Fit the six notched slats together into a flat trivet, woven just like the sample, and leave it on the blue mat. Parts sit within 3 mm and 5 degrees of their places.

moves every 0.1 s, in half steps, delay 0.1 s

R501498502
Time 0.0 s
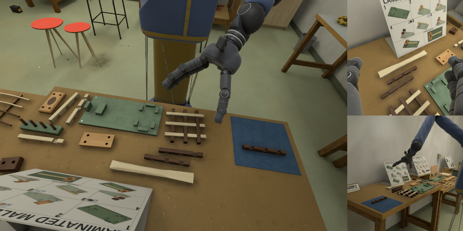C552 R522583329446560441426499567152t500408677i515590678m485590678e497451391

hold
R497496503 B500502500
R492496502 B500503500
R492498502 B500505500
R488498503 B500506500
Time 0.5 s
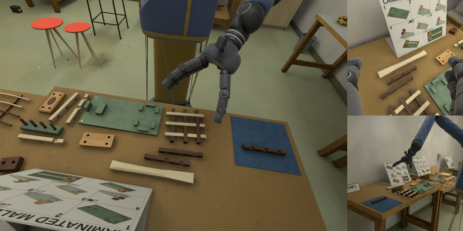C552 R521582329446560441426499567152t500408677i515590678m485590678e497450390

R487498504 B499508500
R482498503 B499509500
R482496503 B500510500
R478496502 B500512501
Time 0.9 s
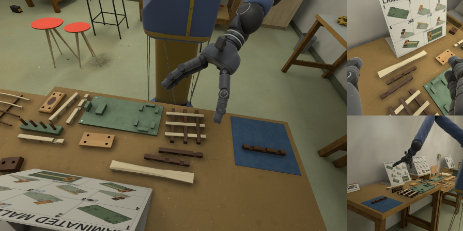C552 R521583329446560441426499567152t500408677i515590678m485590678e498450390

R476498503 B499513500
R474498503 B499514500
R472498504 B499514500
R470498504e479494498 B499515500
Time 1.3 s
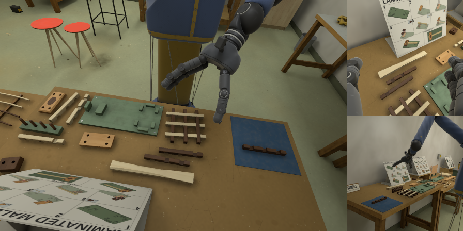C552 R521582329446560441426500567152t500408677i515590678m485590678e499448389

R468498505 B499516501
R471498502 B499516501
R470498503 B499516500
R468498503 B500516500
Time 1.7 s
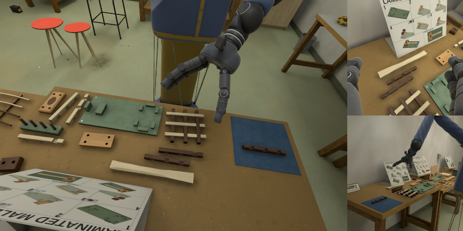C552 R521583329446560441426500567152t500408677i515590678m485590678e501447389

R468496503 B500516500
R470498503 B499516500
R470498504 B499516500
R473496506 B499515500
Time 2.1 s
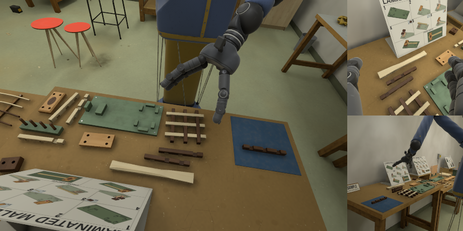C552 R521583329446560441426499567152t500408677i515590678m485590678e502446388

R474496503 B499514501
R476498503 B499513501
R478498502e485498500 B500512500
R480498504 B500511500
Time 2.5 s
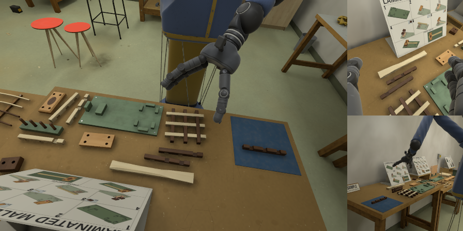C552 R521583329446560441426499567152t500408677i515590678m485590678e504444388

R482498503 B499510500
R485496504 B499509500
R488496503 B500507500
R492498502 B500505500
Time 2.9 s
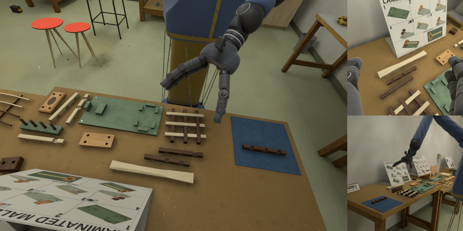C552 R521583329446560441426499567152t500408677i515590678m485590678e504444388

R494498502 B500504500
R496496501 B500503500
hold
hold
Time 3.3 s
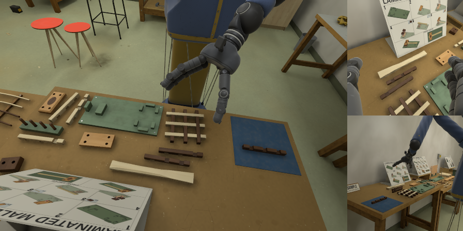C552 R521583329446560441426499567152t500408677i515590678m485590678e504444388

hold
Rt500498497i500500498m500508496
Rt500500499i500492502m500520490
Rt500523508i500479506m500519490
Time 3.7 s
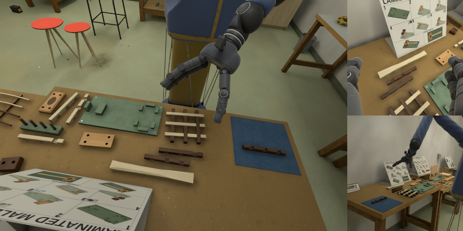C552 R521582329446560441426499567152t500408676i515589678m485594677e505444388

Rt500526509i500479506m500519489
Rt500526508i500479505m500518487
Rt500519504i500479503m500516488
Rt500514502i500479502m500511491
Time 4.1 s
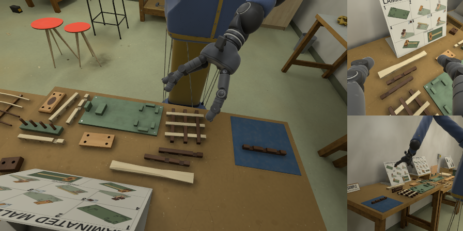C552 R521582329446560441426499567136t500434684i515566684m485618662e505444388

Rt500510501i500479501
Rt500507500i500482500
Rt500506499i500486498
Rt500506499i500490498
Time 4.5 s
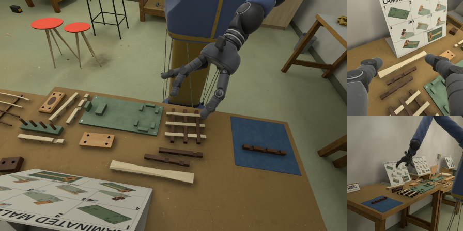C552 R521582329446560441426499567115t500446686i515542685m485626656e505444388

Rt500506499i500493498
Rt500508499i500493498
Rt500508498i500494497
R503496503t500507498i500494497
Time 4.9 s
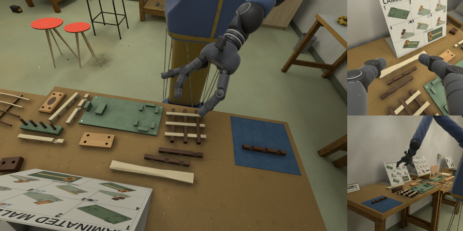C552 R521582329446560441426499567104t500453685i515534683m485626656e505444388

R506496505t500507498i500495497
Rt500507498i500495497
Rt500507497
R502496501t500507497
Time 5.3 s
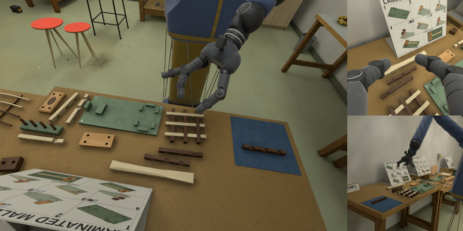C552 R521582329446560441426499567090t500464682i515525679m485626656e505443388

Rt500507497
R491502505502500499500t500507497e495494504
R470510511505500496500t500505497e471488508
R445516518510500491500e426492503
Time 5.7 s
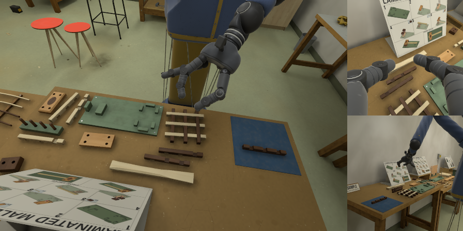C552 R520583329446561441426499567082t500471679i515524678m485626656e505443389

R422526525513498488500e379500500
R406532527517498487500e355506502
R401534526518498484500e341512511
R404532528518498484500e335516521
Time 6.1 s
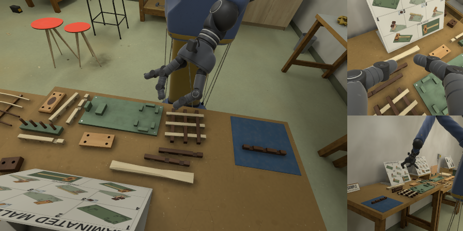C552 R501590334453572448425498566079t500474676i515524678m485626656e474442390

R406532529518498484500e336526531
R408530527517500487500e340530538
R406532527517500487500e341536546
R404534528516498485500e341542556
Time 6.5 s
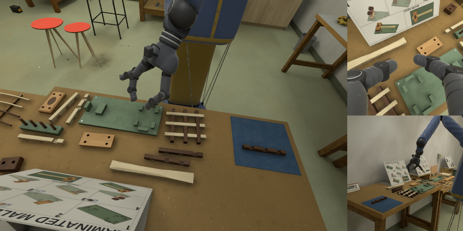C552 R482597339461581457424498565079t500474676i515524678m485626656e448445396

R406532527516498485500e348544565
R406530527517498487500e360550570
R409530524517498487500
R415528522515500487500e375566573
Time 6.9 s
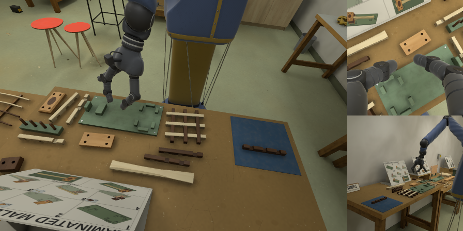C552 R460606345471590468423498564079t500474676i515524678m485626656e415454409

R417528524513500488500e380576576
R415528524513498488500e387582578
R413530523515498487500e398584579
R407532525517498487500e409586580
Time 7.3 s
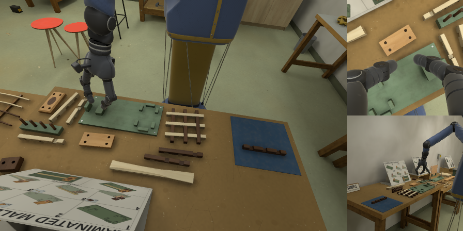C552 R439614351482596480422498562079t500474676i515524678m485626656e384474430

R400536527516498485500e418588582
R398536527516500485500e427590577
R405534525515500487500e438600566
R419528521514498490500e449602554
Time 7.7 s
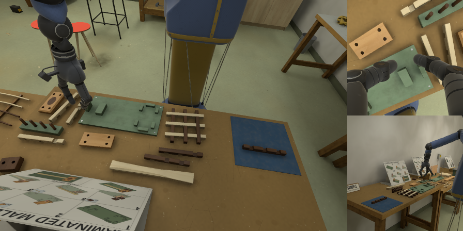C552 R417623357494600493421500561079t500474676i515524678m485626656e367494447

R439520518510498493500e467578537
R460512512507500496500e483548520
R483504507
hold
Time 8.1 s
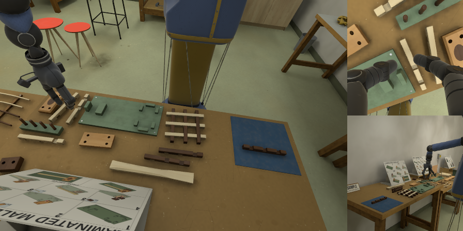C552 R405627360500600500420500561079t500474676i515524678m485626656e362505453

hold
R502496501500500500500
hold
hold
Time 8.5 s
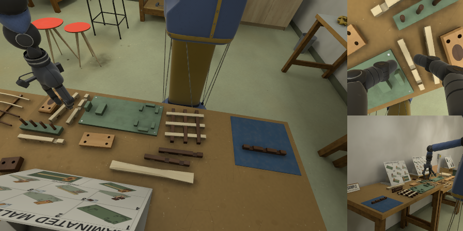C552 R404627361500600500421500561079t500474676i515524678m485626656e362505454

hold
hold
R504496499
hold
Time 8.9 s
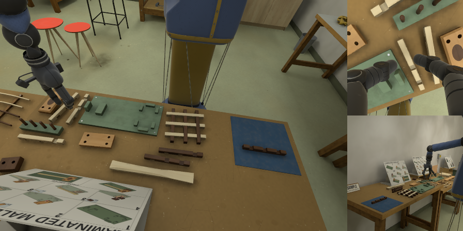C552 R404627360500600500421500561079t500474676i515524678m485626656e362505454

hold
hold
R502506508
R502518514e492526509
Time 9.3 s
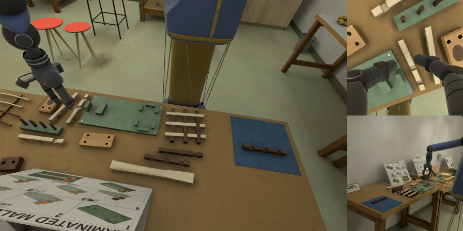C552 R404628360500600500421500561079t500474676i515524678m485626656e362505453

R502528520e487542514
R501534525e488540516
R501540525500502500500e491536513
R504544520e492538509
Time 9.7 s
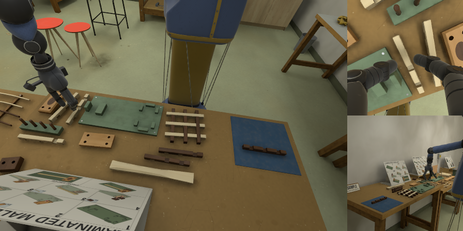C552 R404635365500600500421500561079t500474676i515524678m485626656e360512456

R503542512e495530504
R503534503e499518496
R502524501e499522496
R501514502
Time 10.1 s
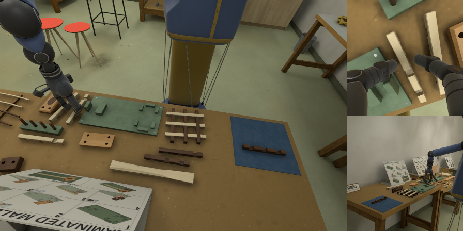C552 R404645366500600500421500561079t500474676i515524678m485626656e359518455

R501506504
hold
hold
R502498501
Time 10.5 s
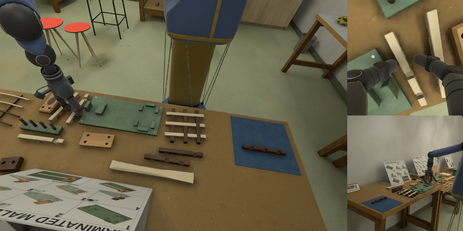C552 R404646367500600500421500561079t500474676i515524678m485626656e359519456

hold
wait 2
R501496502
hold
hold
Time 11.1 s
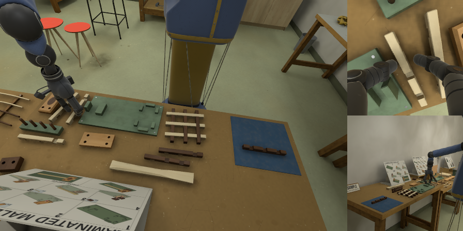C552 R404646367500600500421500561079t500474676i515524678m485626656e359519456

hold
Rt500510500i500490501
hold
Ri500490500
Ri500492499
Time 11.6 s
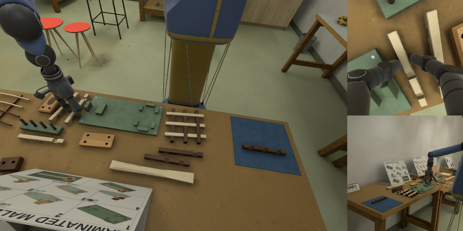C552 R404646367500600500421500561067t500482677i515517679m485626656e359519456

Ri500492499
Rt500503500i500489498
Rt500505499i500486496
Rt500506499i500484494
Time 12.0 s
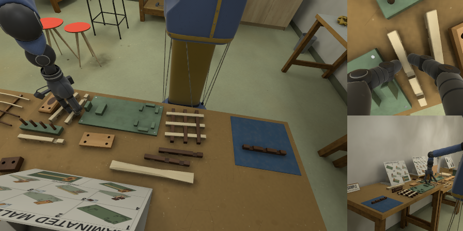C552 R404646367500600500421500561065t500482677i515513680m485626656e359519456

Rt500508498i500484493
Rt500510497i500486493
hold
hold
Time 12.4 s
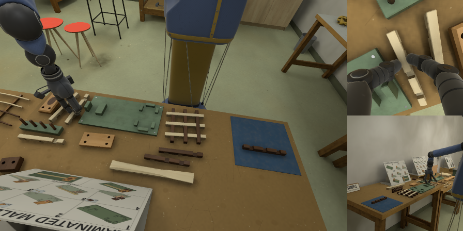C552 R404646367500600500421500561064t500482678i515511679m485626656e359519456

R502480501
R503458503
R503434503
R509416502
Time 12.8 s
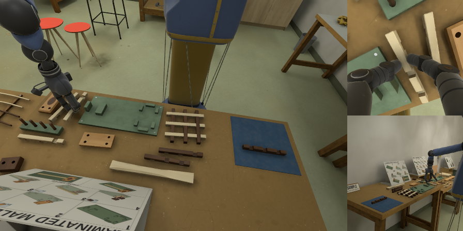C552 R404638367500600500421500561064t500482678i515511679m485626656e358518458

R541418497501500502500
R578434488e518462455
R605464482
R619486480503500503500
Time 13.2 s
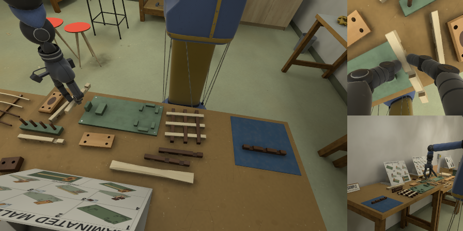C552 R415625365499600499421500561064t500482678i515511679m485626656e360513455

R626496482e543472402
R628496482e549472403
R625498485500500500500e552476406
R627498484501500502500
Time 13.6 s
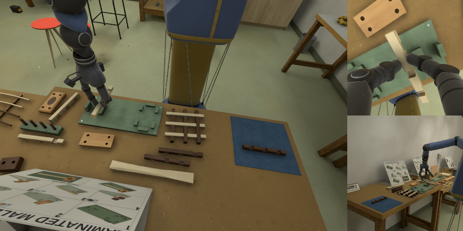C552 R442624361497600501421497562064t500482678i515511679m485626656e370506434

R624496483
R626496482502500499500e570488405
R624498483e579488406
R626498482500500500500e580492410
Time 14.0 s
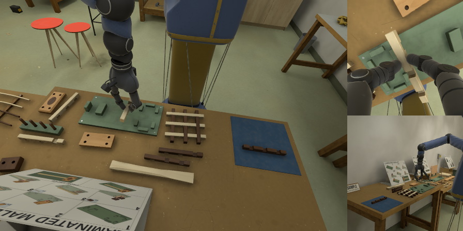C552 R473625356495600502422495562064t500482678i515511679m485626656e391500405

R624496483500500500500e589496412
R624496481501502502500e592498415
R624498483e600500419
R624498483500500500500e600500427
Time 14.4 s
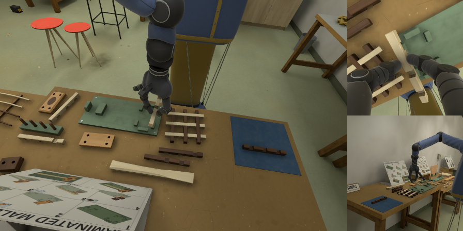C552 R497625352493600502422493562064t500482678i515511679m485626656e408498390

R624496483500500500500e601502433
R624496483500500500500e605504438
R624496483501500502500e611504443
R622498482e610508449
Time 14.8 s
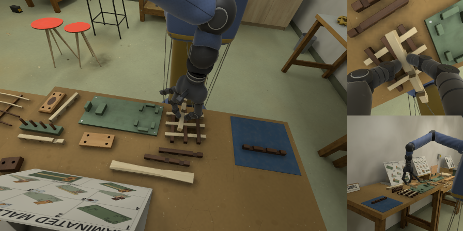C552 R528624348492600503423492563064t500482678i515511679m485626656e439497371

R624498483500500500500e610510456
R624498483500500500500e614510461
R624498483501500502500
R622496483
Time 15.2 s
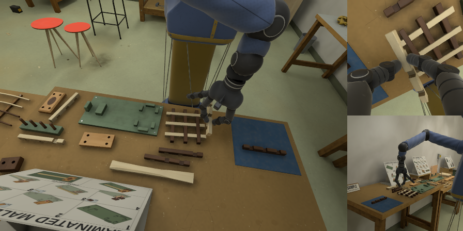C552 R555625343490599504423490563064t500482678i515511679m485626656e466499362

R624496483
R624498483498500501500
R624498483499500502500e626508491
R622498483e630506498
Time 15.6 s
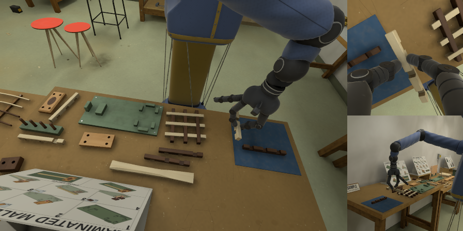C552 R582624339489599505423488563064t500482678i515511679m485626656e494501359

R624498481499500502500
R622498482
R622500483500500500500
R618506485e629520523
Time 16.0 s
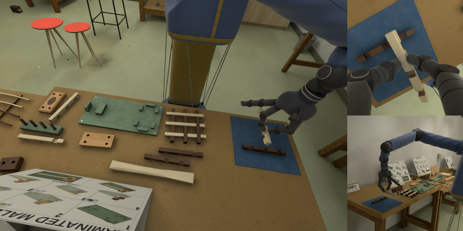C552 R610625335487599506423486563064t500482678i515511679m485626656e523504362

R590532487498500501500e614512527
R555556490e578524519
R524558495e539536505
R502548499
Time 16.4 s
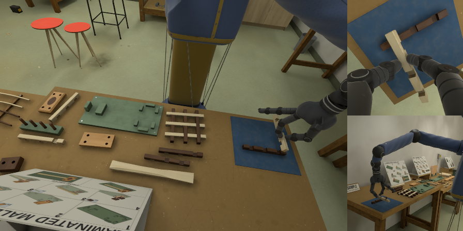C552 R624633333486599506424485563064t500482678i515511679m485626656e540507366

R494526500
hold
hold
hold
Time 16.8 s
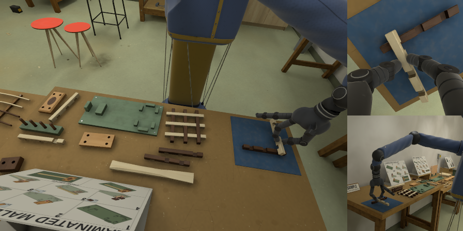C552 R624638333487599505423486563064t500482678i515511679m485626656e542511366

R499498502
hold
R496498501
R494498502
hold
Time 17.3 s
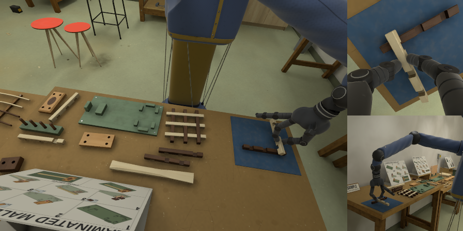C552 R624639333487599505423487563064t500482678i515511679m485626656e541511366

hold
hold
R498496499499498490500
R494494495500496479500
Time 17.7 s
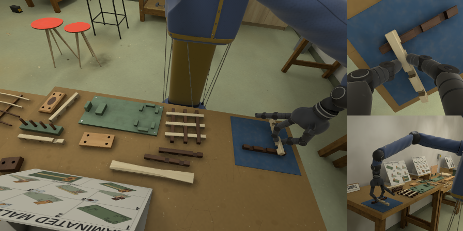C552 R624639333488599505423487563064t500482678i515511679m485626656e538511365

R492490494499496475500
R493490496500496477500
hold
R501496502501500496500
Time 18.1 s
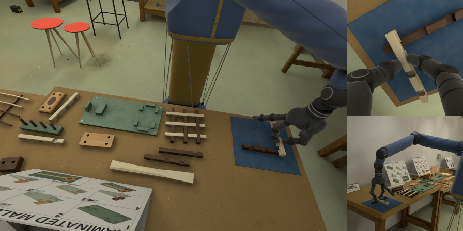C552 R622637331503600504420500560064t500482678i515511679m485626656e523511360

hold
hold
hold
R499504498
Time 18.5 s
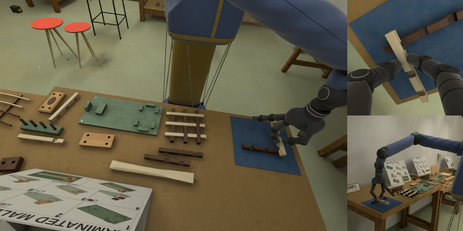C552 R623637331504600505420500560064t500482678i515511679m485626656e523511360

R501508498
R502510499
R502508499
hold
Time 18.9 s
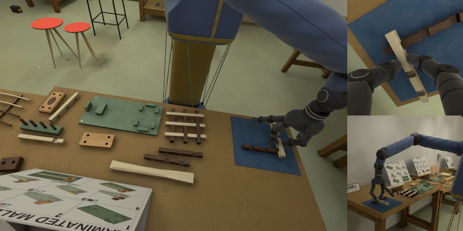C552 R623640331504600505420500560064t500482678i515511679m485626656e524513360

hold
R502496501
hold
R500498500499500496500
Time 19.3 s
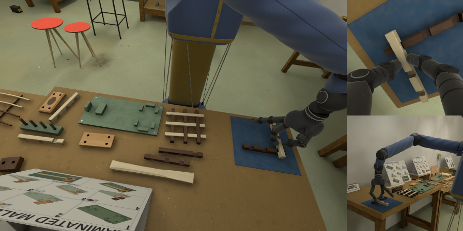C552 R623640331504600505420500560064t500482678i515511679m485626656e524513360

R496500501497500490500
R495500504497500484500
R493500504499500482500
R495498504499500488500
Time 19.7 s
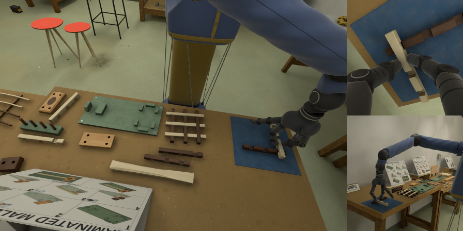C552 R623641330514599503421509560064t500482678i515511678m485626656e513516358

hold
hold
hold
Rt500497501i500507503
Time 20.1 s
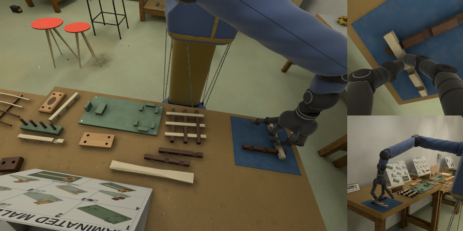C552 R623640331516599503421511560053t500489676i515502675m485626656e511516358

Rt500495501i500510504
R500500500i500510504
Ri500513505
Ri500504501
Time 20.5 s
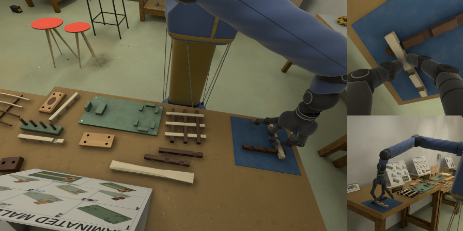C552 R622641330516599503421511560061t500485677i515511678m485626656e511516358

Ri500499500
Rt500490500i500509499
Ri500509499
hold
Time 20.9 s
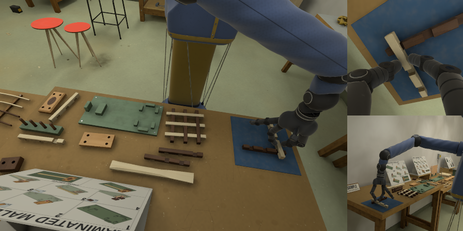C552 R622641330516599503421511560073t500477677i515519679m485626656e511516358

Ri500505500
Ri500503500
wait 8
R501496504
hold
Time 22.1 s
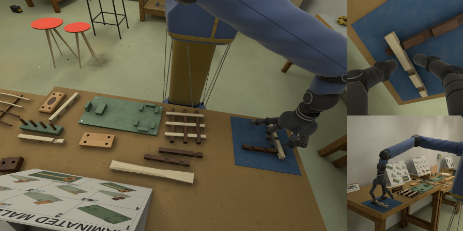C552 R622641330516599503421511560078t500474677i515525678m485626656e511516358

hold
R502482501498500509500
R502468501497500520500
R507464504496500522500
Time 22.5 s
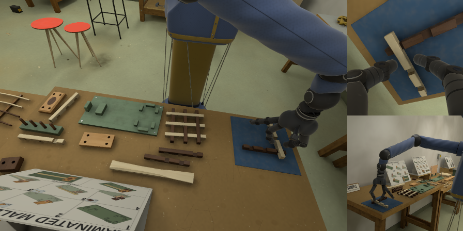C552 R622638330511599502421508560079t500474677i515525678m485626656e517512359

R507470504495500520500
R503482503
R501492502499500504500
hold
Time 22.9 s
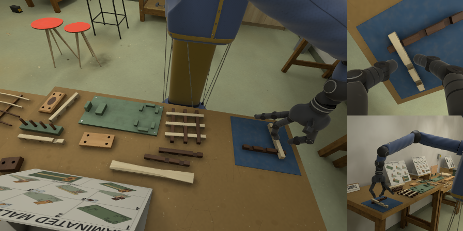C552 R623633331500600500420500560079t500474677i515525678m485626656e525507362

hold
R505490511492496502500
R511482516486492502500
R510484512488494501500
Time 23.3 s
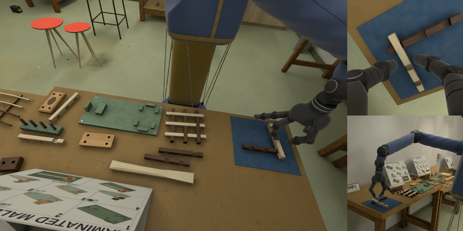C552 R623632331499600496419502559079t500474677i515525678m485626656e527505362

hold
hold
hold
R500510500
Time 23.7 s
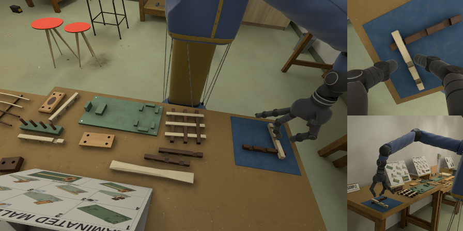C552 R624631332499600493418503557079t500474677i515525678m485626656e527504363

R500520500
R500530500
R499534498
R500536500
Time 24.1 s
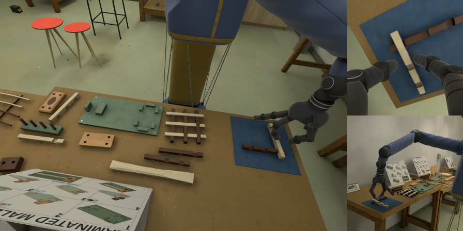C552 R624636331499600493418503557079t500474677i515525678m485626656e528508362

R500532500
R499522502
R499514502
R499506502
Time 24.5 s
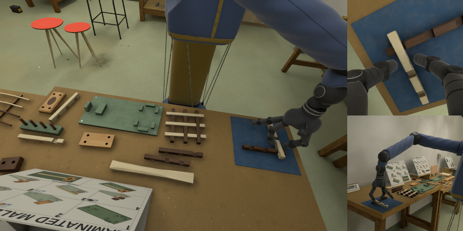C552 R624643331499600493418503557079t500474677i515525678m485626656e529512362

hold
hold
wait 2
R501498502t500510500i500490501
hold
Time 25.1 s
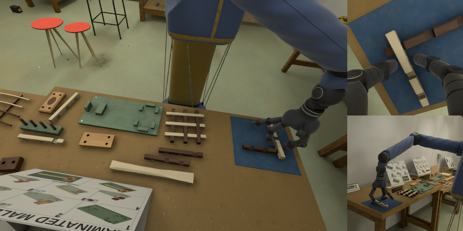C552 R624644331499600493418503557078t500474677i515525678m485626656e529512362

Ri500489500
Ri500492499
Ri500491498
Rt500503499i500488496
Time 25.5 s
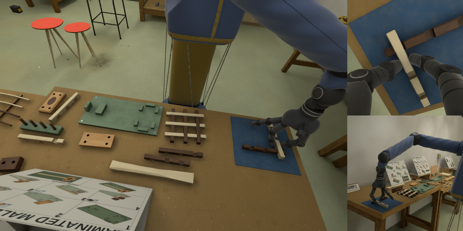C552 R624644331499600493418503557065t500483677i515515680m485626656e529512362

Rt500504498i500485494
Rt500506498i500483493
Rt500508497i500482492
Rt500510496i500483492
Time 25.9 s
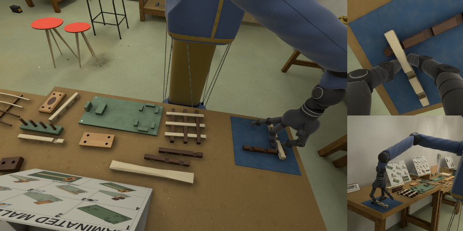C552 R624644331499600493418503557065t500481677i515511679m485626656e529512362

hold
hold
R501484502
R501468502
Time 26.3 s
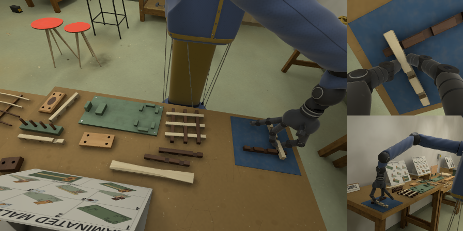C552 R624644331499600493418503557064t500482677i515511678m485626656e529512362

R499452502503502503500
R499448504509504508500
R501468504515508515500
R501498504518512518500
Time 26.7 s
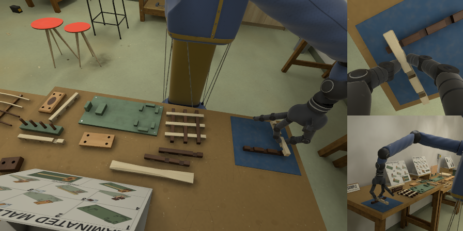C552 R624634331495600497419498559064t500482677i515511678m485626656e533507364

R503520503512508513500
R502528501506504507500
R501518502501502504500
hold
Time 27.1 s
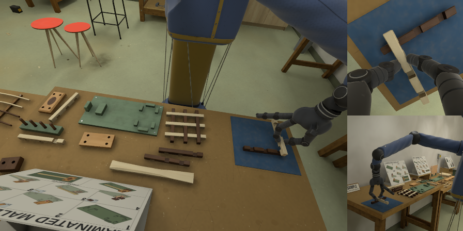C552 R624639332487599506423486563064t500482677i515511678m485626656e541512366

hold
hold
R498502499501498502500
R498506494501494502500
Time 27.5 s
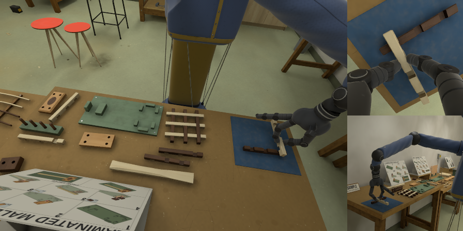C552 R624639332486599505423486563064t500482677i515511678m485626656e542512366

R500508494501494502500
R501506496501494502500e513518502
R502502499
hold
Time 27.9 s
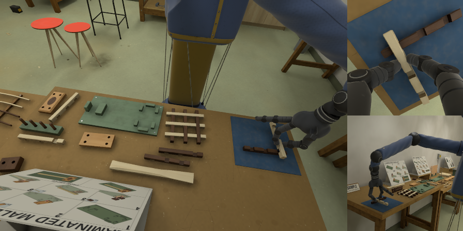C552 R624641330484599505421484559064t500482677i515511678m485626656e544514366

R501496502498500501500
hold
R499498502499500496500
R496498501499500490500
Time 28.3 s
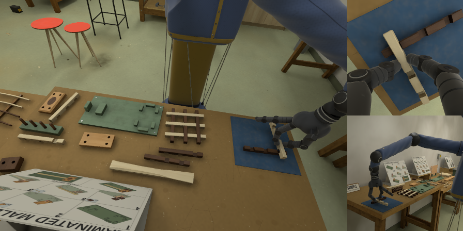C552 R624641330484599505421485559064t500482677i515511678m485626656e544514366

R492498502498500486500
R492498502497500482500
R495498504
R497498503501500496500
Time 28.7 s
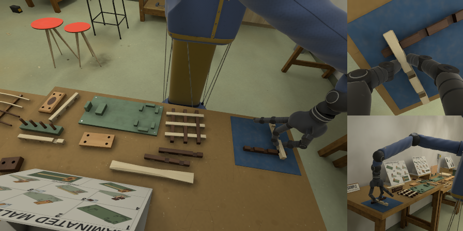C552 R623641330495600503420494559064t500482677i515511678m485626656e532514362

hold
hold
R499500498505502496500
R499502496510502493500
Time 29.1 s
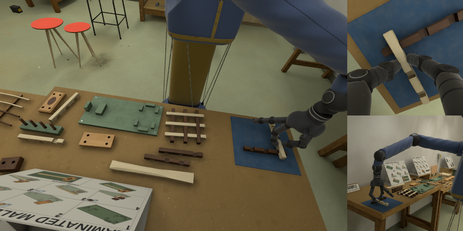C552 R623641330496600504420494559064t500482677i515511678m485626656e531515362

R499502496511502495500
R499502498510502497500
R500500500506500498500
R501502504
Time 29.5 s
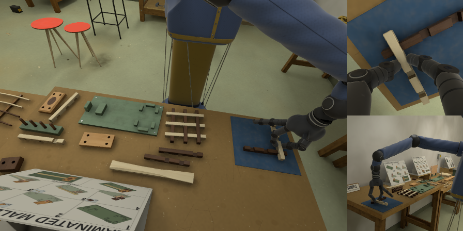C552 R623642329499599511420492560064t500482677i515511678m485626656e530518361

R500500506
R500498506
R500498506
hold
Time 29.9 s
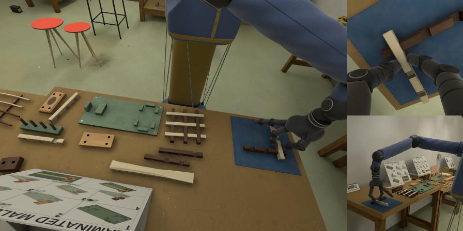C552 R623643330499599512420492560064t500482677i515511678m485626656e530518361

R501500504
R501502504
R499504502492500500500
R499502502484500503500
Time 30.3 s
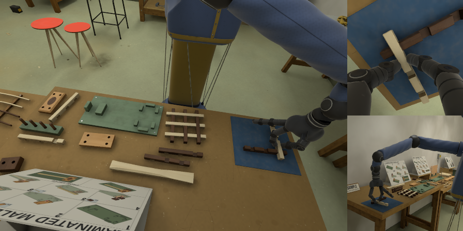C552 R624644331499599512420492560064t500482677i515511678m485626656e530519361

R499500502488500501500
hold
hold
hold
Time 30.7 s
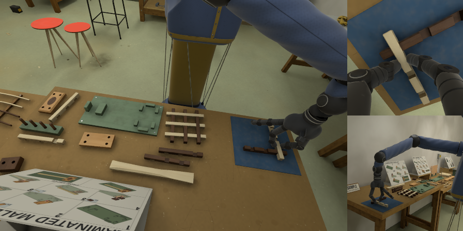C552 R623644330499600504420496560064t500482677i515511678m485626656e529517361

R501500502
R501504504
R501506504498500501500
R501506502
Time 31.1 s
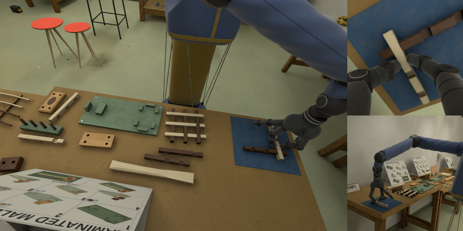C552 R623646330499600504420496560064t500482677i515511678m485626656e529518361

hold
hold
Rt500491500i500510500
Rt500486499i500508499
Ri500509499
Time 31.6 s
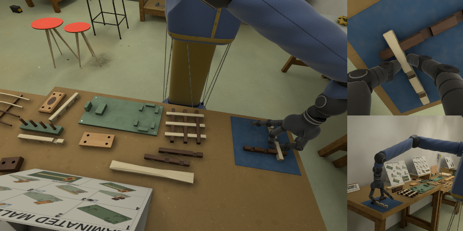C552 R623646330498600504420497560065t500481677i515512678m485626656e530518361

Ri500510500
Rt500501501
Rt500504501i500504501
Rt500505501
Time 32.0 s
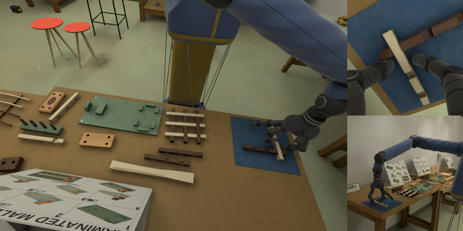C552 R623646330498600504420497560083t500469676i515523677m485626656e529519361

Rt500503500
hold
hold
R499472502
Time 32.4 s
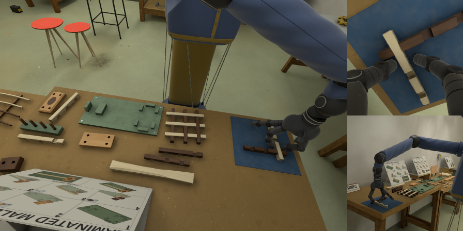C552 R623646330498600504420497560079t500473677i515524678m485626656e529519361

R494446502t500501500
R475430499501508502500
R447432497501518502500
R414456491500530500500
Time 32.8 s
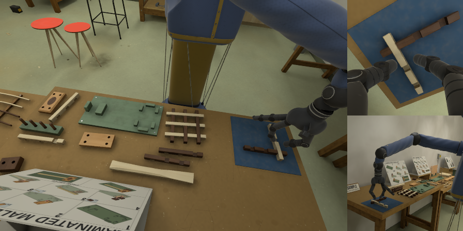C552 R620635330498600504423496564079t500474677i515524678m485626656e526512361

R386486487500538500500e397478488
R375502486500542500500e392472494
R376500488499542502500e391486496
R378498489499542502500e387508497
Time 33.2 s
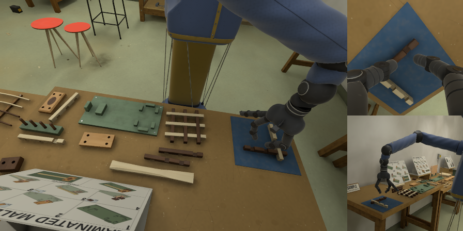C552 R592632326499600502448498585078t500474677i515524678m485626656e497505358

R380500487501542502500e386512502
R379500485500542500500e390510507
R380500487500542500500e393510512
R380500487501542502500e399508517
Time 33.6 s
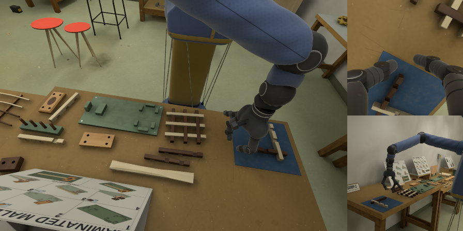C552 R564632323500600502478498598078t500474677i515524678m485626656e471507360

R382500486501542502500
R382500486499542502500
R380500487498542501500
R380500487498542501500
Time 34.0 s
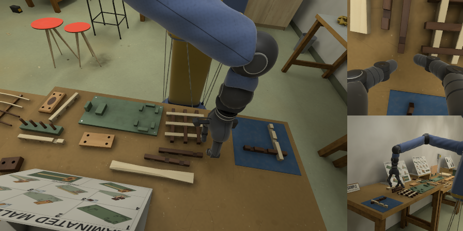C552 R537633319500600501511499599078t500474677i515524678m485626656e447509365

R380500489500542500500e409506537
R382500488500540500500
R383500486501540502500
R392500487501538502500
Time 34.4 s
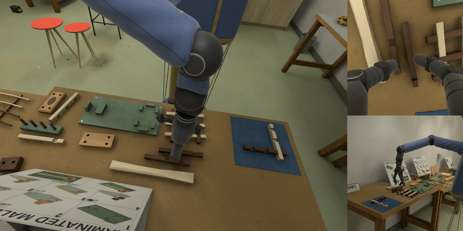C552 R514633316501600501538499593078t500474677i515524678m485626656e431510372

R407500489498534501500
R429498493498526501500
R451498497501516502500e472500518
R477498498501508502500
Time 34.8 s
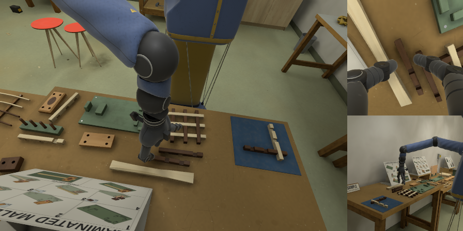C552 R494634314501600500558499581078t500474677i515524678m485626656e417513380

hold
R502496501
hold
R501498502
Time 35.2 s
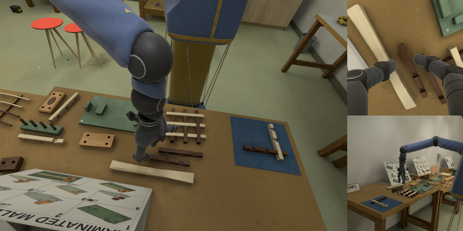C552 R492634314500600500560500580078t500474677i515524678m485626656e416512381

R502506501
R503516503
R503524503
R501530504
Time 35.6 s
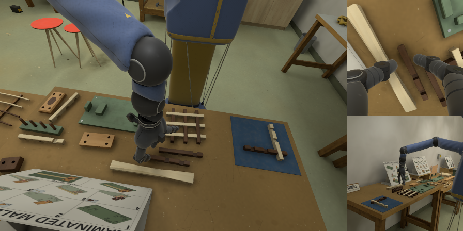C552 R492638314500600500560500580078t500474677i515524678m485626656e416514380

R501536504
R504538501
R516528499
R529516498
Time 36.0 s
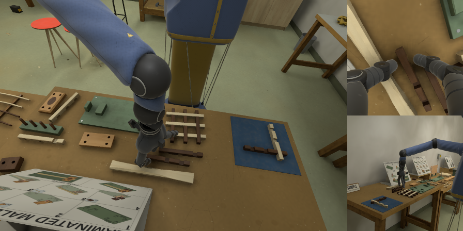C552 R493645314500600501560499580078t500474677i515524678m485626656e416518379

R532504497
R530500496i500501500
R524496495
R518496497
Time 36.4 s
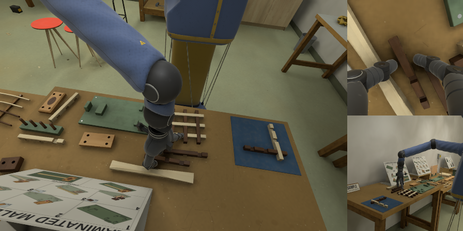C552 R500647312500600500560500580079t500474677i515524678m485626656e422520376

R510498499
Re507498496
hold
hold
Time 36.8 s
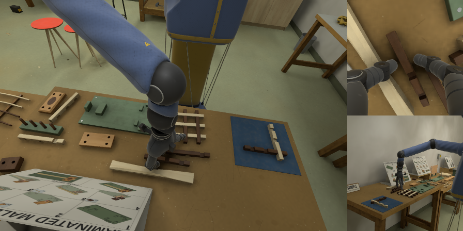C552 R501647312500600500560500580079t500474677i515525678m485626656e423519375

Rt500510500i500490500
Ri500490501
Ri500490501
Ri500492500
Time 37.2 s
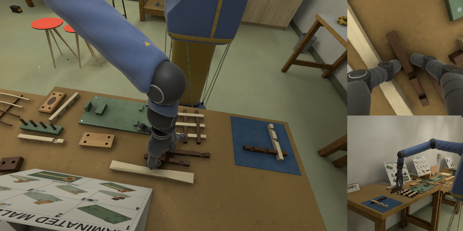C552 R501647312500600500560500580066t500483677i515517679m485626656e423519375

Ri500492499
Rt500503499i500488497
Rt500504498i500485495
Rt500506497i500483493
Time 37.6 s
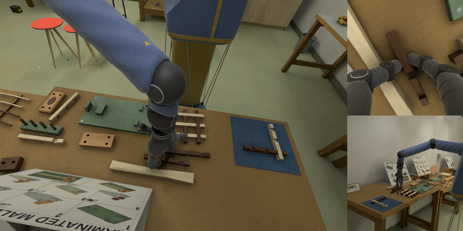C552 R501647312500600500560500580065t500482678i515512679m485626656e423519375

Rt500507496i500483492
Rt500510495
hold
hold
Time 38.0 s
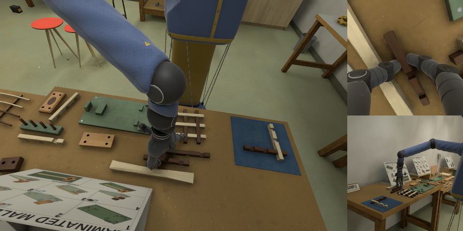C552 R501647312500600500560500580065t500481676i515511679m485626656e423519375

R502478501
R503456503
R507434504498496501500
R521422507499486502500e513436502
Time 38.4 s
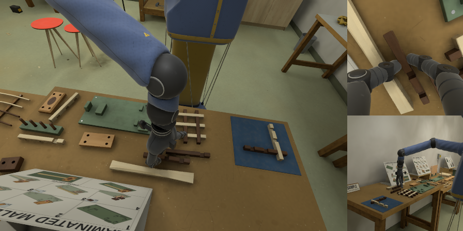C552 R501639312500600499559500581064t500482676i515511679m485626656e422515376

R545438512501466502500e541424490
R571464515499448502500e553450481
R580486518499442502500e555476476
R580494518499438502500e555484476
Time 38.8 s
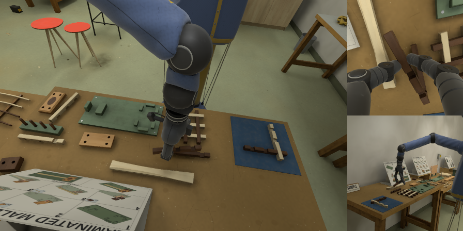C552 R512630315499600498533502594064t500482676i515511679m485626656e429504374

R578496519499438502500e554484478
R581496520499440502500e560486476
R581498520499440502500e560488478
R583498520497438503500e556504478
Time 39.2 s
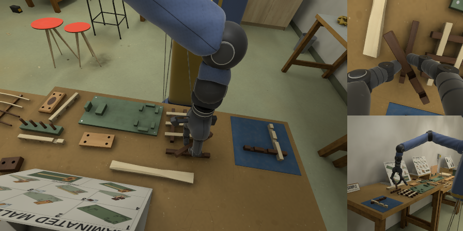C552 R531630319498600497480503598064t500482676i515511679m485626656e446498368

R581498520497440503500
R580498518499440502500
R580498518499438502500
R579498521499440504500
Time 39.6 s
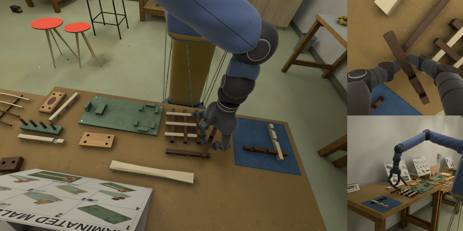C552 R549630323498600495437503578064t500482676i515511679m485626656e460497364

R579496521497440505500
R580496518497440505500e578482490
R580498518499440504500e581480493
R580498518499440504500e582484495
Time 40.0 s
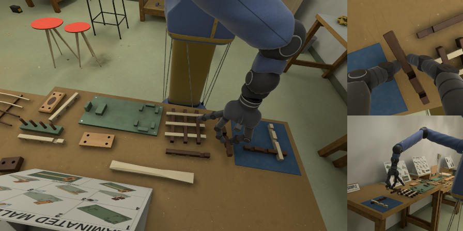C552 R567630327497600493409500541064t500482676i515511679m485626656e478492362

R580498518497440505500e578490496
R578496519498438507500
R579498521500438506500
R581498520500440506500
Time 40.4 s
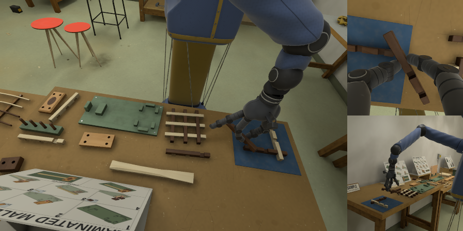C552 R584630331497599491400496494064t500482676i515511679m485626656e496488363

R580498518500440506500
R580498518498440507500
R580498518498440507500
R579500521500440508500
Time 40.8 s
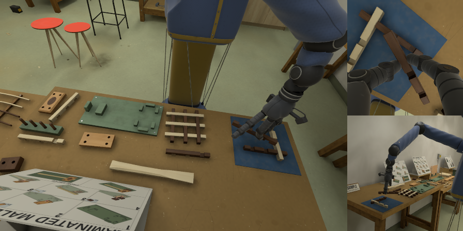C552 R602630335496599488414491450064t500482676i515511679m485626656e515485366

R571510517500446506500e571520507
R558524514499454504500e543550492
R536536510499470502500e528556488
R516538504498488501500e521542492
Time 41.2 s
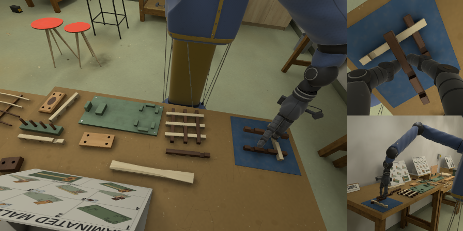C552 R614635337495599487437487424064t500482676i515511679m485626656e527492366

R506524505e511524495
R501504504e503510497
R499496502500500500500e499506498
R499498502
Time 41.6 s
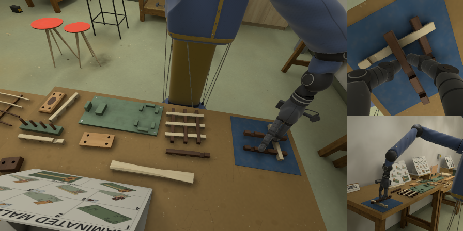C552 R615639338496599487438487423064t500482676i515511679m485626656e528494366

hold
hold
hold
R502502501498498501500e503514497
R504506501497498503500e507526494
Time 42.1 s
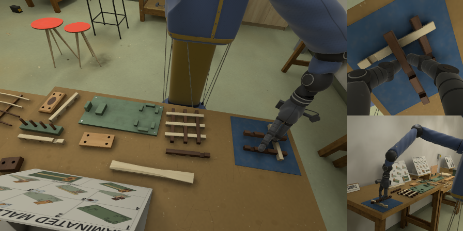C552 R615639338496599487438487423064t500482676i515511679m485626656e528494365

R504510501495498504500e508530493
R504508501495498504500e507528494
R503504503
hold
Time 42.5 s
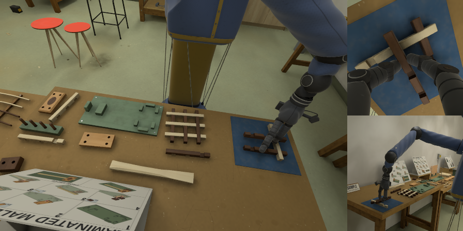C552 R616641337494599484440483422064t500482676i515511679m485626656e529499364

hold
R501498504
R501498502504500499500
R500498500510500499500
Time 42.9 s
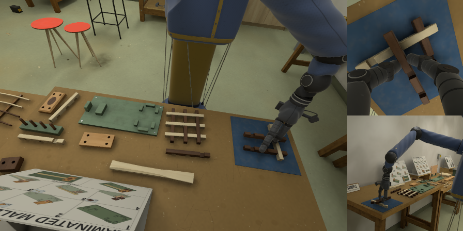C552 R616641338494599485440484422064t500482676i515511679m485626656e529500364

R499498496514500498500
R498498494516500497500
R499498498512500499500
hold
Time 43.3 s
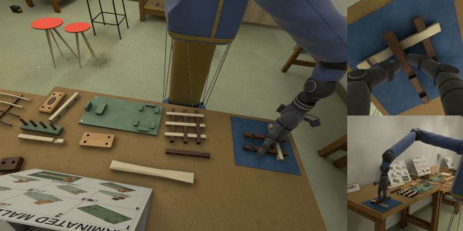C552 R616642337495600495439493421064t500482676i515511679m485626656e527502363

hold
hold
hold
R500500500503500503500
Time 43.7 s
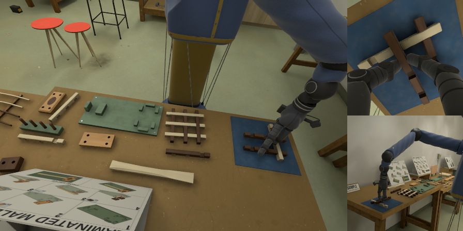C552 R616642337495600496439493421064t500482676i515511679m485626656e527502363

R502500499505500509500
R504502499503500510500
R504502501503500510500
R501502502
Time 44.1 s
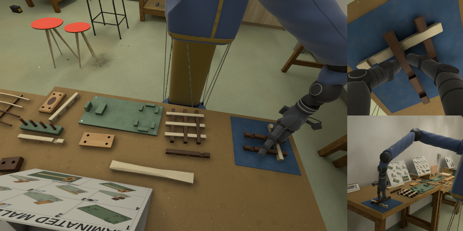C552 R616642337489599498440492421064t500482676i515511679m485626656e532503364

R499502502499500502500
R496500501
R495498504
R495498504
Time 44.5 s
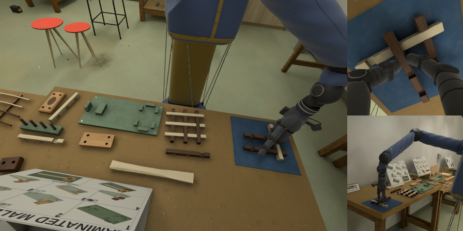C552 R616643337487599498440491421064t500482676i515511679m485626656e535504365

hold
R499500502
R499502502
R499504502500500492500
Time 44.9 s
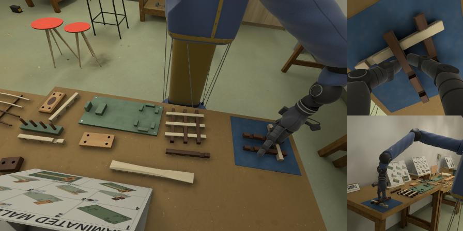C552 R615644337487599498440491421064t500482676i515511679m485626656e534504365

R501502502497500484500
R498498501499500488500
hold
hold
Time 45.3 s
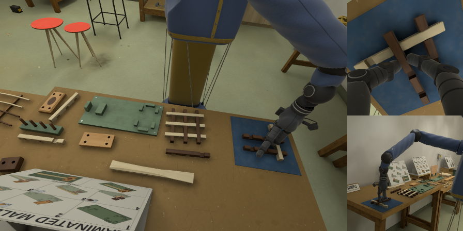C552 R615644337495600498440495420064t500482676i515511679m485626656e528505363

hold
R501502502500502500500
R499506502
R499506502499502498500
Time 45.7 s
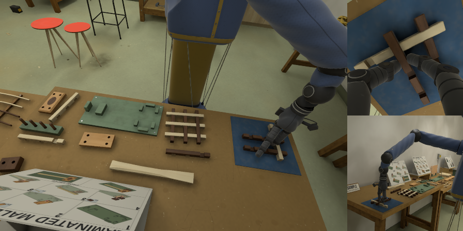C552 R615645337495600498439495421064t500482676i515511679m485626656e527505362

R501504502
R501502502
hold
hold
Rt500489500i500509499
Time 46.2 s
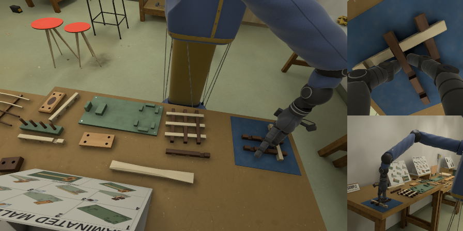C552 R615646337496600498438496421064t500482676i515511679m485626656e526506362

Rt500486500
Rt500486499i500509499
Rt500493500i500511500
Rt500502500i500507501
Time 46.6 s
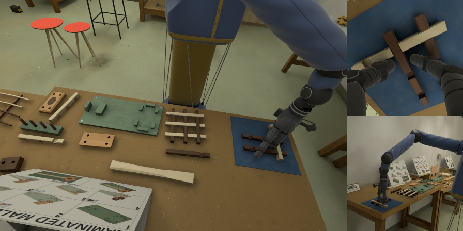C552 R615646337496600498438496421082t500468675i515520677m485626656e526506362

Rt500509501i500504501
Rt500512501i500500501
Rt500505501
Rt500499500
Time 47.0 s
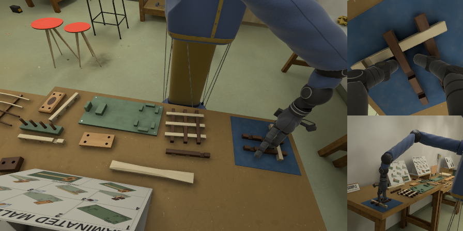C552 R615646337496600498438496421074t500478677i515524678m485626656e527506362

hold
Rt500497500i500501500
hold
R501494502
R499472502
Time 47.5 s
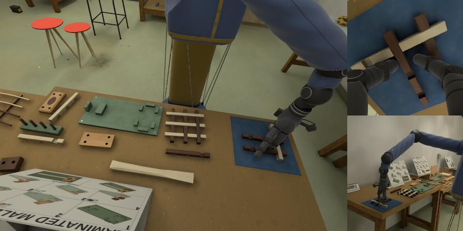C552 R615646337496600498438496421078t500475677i515524679m485626656e527506362

R497444503
R486418502498506501500
R467412501500514500500
R429438498500530500500
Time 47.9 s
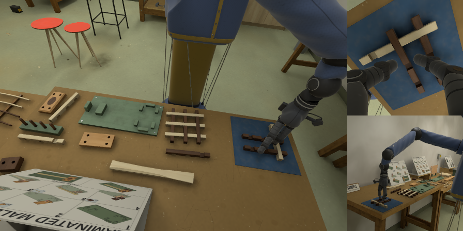C552 R614636337496600497437495423078t500474677i515525679m485626656e523499363

R391472496500544500500
R376492496499550498500
R372498495499552498500
R374498497499554498500
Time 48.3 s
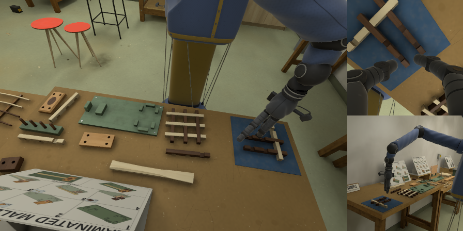C552 R590627336496600497414495449079t500474677i515525679m485626656e494495361

R375498499499554498500
R377498498500552500500e381510512
R377498498500552500500e387508518
R378498496500552500500e384512523
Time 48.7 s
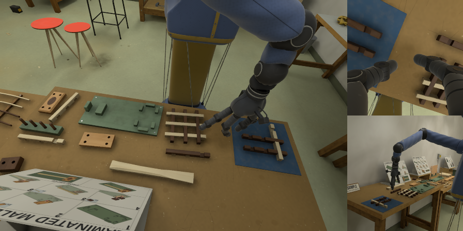C552 R565627335497600498402497483079t500474677i515525679m485626656e472496362

R378498496500552500500e387512528
R377498498500552500500e389512534
R377498498500552500500e390516538
R376498496500552500500e392514544
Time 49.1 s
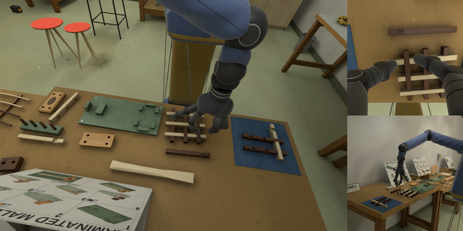C552 R537627333497600498403498523079t500474677i515525679m485626656e446498368

R378498496500550500500e397512548
R379498498500550500500e399512554
R379496498500552500500e404514557
R378496496500552500500e407516560
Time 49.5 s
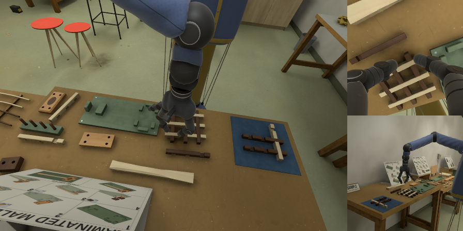C552 R505627332498600499423499563079t500474677i515525679m485626656e416501383

R376498496500552500500e415518560
R376498496498552501500e418518563
R376496496498552501500e427516563
R378496496500552500500e431518564
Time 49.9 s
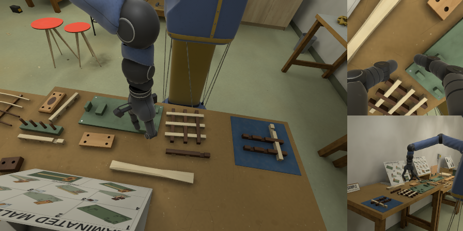C552 R477627331499600499454500589079t500474677i515525679m485626656e397504397

R380496495500552500500e437518562
R376496496500552500500e441518563
R377496498500552500500e447516561
R377498498500552500500e452518558
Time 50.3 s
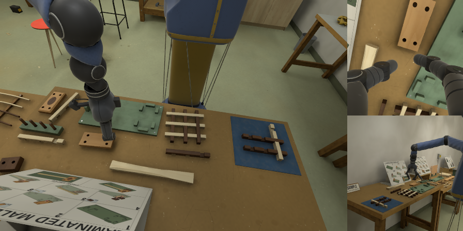C552 R453627330500600500488500599079t500474677i515525679m485626656e387507408

R376496496500552500500e457520554
R378498496500552500500e464520548
R380498497501550502500e470516542
R389502499499546502500e476516534
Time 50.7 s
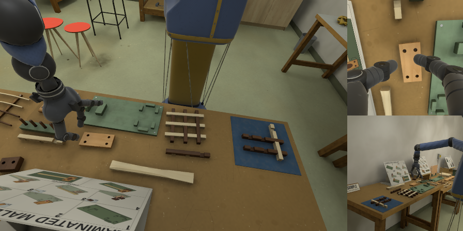C552 R425627328501600500528500596079t500474677i515525679m485626656e377511420

R410510497499540502500e484516523
R443524498501526502500
R475532501501510502500
R494522502499502502500
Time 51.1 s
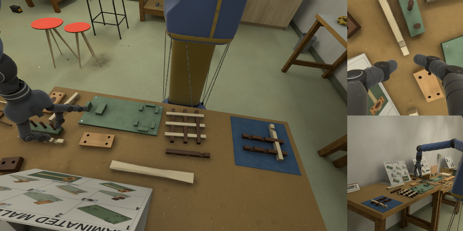C552 R404631327501600501555499583079t500474677i515525679m485626656e373514426

hold
R503496503498500501500
hold
hold
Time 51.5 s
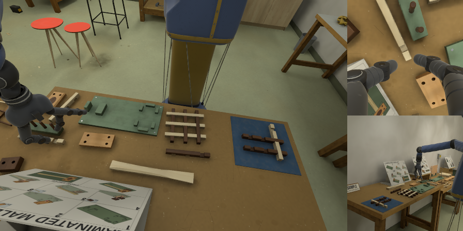C552 R403634328500600500556500583079t500474677i515525679m485626656e372515426

hold
R504496499
hold
R504496501
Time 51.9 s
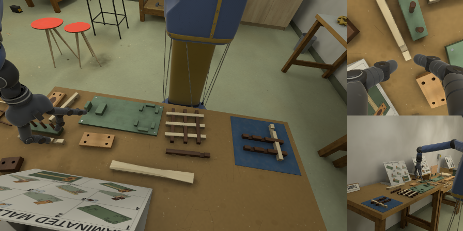C552 R403634327500600500556500583079t500474677i515525679m485626656e372515426

hold
hold
hold
R501506504
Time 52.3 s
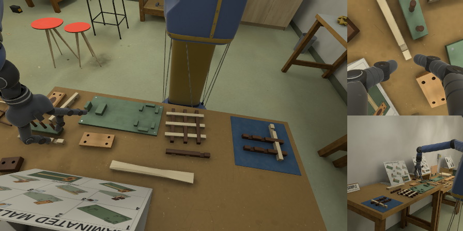C552 R404634327500600500556500583079t500474677i515525679m485626656e372515426

R502516506
R502526506
R502532506
R502536506
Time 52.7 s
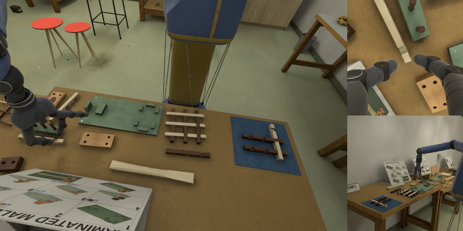C552 R403640328500600500556500583079t500474677i515525679m485626656e372518425

R502534501500500500500
R501526498
R500516494500502500500
R501504487500508500500
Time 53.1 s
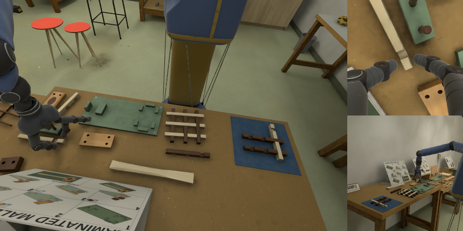C552 R403647327500600501557499582079t500474677i515525679m485626656e373521423

R501498483498514501500
R500496479498518501500
R498496480500518500500e516502475
R499496484500516500500
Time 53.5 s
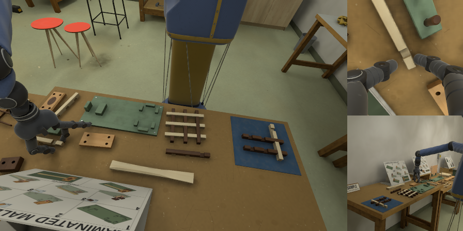C552 R403647323500600501566499575079t500474677i515525679m485626656e375521420

R501494487500512500500
R501496496500508500500
hold
hold
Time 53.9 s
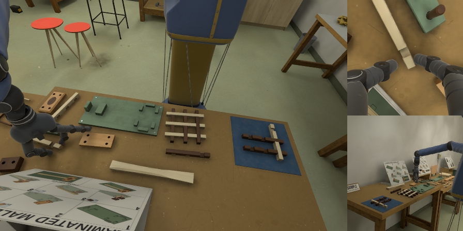C552 R402647321500600501571499570079t500474677i515525679m485626656e376521419

hold
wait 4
R495494512498498501500
R487494520498496501500
R477494521
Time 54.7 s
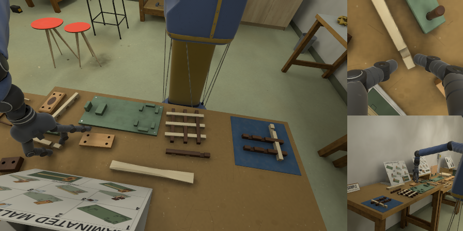C552 R402647322500600500571500571079t500474677i515525679m485626656e375521420

R468496518
R467498514
R472498510
R479496508
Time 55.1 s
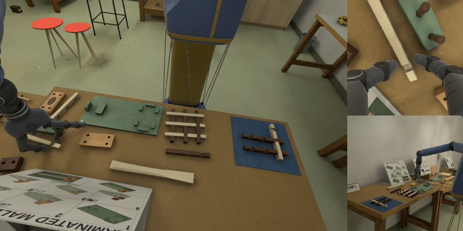C552 R394647325500600500570500572079t500474677i515525679m485626656e372522425

R490496507
R497496505
hold
hold
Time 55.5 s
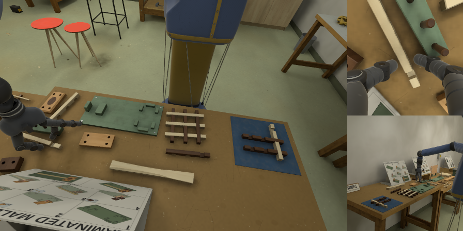C552 R392647326500600500570500572079t500474677i515525679m485626656e371522426

hold
Rt500510500i500490500
hold
Rt500508500i500489500
Ri500492500
Rt500502500i500491499
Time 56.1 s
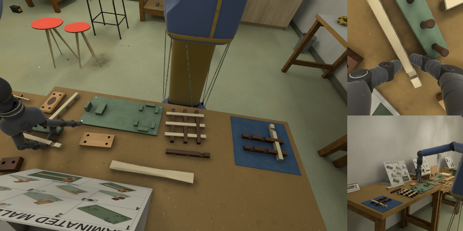C552 R392647326500600500570500572066t500483677i515516679m485626656e371522426

Rt500503499i500487497
Rt500505498i500485495
Rt500506497i500483493
Rt500508496i500483492
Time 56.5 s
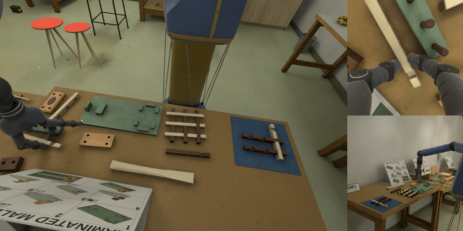C552 R392647326500600500570500572065t500482677i515512679m485626656e372522426

Rt500511496i500485493
hold
hold
R502478501
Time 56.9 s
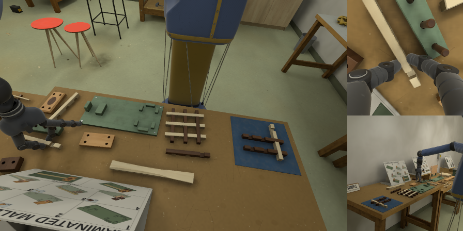C552 R392647326500600500570500572064t500482677i515512679m485626656e372522426

R501456502e502482499
R501430504
R509414504501498502500
R539418505501492502500
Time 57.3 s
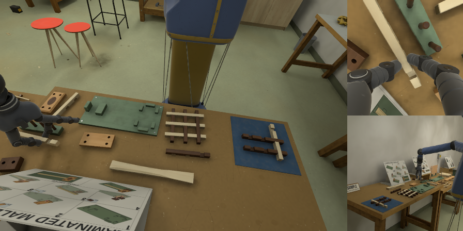C552 R392638326500600500570500572064t500482677i515512679m485626656e371518428

R575432507501484502500e513466486
R605460509502478501500e525454470
R622484511503476503500e531462458
R626496511501474504500e531480456
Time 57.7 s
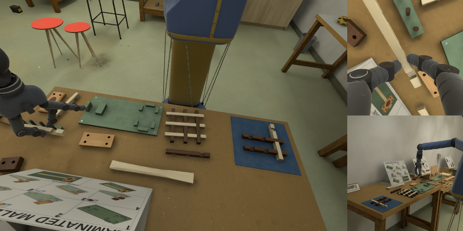C552 R409624328499600500560501580064t500482677i515512679m485626656e375507424

R624498512501474502500e530492454
R625498514502474499500e534494451
R627498513502474499500e540492445
R627498513502474501500e545492441
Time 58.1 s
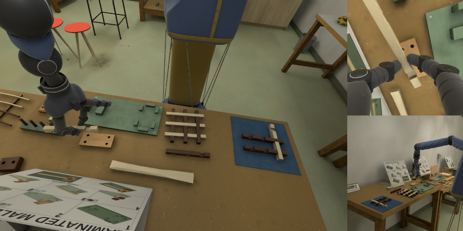C552 R433625330497600500545502589064t500482677i515512679m485626656e380505417

R629496513501472502500e549492440
R626498511501472502500e553494439
R624498512502474501500e559492437
R622498513502476501500e567482437
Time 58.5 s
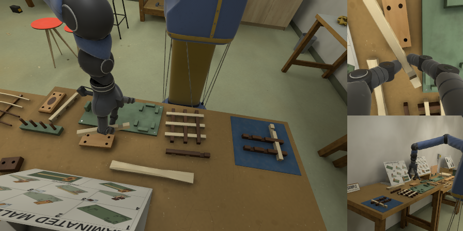C552 R461625332495600499525502597064t500482677i515512679m485626656e392502403

R620496511502476501500e580462437
R622494513502474501500e586464438
R625496514502474501500e583482441
R627498513502474501500e587498440
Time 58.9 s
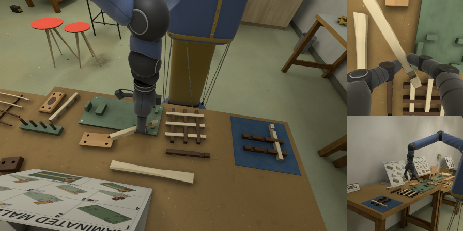C552 R491625335493600500503500600064t500482677i515512679m485626656e416494385

R624498512502474501500e590498443
R624498512502474501500e595498446
R624498512501474502500e598496451
R625498514501474502500e603500454
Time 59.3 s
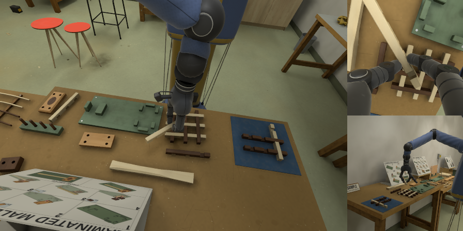C552 R519625338491600500483499599064t500482677i515512679m485626656e439492373

R625496514502474501500e607500459
R626496511502474501500
R626498511502474501500
R624498512502474501500
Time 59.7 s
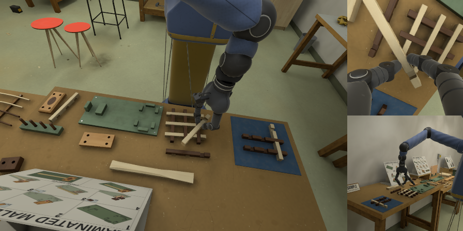C552 R547625340489599500463496593064t500482677i515512679m485626656e465492364

R625498514502474501500e617502479
R625498514502474501500e623500485
R624498512501474502500
R624498512501474502500
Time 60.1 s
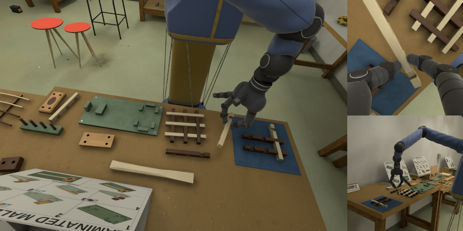C552 R574625343488599500446493584064t500482677i515512679m485626656e493492361

R625498514502474501500
R625500514502472501500
R620504511502474501500e621508515
R595528510502480499500
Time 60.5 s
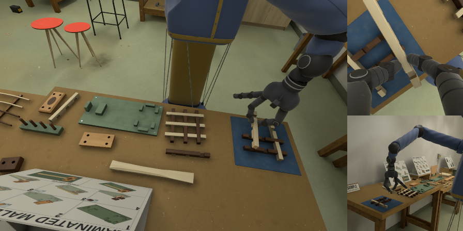C552 R601625346486599500430490570064t500482677i515512679m485626656e520493364

R560556508500488500500
R526562503
R506550500499498498500
R498528501
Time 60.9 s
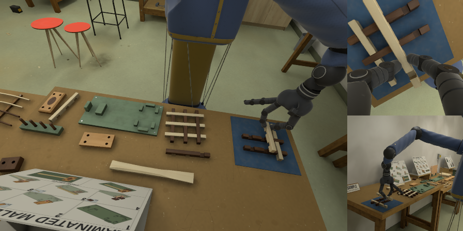C552 R613635347485599500425488565064t500482677i515512679m485626656e530500364

R497506503498500499500
hold
hold
hold
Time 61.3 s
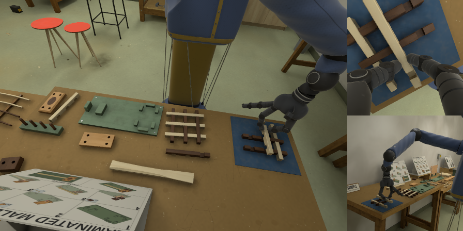C552 R613639347485599499424489564064t500482677i515512679m485626656e530503364

hold
R498500501
R496500501
hold
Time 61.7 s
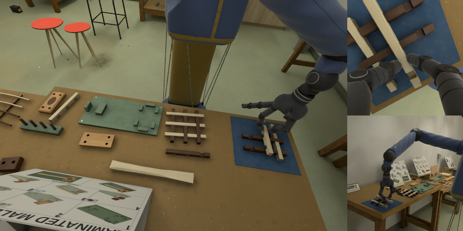C552 R613639346486599499424489564064t500482677i515512679m485626656e530503364

hold
R501498502
hold
R501500502
R502504501501500502500
R502506501
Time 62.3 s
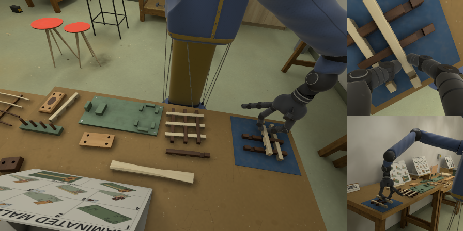C552 R613640346485599499424489564064t500482677i515512679m485626656e531504364

R502506501502502501500
R502504501502502501500
R502500501501500502500
R502498501
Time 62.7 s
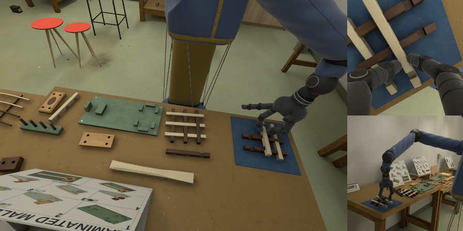C552 R613641346484599501425487565064t500482677i515512679m485626656e532505364

hold
R501498502499500498500
R499498502498500492500
R497498503497500488500
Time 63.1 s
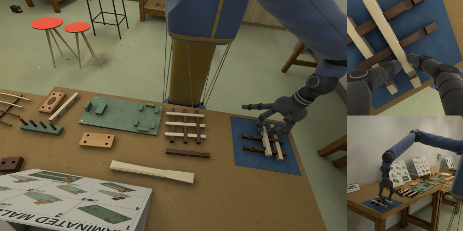C552 R613641346486599500425489565064t500483677i515512679m485626656e530505363

R492496502497500484500
R494496502497500484500
R497498503
hold
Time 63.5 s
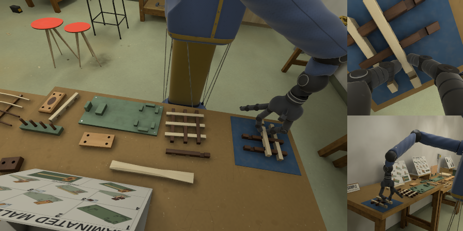C552 R613641346495600499424497565064t500483677i515512679m485626656e521506361

hold
hold
R499500502499500496500
R497502503496500495500
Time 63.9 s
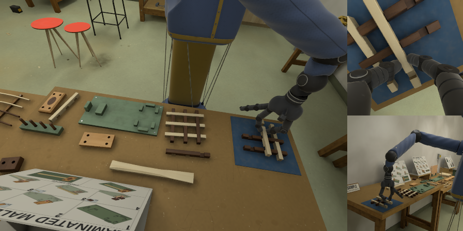C552 R613642347496600498424498565064t500483677i515512679m485626656e519506361

R497504503495500497500
R501508504496500499500
R502508501
R502504501
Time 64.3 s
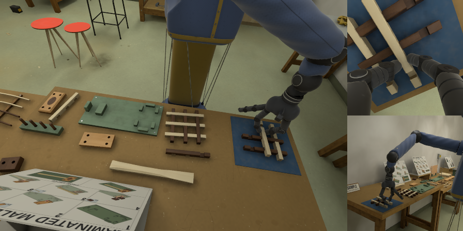C552 R612643347498600496424501565064t500483677i515512679m485626656e519507360

R500500500
R499500498
R499498496
R499498498
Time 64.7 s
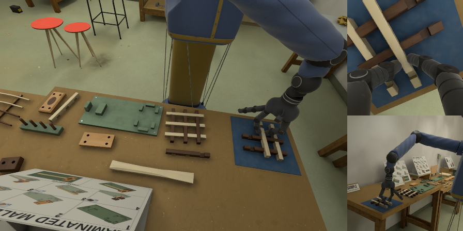C552 R612644346498600496424501565064t500483677i515512679m485626656e519507360

R500500500
hold
R501498504504500501500
R502496506508500500500
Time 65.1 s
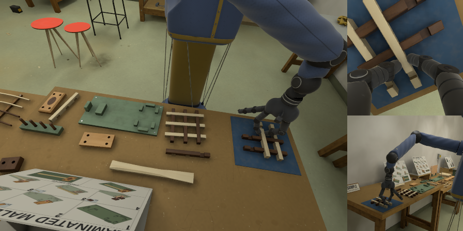C552 R612644346498600496424501565064t500483677i515512679m485626656e518508360

R502498501506500498500
R499498498
R499498496
hold
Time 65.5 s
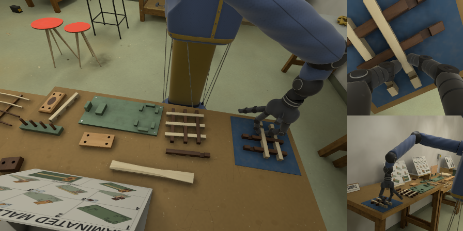C552 R612644346498600500424499565064t500483677i515512679m485626656e518509360

R500500500
hold
R501500504
R502500508498500501500
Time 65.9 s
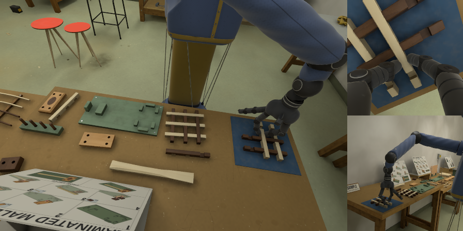C552 R612645345498600500424499565064t500483677i515512679m485626656e518509360

hold
R502498506498500501500
hold
hold
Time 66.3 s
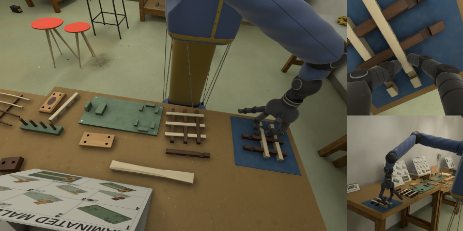C552 R612645346498600499424499565064t500483677i515512679m485626656e518509360

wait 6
R501500502
R501502502
R501504502
hold
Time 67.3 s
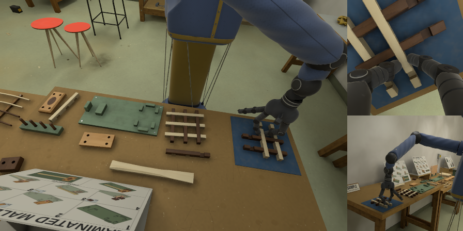C552 R612646346498600499424499565064t500483677i515512679m485626656e518510360

hold
R500498500
hold
R501498502
R501498504
R501500504
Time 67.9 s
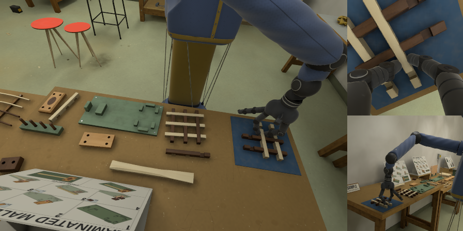C552 R612646346498600499424499565064t500483677i515512679m485626656e518510360

R501500502
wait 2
Rt500486499i500510499
Rt500489498i500509499
Rt500490497i500509499
Rt500493499i500511500
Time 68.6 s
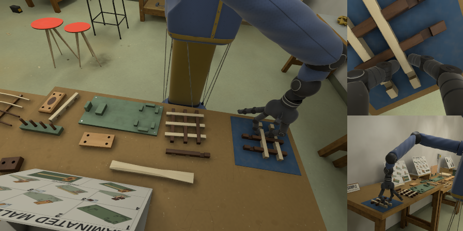C552 R612646346498600499424499565076t500473675i515518678m485626656e518510360

Rt500499502i500505501
Rt500502503i500502501
Rt500506504
Rt500506502
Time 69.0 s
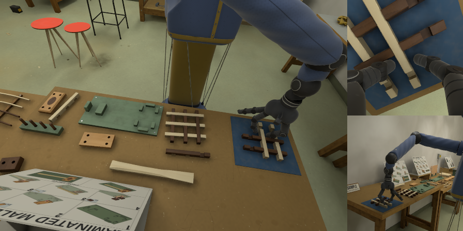C552 R612646346498600499424499565082t500471676i515525679m485626656e518510360

Rt500502500
Rt500499499
Ri500501500
Rt500499499i500501499
R501494502
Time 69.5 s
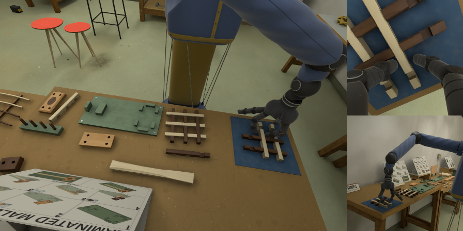C552 R612646346498600499424499565078t500474677i515524679m485626656e518510360

R501472502e501480504
R494448500500502500500
R467440493500516500500
R433446484500530500500
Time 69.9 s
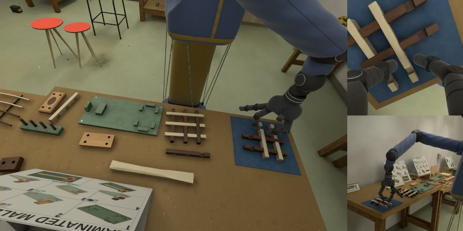C552 R609637345498600499427499569078t500474677i515524678m485626656e514503360

R403468474499542498500
R386490466499552498500
R380500466502554499500e384514496
R382498465502554499500e390508502
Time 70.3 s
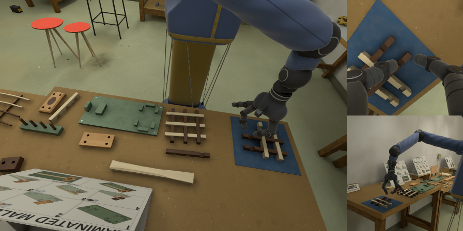C552 R585633338499600499457500590078t500474677i515524678m485626656e490503359

R382498467500554500500
R383500469500554500500
R382500467500554500500
R384500467500554500500e400514521
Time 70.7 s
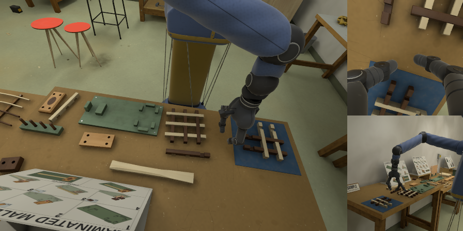C552 R559634330500600499498501600078t500474677i515524678m485626656e464506361

R384498467500554500500e403514524
R387496468500552500500e408514527
R394498470500548500500e418512528
R407500475500544500500e431512526
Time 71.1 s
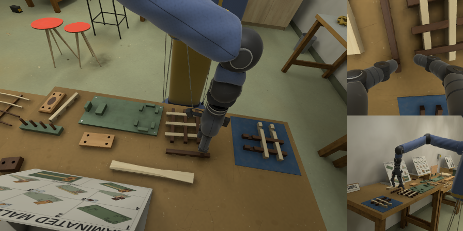C552 R533634323500600500537500593078t500474677i515524678m485626656e443508367

R432498480500534500500
R452496487500522500500
R475496493501512502500
hold
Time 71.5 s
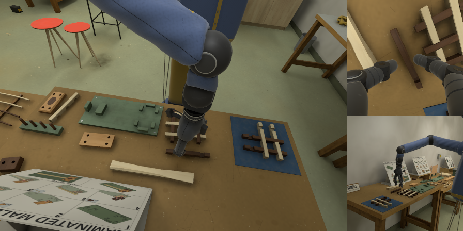C552 R522634319501600500554500584078t500474677i515524678m485626656e435509370

hold
hold
hold
R501508504
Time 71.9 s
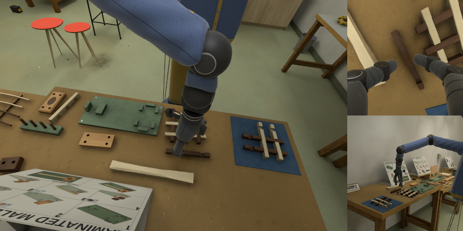C552 R521634319500600500554500584078t500474677i515524678m485626656e435509370

R501520504
R503532503
R502536501
R502536501
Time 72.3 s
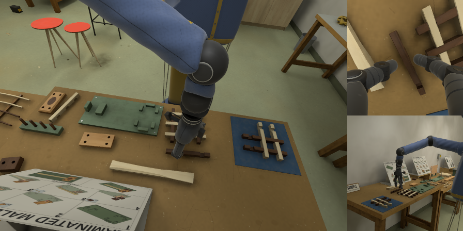C552 R521640319500600500554500584078t500474677i515524678m485626656e435512370

R502530501
R501522504
R501514504
R502506501
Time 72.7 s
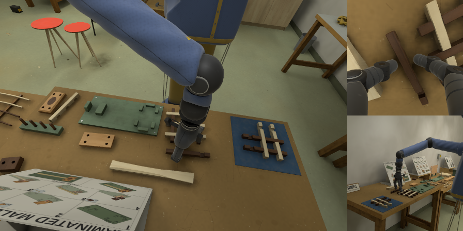C552 R521646319500600500554500584078t500474677i515524678m485626656e435517369

hold
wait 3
Rt500510500i500490501
Ri500491501
Rt500508500i500490501
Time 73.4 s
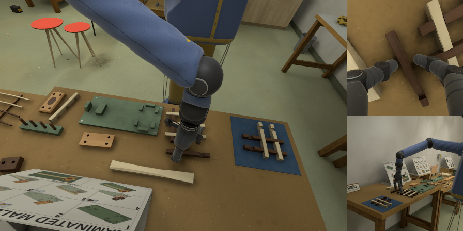C552 R521647319500600500554500584076t500476677i515523678m485626656e435518369

Ri500492499
Rt500502500i500492499
Rt500503499i500488497
Rt500505499i500485496
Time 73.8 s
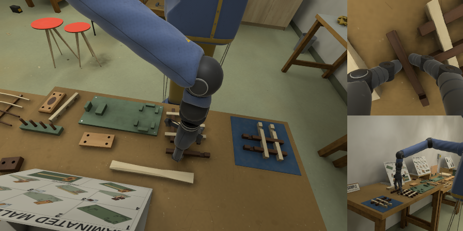C552 R521647319500600500554500584065t500483677i515514679m485626656e435518369

Rt500506498i500484494
Rt500507497i500483493
R501498502t500509496
hold
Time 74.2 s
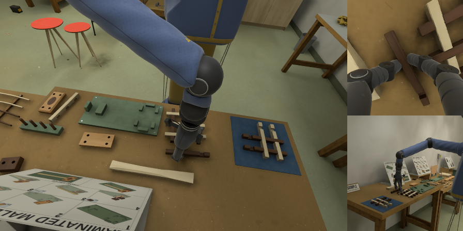C552 R521647319500600500554500584065t500482677i515512679m485626656e435518369

hold
R502478501e499484502
R503456503500498500500
R512434505500492500500
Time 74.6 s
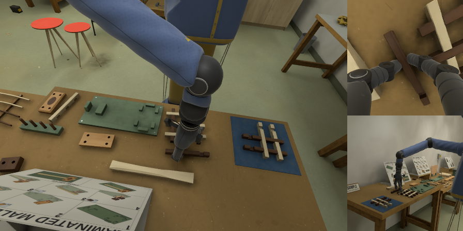C552 R521644319500600500554500584064t500482677i515512679m485626656e435514369

R524426510501482502500
R544442516499462502500
R565470523499444502500
R574490525499438502500e557480480
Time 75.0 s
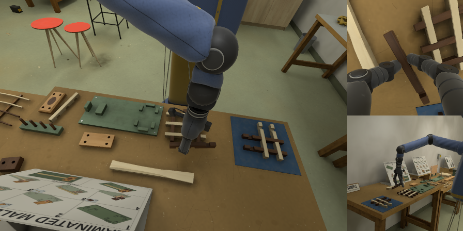C552 R528631322499600499534501594064t500482677i515512679m485626656e441506368

R574496525499438502500e559480481
R574496525497438503500e560482483
R572498527497436503500e558488483
R572498527499436502500e562486484
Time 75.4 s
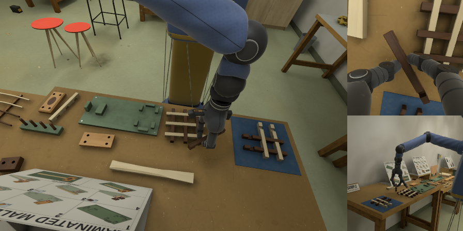C552 R542631326498600497493503600064t500482677i515512679m485626656e451502365

R572498527499438502500e563486486
R572498525499438504500e567488487
R574496525499438504500e572482490
R574498525499438502500
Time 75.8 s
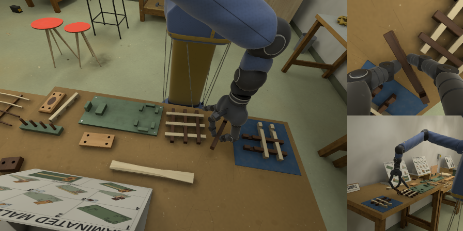C552 R560631332497600495441502581064t500482677i515512679m485626656e470497362

R572498527497438505500
R570498526497438505500
R572496525499438504500
R572498525500438506500
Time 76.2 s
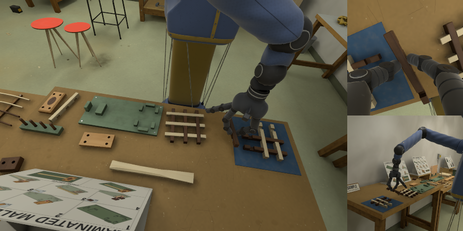C552 R574631337497600493413501549064t500482677i515512679m485626656e483494361

R572498525498438507500
R574498525500438506500e583480507
R574498525500438506500
R572498525500438506500
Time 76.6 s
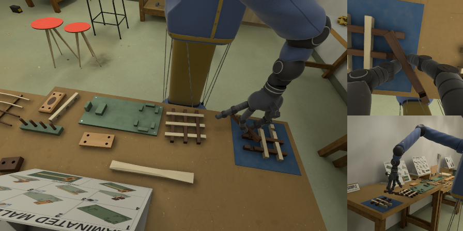C552 R591631343496599491400495497064t500482677i515512679m485626656e505488363

R572498525500438506500
R572496525498438507500
R570500528500438506500
R563508523500444508500e571502515
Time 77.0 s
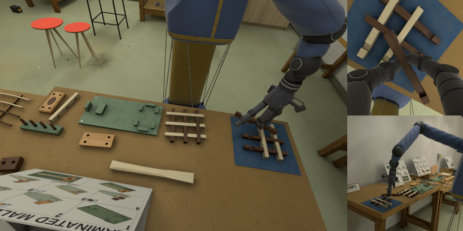C552 R607631348495599488414490450064t500482677i515512679m485626656e523484367

R555518517500452506500e554534501
R537532514499468504500e533546492
R517538508498484501500
R506524505500494500500
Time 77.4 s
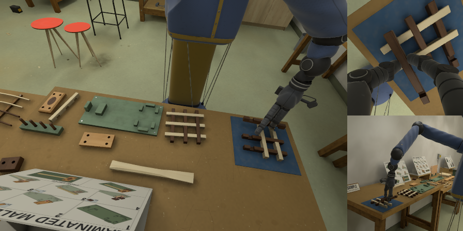C552 R617637351494599487434487426064t500482677i515512679m485626656e532491368

hold
hold
hold
R501498502
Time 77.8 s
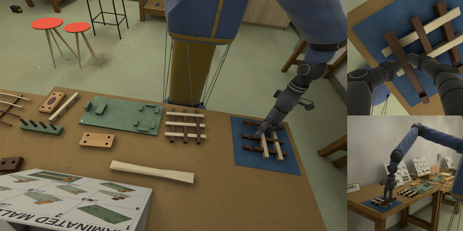C552 R618639352495599487435487425064t500482677i515512679m485626656e533491368

R502500501498498501500
R502504501e500520494
R502506501499498502500e499532490
R502508501499498502500e502532491
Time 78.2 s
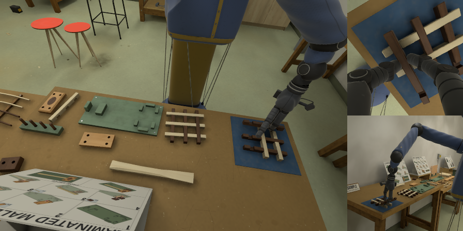C552 R618640352494599486436486425064t500482677i515512679m485626656e533495367

R502504501499498502500e503522495
R501500504e501512498
R501498504498500501500e502504499
R501498504e502504499
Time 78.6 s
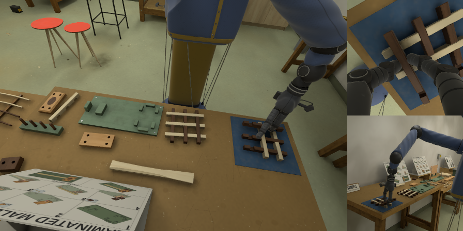C552 R619641352493599486437485424064t500482677i515512679m485626656e533497366

R501498504502500499500
R501498502506500498500
R498498499512500499500
R498498494518500497500
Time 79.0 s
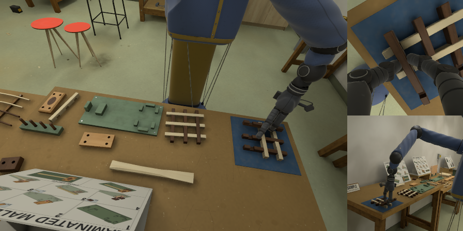C552 R619641352494599489437487424064t500482677i515512679m485626656e532498365

R498498494515500496500
hold
R501498502
hold
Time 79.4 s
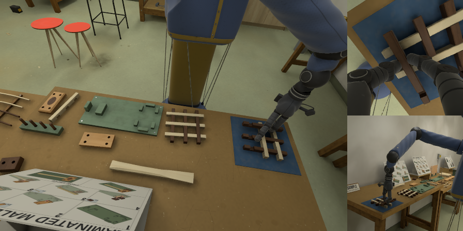C552 R618641351495600497436495423064t500482677i515512679m485626656e529500364

hold
R502500501504500505500
R502502501505498509500
R504504501503498512500
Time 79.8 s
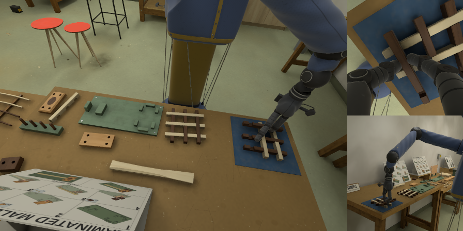C552 R619641351493600499437495423064t500482677i515512679m485626656e532501365

R504502501503500510500
R502502501502502506500
R499502502
R497500503
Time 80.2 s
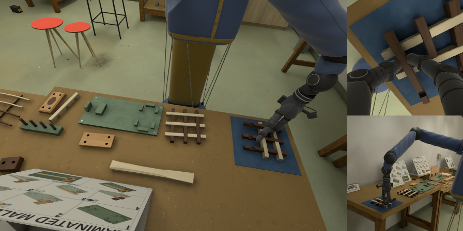C552 R619643351487599501437493423064t500482677i515512679m485626656e537501366

R495498504
R495498504
R497498503
R499500502
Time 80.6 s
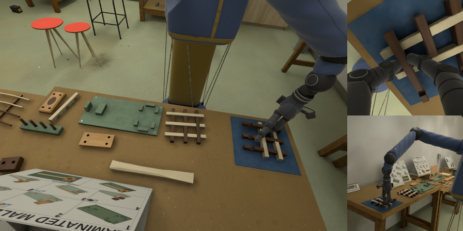C552 R618643351488599500437492423064t500482677i515512679m485626656e536501366

R501502502
R502500501499498496500
R506498500498500492500
R501498502498500494500
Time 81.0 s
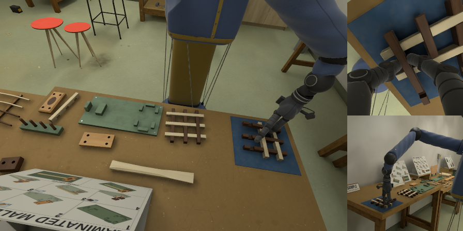C552 R619643351489599500437493422064t500482677i515512679m485626656e534502365

R495498504
R494498502499500498500
R496500501
hold
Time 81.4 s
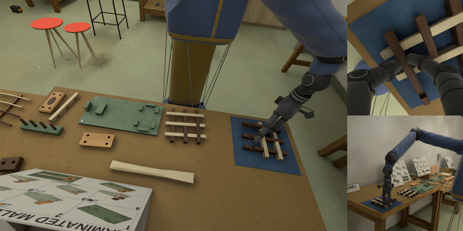C552 R618644351492600499437494422064t500482677i515512679m485626656e532502365

R501500502
R501500504499500496500
R501500504498500494500
R501498502499500496500
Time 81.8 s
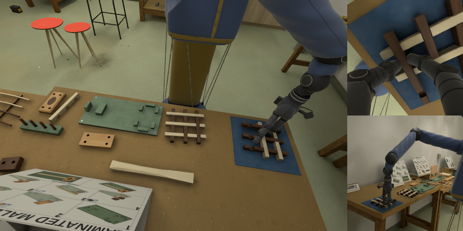C552 R618644351494600499437495423064t500482677i515512679m485626656e530502364

hold
hold
R499500502
R499504502
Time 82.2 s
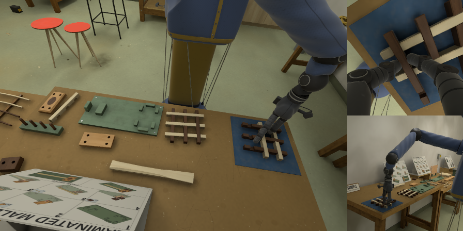C552 R618644351495600499437496423064t500482677i515512679m485626656e530503364

R499506502
R499506502
R501502502499500498500
hold
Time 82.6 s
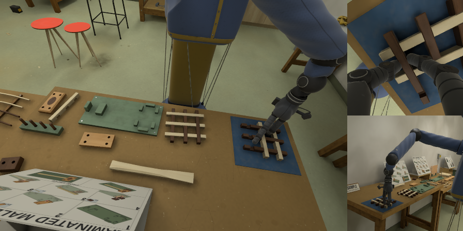C552 R618646351495600499437496423064t500482677i515512679m485626656e529503363

hold
Rt500490500i500510500
Rt500486499i500509499
hold
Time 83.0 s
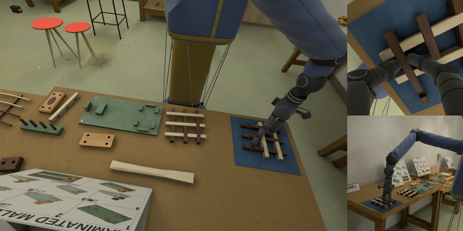C552 R618646351495600499437496423073t500476677i515516679m485626656e529504363

Ri500510500
Rt500501501i500507500
Rt500507501i500504500
Rt500511501
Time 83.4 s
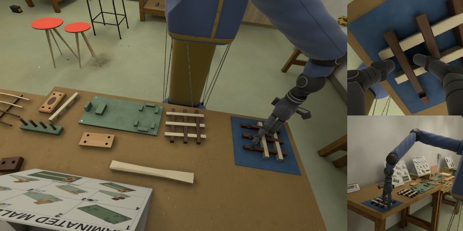C552 R618646351495600499437496423082t500471677i515525679m485626656e529504363

Rt500505500
Rt500499500
hold
hold
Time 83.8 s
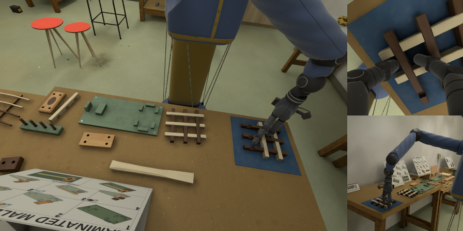C552 R618646351495600499437496423077t500476677i515525678m485626656e529504363

hold
R499470502
R497442503
R487418504500502500500
R471410506500506500500
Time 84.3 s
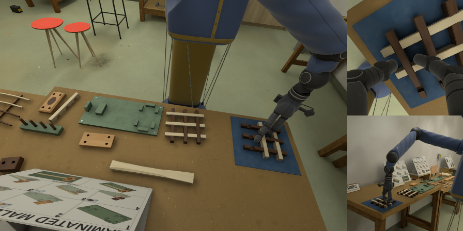C552 R618638351496600498437496423079t500474677i515525678m485626656e526496364

R429434512500516500500
R392472517502524499500
R374492518502526499500
R370498519500528500500
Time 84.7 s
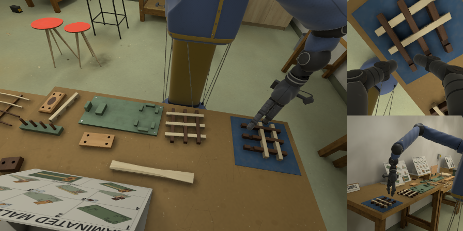C552 R600626353496600499427496432079t500474677i515525678m485626656e503490363

R373500520500528500500
R375500521501526502500e379496506
R377498521501526502500e383494513
R378498518501528502500e380498518
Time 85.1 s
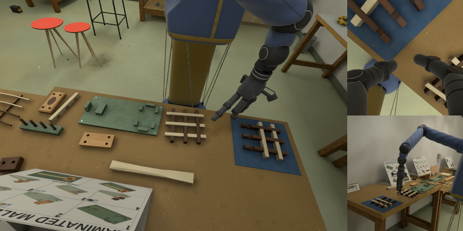C552 R571626357497600498414496448079t500474677i515525678m485626656e476488364

R376500519502528499500e378502525
R375500520502528499500
R375498520501528502500
R378498518501526502500
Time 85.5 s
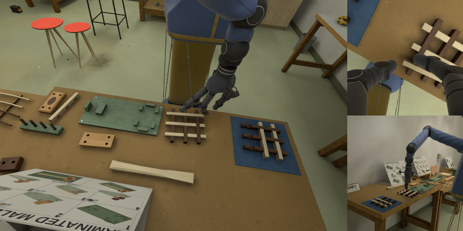C552 R543627361498600499405498468079t500474677i515525678m485626656e447489371

R380498518500526500500e380504553
R378498518500528500500e380502562
R377496521501528502500e382506567
R377498521501526502500e384512573
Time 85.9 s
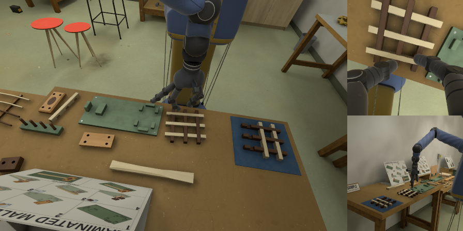C552 R519627364498600499401498486079t500474677i515525678m485626656e427489380

R376498519500526500500e385514583
R376496519500528500500e391516590
R376496519501528502500e394518595
R378498518501526502500e402522599
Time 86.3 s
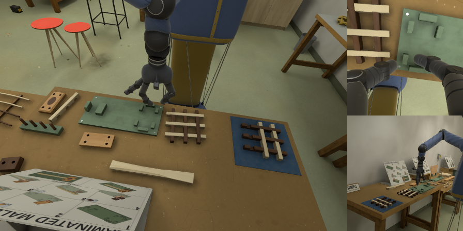C552 R487627369499600500401499510079t500474677i515525678m485626656e395493404

R378498518501526502500e404524607
R378498518498528501500e412526613
R376496519499528502500e420528613
R378496518501526502500e428534612
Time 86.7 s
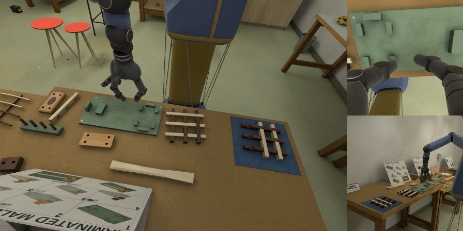C552 R459627372500600500405500531079t500474677i515525678m485626656e374498429

R378496517501528502500e437538612
R376498517501528502500e443542612
R376496519501526502500e452542608
R376496519501528502500e459546603
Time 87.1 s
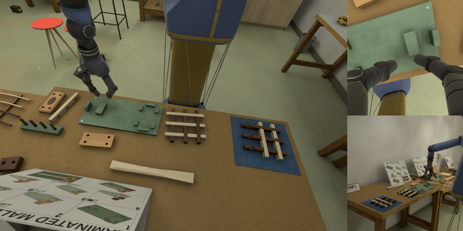C552 R431627376500600500413500550079t500474677i515525678m485626656e361507454

R376496517501528502500e468544597
R376498517501526502500e476544588
R390504515499524504500
R408514512499520504500
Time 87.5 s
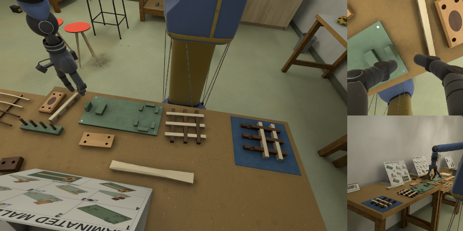C552 R404627380501600500425501566079t500474677i515525678m485626656e355517474

R442526506501514502500
R476534503
R496522499e499518496
R500504500e499512498
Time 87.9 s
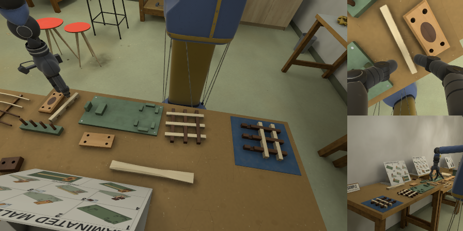C552 R393633382501600501431500572079t500474677i515525678m485626656e354521478

hold
hold
hold
hold
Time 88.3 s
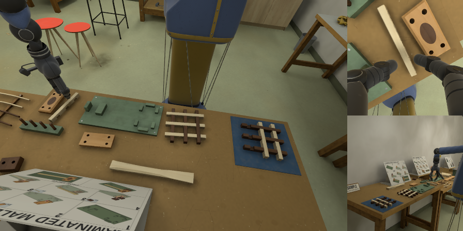C552 R392634382500600501431500572079t500474677i515525678m485626656e354522478

R504496499
R506494498
hold
hold
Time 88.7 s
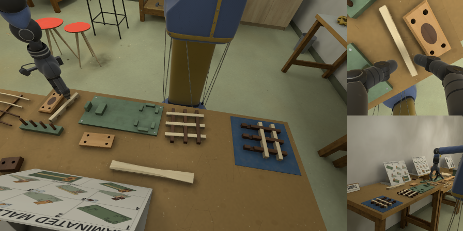C552 R393634381500600500431500572079t500474677i515525678m485626656e354522477

hold
R503508503
R504518505
R504528505
R504534505e499518498
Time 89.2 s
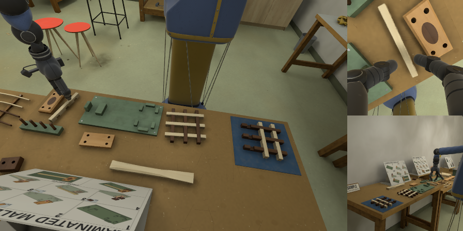C552 R393636381500600501431500572079t500474677i515525678m485626656e354523477

R503534503e499518498
R501528504
R502520501
R502512501
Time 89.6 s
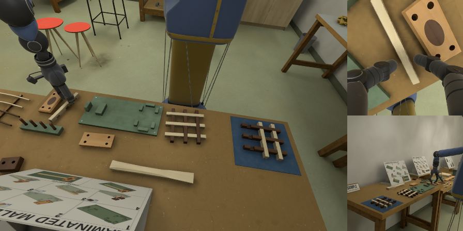C552 R393644382500600501431500572079t500474677i515525678m485626656e354525476

R502504501
hold
hold
hold
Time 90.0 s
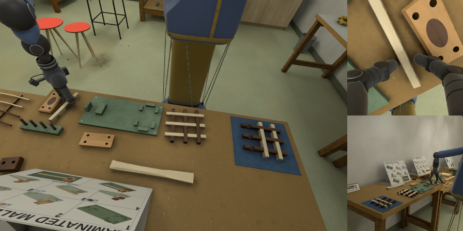C552 R393646382500600501431500572079t500474677i515525678m485626656e354525475

hold
hold
R503496503
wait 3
Rt500510500i500490501
hold
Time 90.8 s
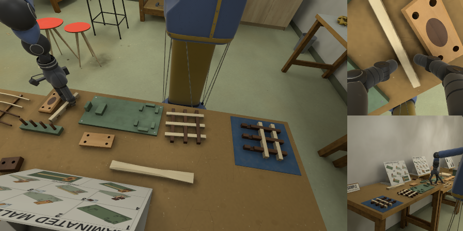C552 R393646382500600500431500572078t500474677i515525679m485626656e354526476

Ri500489500
Ri500492499
Ri500491498
Rt500503499i500487496
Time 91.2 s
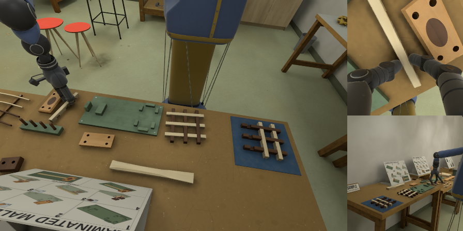C552 R393646382500600500431500572065t500483677i515515680m485626656e354526476

Rt500504498i500484494
Rt500506497i500483493
Rt500508496i500483492
Rt500510495
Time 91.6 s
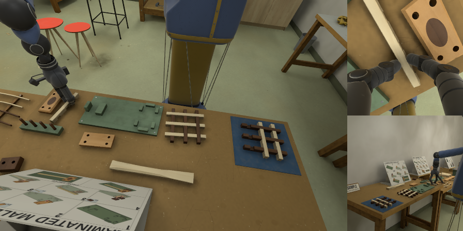C552 R393646382500600500431500572065t500481677i515511679m485626656e354526476

hold
hold
R501478502
R501458502
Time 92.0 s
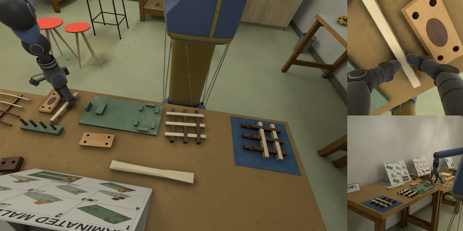C552 R393645382500600500431500572064t500482676i515511679m485626656e354526476

R503434503
R511418503
R543422496501500502500
R580438489e509462454
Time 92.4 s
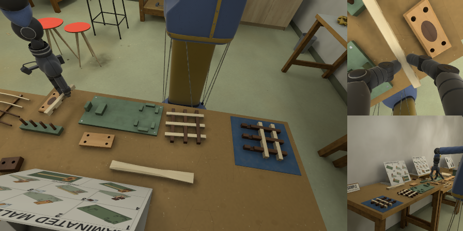C552 R395631382500600500431500572064t500482676i515511679m485626656e354525479

R607466482501498504500
R621486480
R625498480502498501500
R625498480e533464397
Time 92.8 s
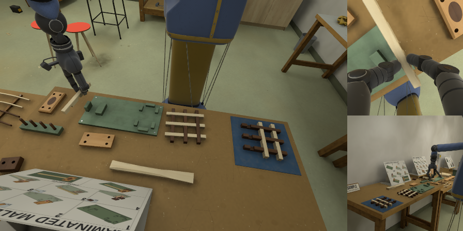C552 R418625378497600500430498572064t500482676i515511679m485626656e357516464

R624498483500498500500e539464397
R626498482e547468395
R628498482500498500500e557474388
R627498480501498502500e561476387
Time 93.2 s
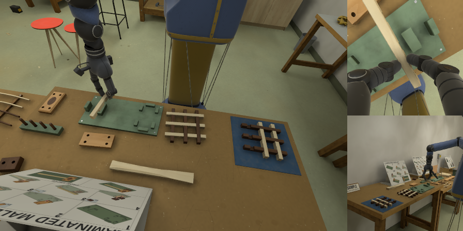C552 R445625374496600500430497571064t500482676i515511679m485626656e367507439

R625498480e572478388
R624498483500498500500e576482395
R624496483e581484400
R624496483500498500500
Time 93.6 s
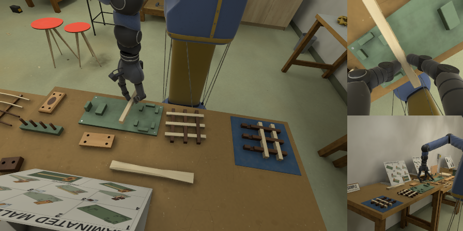C552 R476625369494600500429495570064t500482676i515511679m485626656e390499406

R626498482
R625498480498498501500e601492410
R624498481499498502500
R624496481
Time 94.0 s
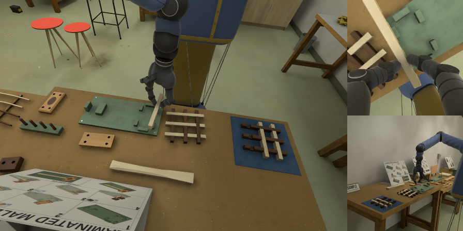C552 R500625365492600500428494569064t500482676i515511679m485626656e408497390

R622496482500498500500e605504432
R622498483500498500500e613498438
R624498483499498502500
R625498480
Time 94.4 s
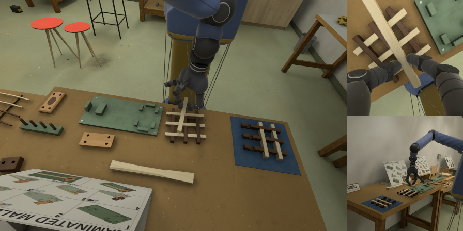C552 R530625360490599500427492568064t500482676i515511679m485626656e442496370

R625496480500498500500
R622498482501498502500e617504464
R622498483499498502500
R624498483
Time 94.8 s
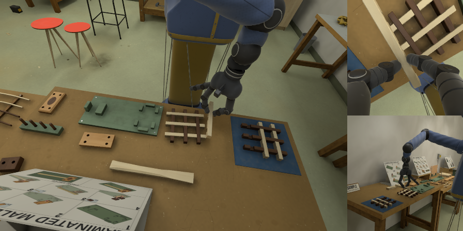C552 R558625355488599500427491567064t500482676i515511679m485626656e470497362

R622498482498498501500
R624498481498498501500
R624498481499498502500e626506495
R618504483e623502502
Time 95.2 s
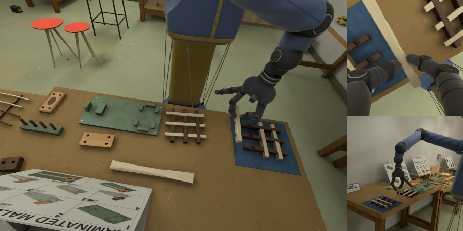C552 R585625351486599501426489566064t500482676i515511679m485626656e498499360

R592528488498498501500e607496509
R560554491e574512506
R526556497e537530498
R504546499
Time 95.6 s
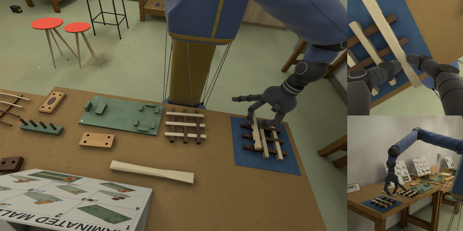C552 R600635349485599500426488566064t500482676i515511679m485626656e516501361

R496526501
R496508501
hold
hold
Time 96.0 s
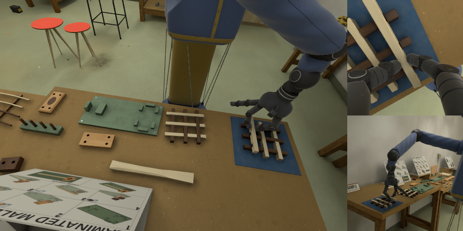C552 R599639349486599500425489566064t500482676i515511679m485626656e516504360

hold
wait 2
R499498502
hold
hold
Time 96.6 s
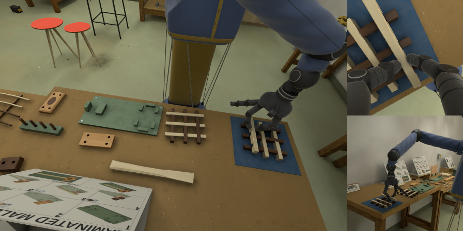C552 R599639349486599500425490566064t500482676i515511679m485626656e516504360

R501498502
hold
R501500502
R501504504501500502500
R503508503499500504500
R503508503499500504500
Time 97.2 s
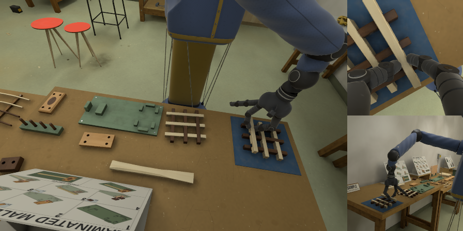C552 R599640349485599500425489566064t500482676i515511679m485626656e517505360

R504504505
R503500503
R502498501
R503498503
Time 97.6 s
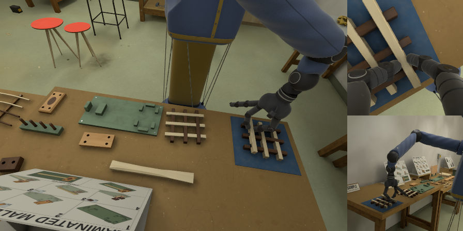C552 R599641349483599500426488566064t500482676i515511679m485626656e519505361

R503498503499500498500
R501498502498500494500
R497498503499500488500
R494498502497500482500
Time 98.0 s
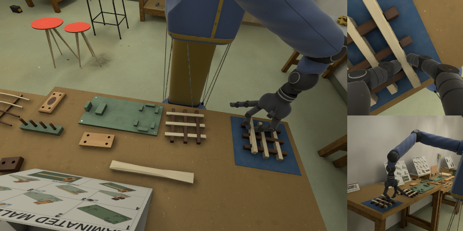C552 R600641349486599499425490566064t500482676i515511679m485626656e514506360

R494500502497500484500
hold
R501498502
R502496501
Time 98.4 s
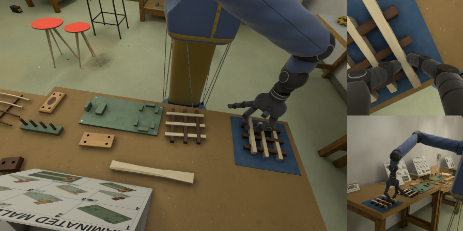C552 R599642349495600498425497566064t500482676i515511679m485626656e507507359

hold
hold
R499500504494502500500
R500502506489502497500
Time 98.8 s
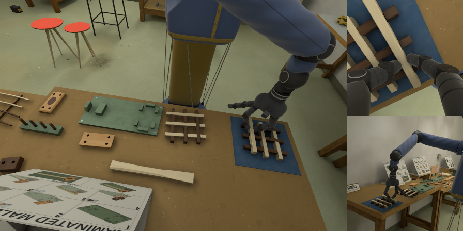C552 R599641349495600498425497566064t500482676i515511679m485626656e507507359

R502502506489500499500
R501502504490500501500
R503504503
R501504504
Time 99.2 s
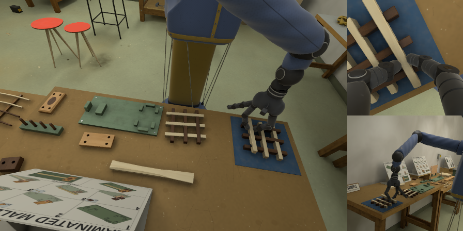C552 R599642350496599490425504566064t500482676i515511679m485626656e508506359

R500502500
R499500496
R501498496
hold
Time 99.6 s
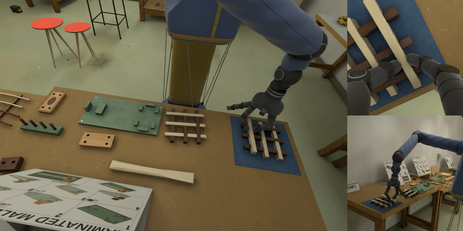C552 R599643349496599490425504566064t500482676i515511679m485626656e507507359

R502500501
R501502502
R501500504504500499500
R502498506508500498500
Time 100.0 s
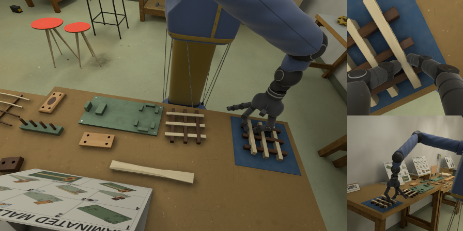C552 R599644349496599490425503566064t500482676i515511679m485626656e507507358

R501498502
R501498498502500501500
R501498496
R501500498500500500500
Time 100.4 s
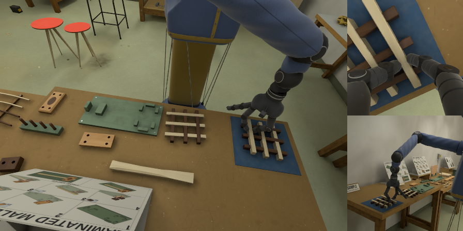C552 R599644349496600494425501566064t500482676i515511679m485626656e507508358

hold
R501500502
R501500504504500499500
R501498504510500497500
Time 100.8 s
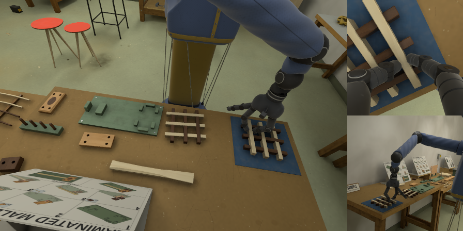C552 R599644349496600494425501567064t500482676i515511679m485626656e506508358

R501498502
R501498498
R501498498
R502500499501500502500
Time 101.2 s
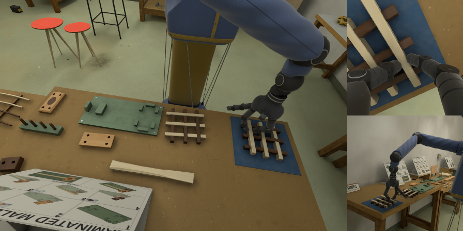C552 R599644348498600498425499567064t500482676i515511679m485626656e505509358

hold
R501500502500500500500
R501502504
R502502508498500501500
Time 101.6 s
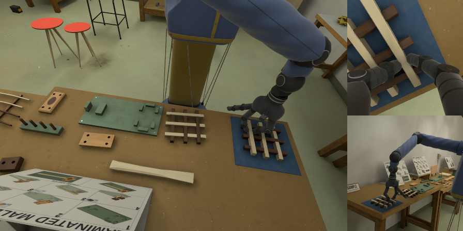C552 R599644348497600499425499566064t500482676i515511679m485626656e505509358

hold
R503498503498500501500
hold
hold
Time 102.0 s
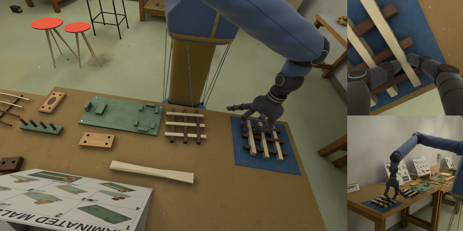C552 R599645349497600497425499566064t500482676i515511679m485626656e506510358

R501498502
hold
hold
R503498503
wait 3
R501494504
R501490504498500501500
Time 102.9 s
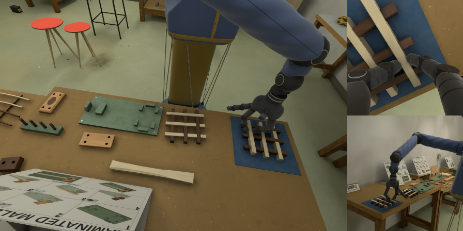C552 R599645349497600497425499566064t500482676i515511679m485626656e506510358

R501492504
R502496506
R501498502
R501500496
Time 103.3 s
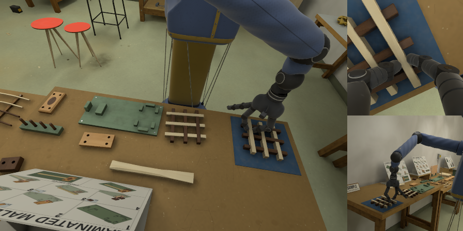C552 R599644350497600496425500566064t500482676i515511679m485626656e506509358

R500500494
hold
R500500500
hold
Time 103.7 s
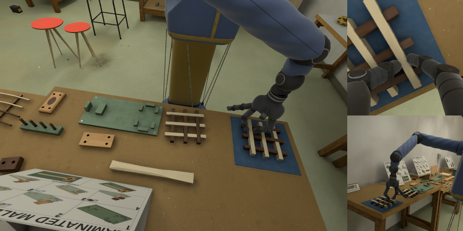C552 R599644348497600497425500566064t500482676i515511679m485626656e506509358

R501498504504500499500e500502500
R502496506510500497500
R501498502
R501500496
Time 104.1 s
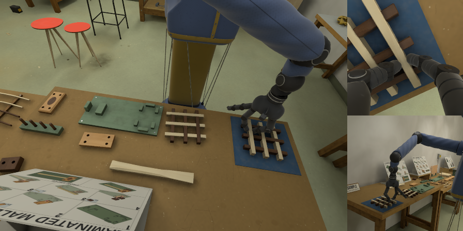C552 R599644349498600501425498566064t500482676i515511679m485626656e504509358

R501498496
R499498498
R500500500
hold
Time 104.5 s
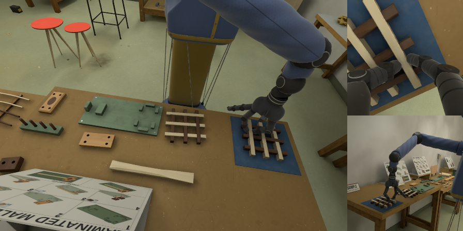C552 R599644348498600501425498566064t500482676i515511679m485626656e504510358

R502500506498500501500
R503500510
R502500508498500501500
hold
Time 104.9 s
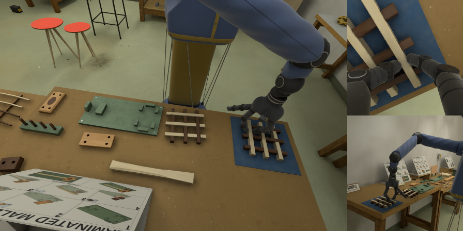C552 R599645349498600500425498566064t500482676i515511679m485626656e505510358

hold
hold
R501502502
R501504502
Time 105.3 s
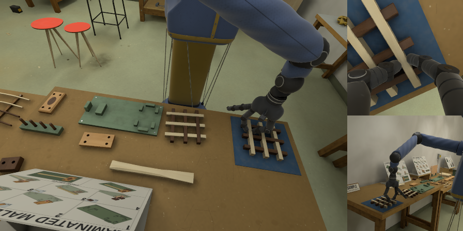C552 R599645349498600500425498566064t500482676i515511679m485626656e505510358

R501504502
hold
hold
Rt500489500i500509499
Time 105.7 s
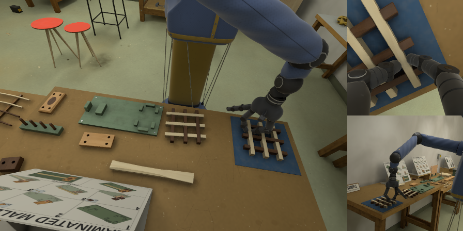C552 R599646349498600500425498566064t500482676i515511678m485626656e505510358

Rt500486500
R502500501t500486499i500509499
Rt500493500i500511500
Rt500503501i500507501
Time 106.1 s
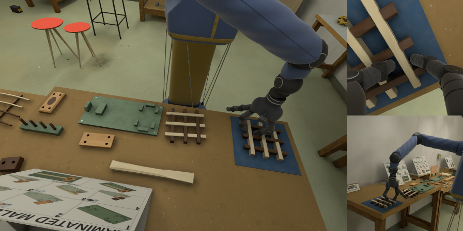C552 R599646349498600500425498566082t500469675i515520677m485626656e505511358

R501498502t500510502
Rt500511501i500505503
Ri500504503
Ri500504503
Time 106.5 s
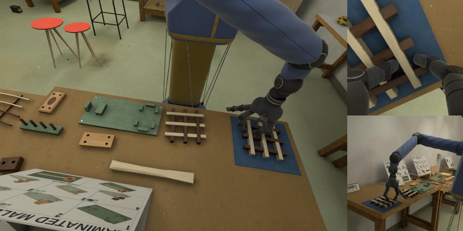C552 R599646349498600500425498566075t500479677i515526679m485626656e505511358

Rt500501500i500500502
Ri500497500
Ri500493497
R502494501i500495497
R502472501i500497497
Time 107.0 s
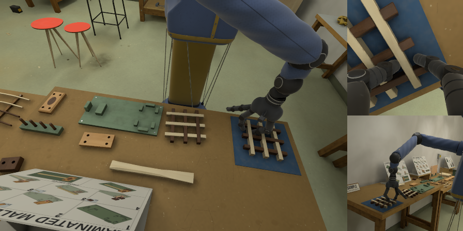C552 R599646349498600500425498566072t500479677i515522679m485626656e505510358

R501446502i500500499
R501432504i500502500
R501432504i500503501
R501458502
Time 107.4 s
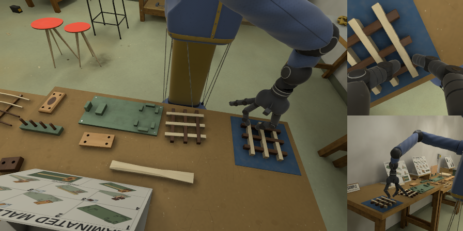C552 R599635349498600499425499566072t500480677i515522678m485626656e503504359

Ri500502500
R502498501
hold
hold
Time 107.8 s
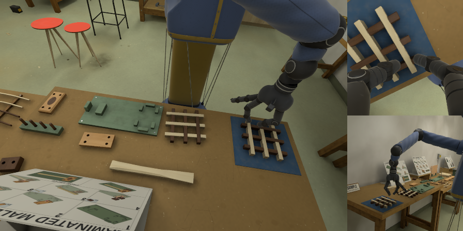C552 R599631349498600500425498566073t500480677i515524678m485626656e502501359

hold
R487486504488500495500t500473500i500522500m500436525
R471472506475500486500t500464500i500530500m500431524e435470506
R457460510467498480500t500461499i500534500m500449515
R451456512463498479500t500467499i500532500m500490500
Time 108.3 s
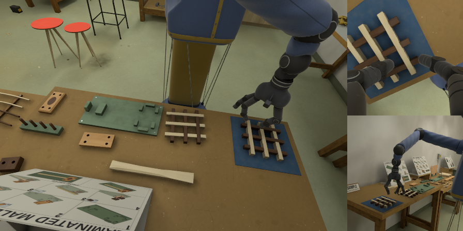C552 R595627349504599487425512566082t500453678i515545679m485570680e490495361

R451456512460500478500t500471499i500527499m500515498
R453456511460500476500t500472499i500529499m500523499
R455458511460500478500t500479499i500522499m500515500
R457458508462500478500t500489500m500510500
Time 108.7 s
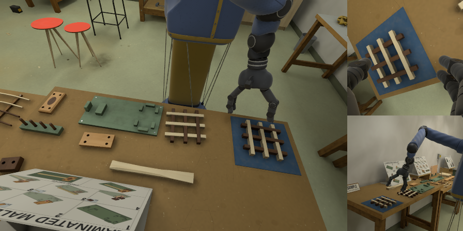C552 R584617350521588459430543557143t500416677i515582678m485583678e472490364

R459462508465498481500t500496501m500505500
R463468509468498484500t500498500e439510511
R473476506475500486500e455510509
R485482504483500490500e464516504
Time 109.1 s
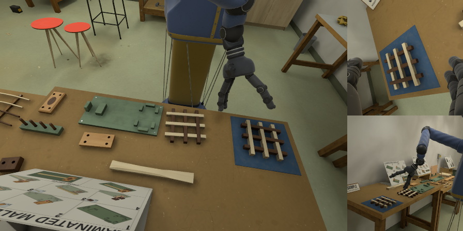C552 R576610351532573440437564544152t500409677i515591678m485590678e461490366

R493490504491500496500
hold
hold
hold
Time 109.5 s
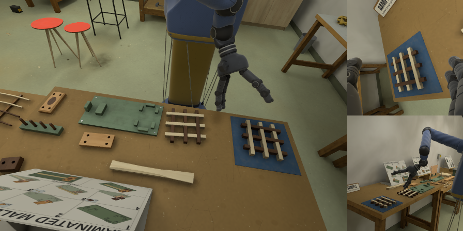C552 R573608351536567435440570539152t500408676i515591678m485590678e458491366

R502498501
hold
hold
hold
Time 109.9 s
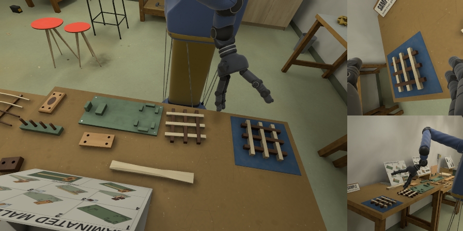C552 R573608351536567435440570539152t500408676i515591678m485590678e457491366

hold
hold
hold
hold
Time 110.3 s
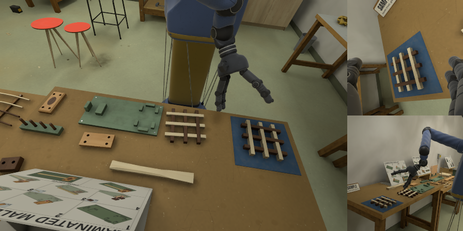C552 R573608351536567435440570539152t500408676i515591678m485590678e458491366

done
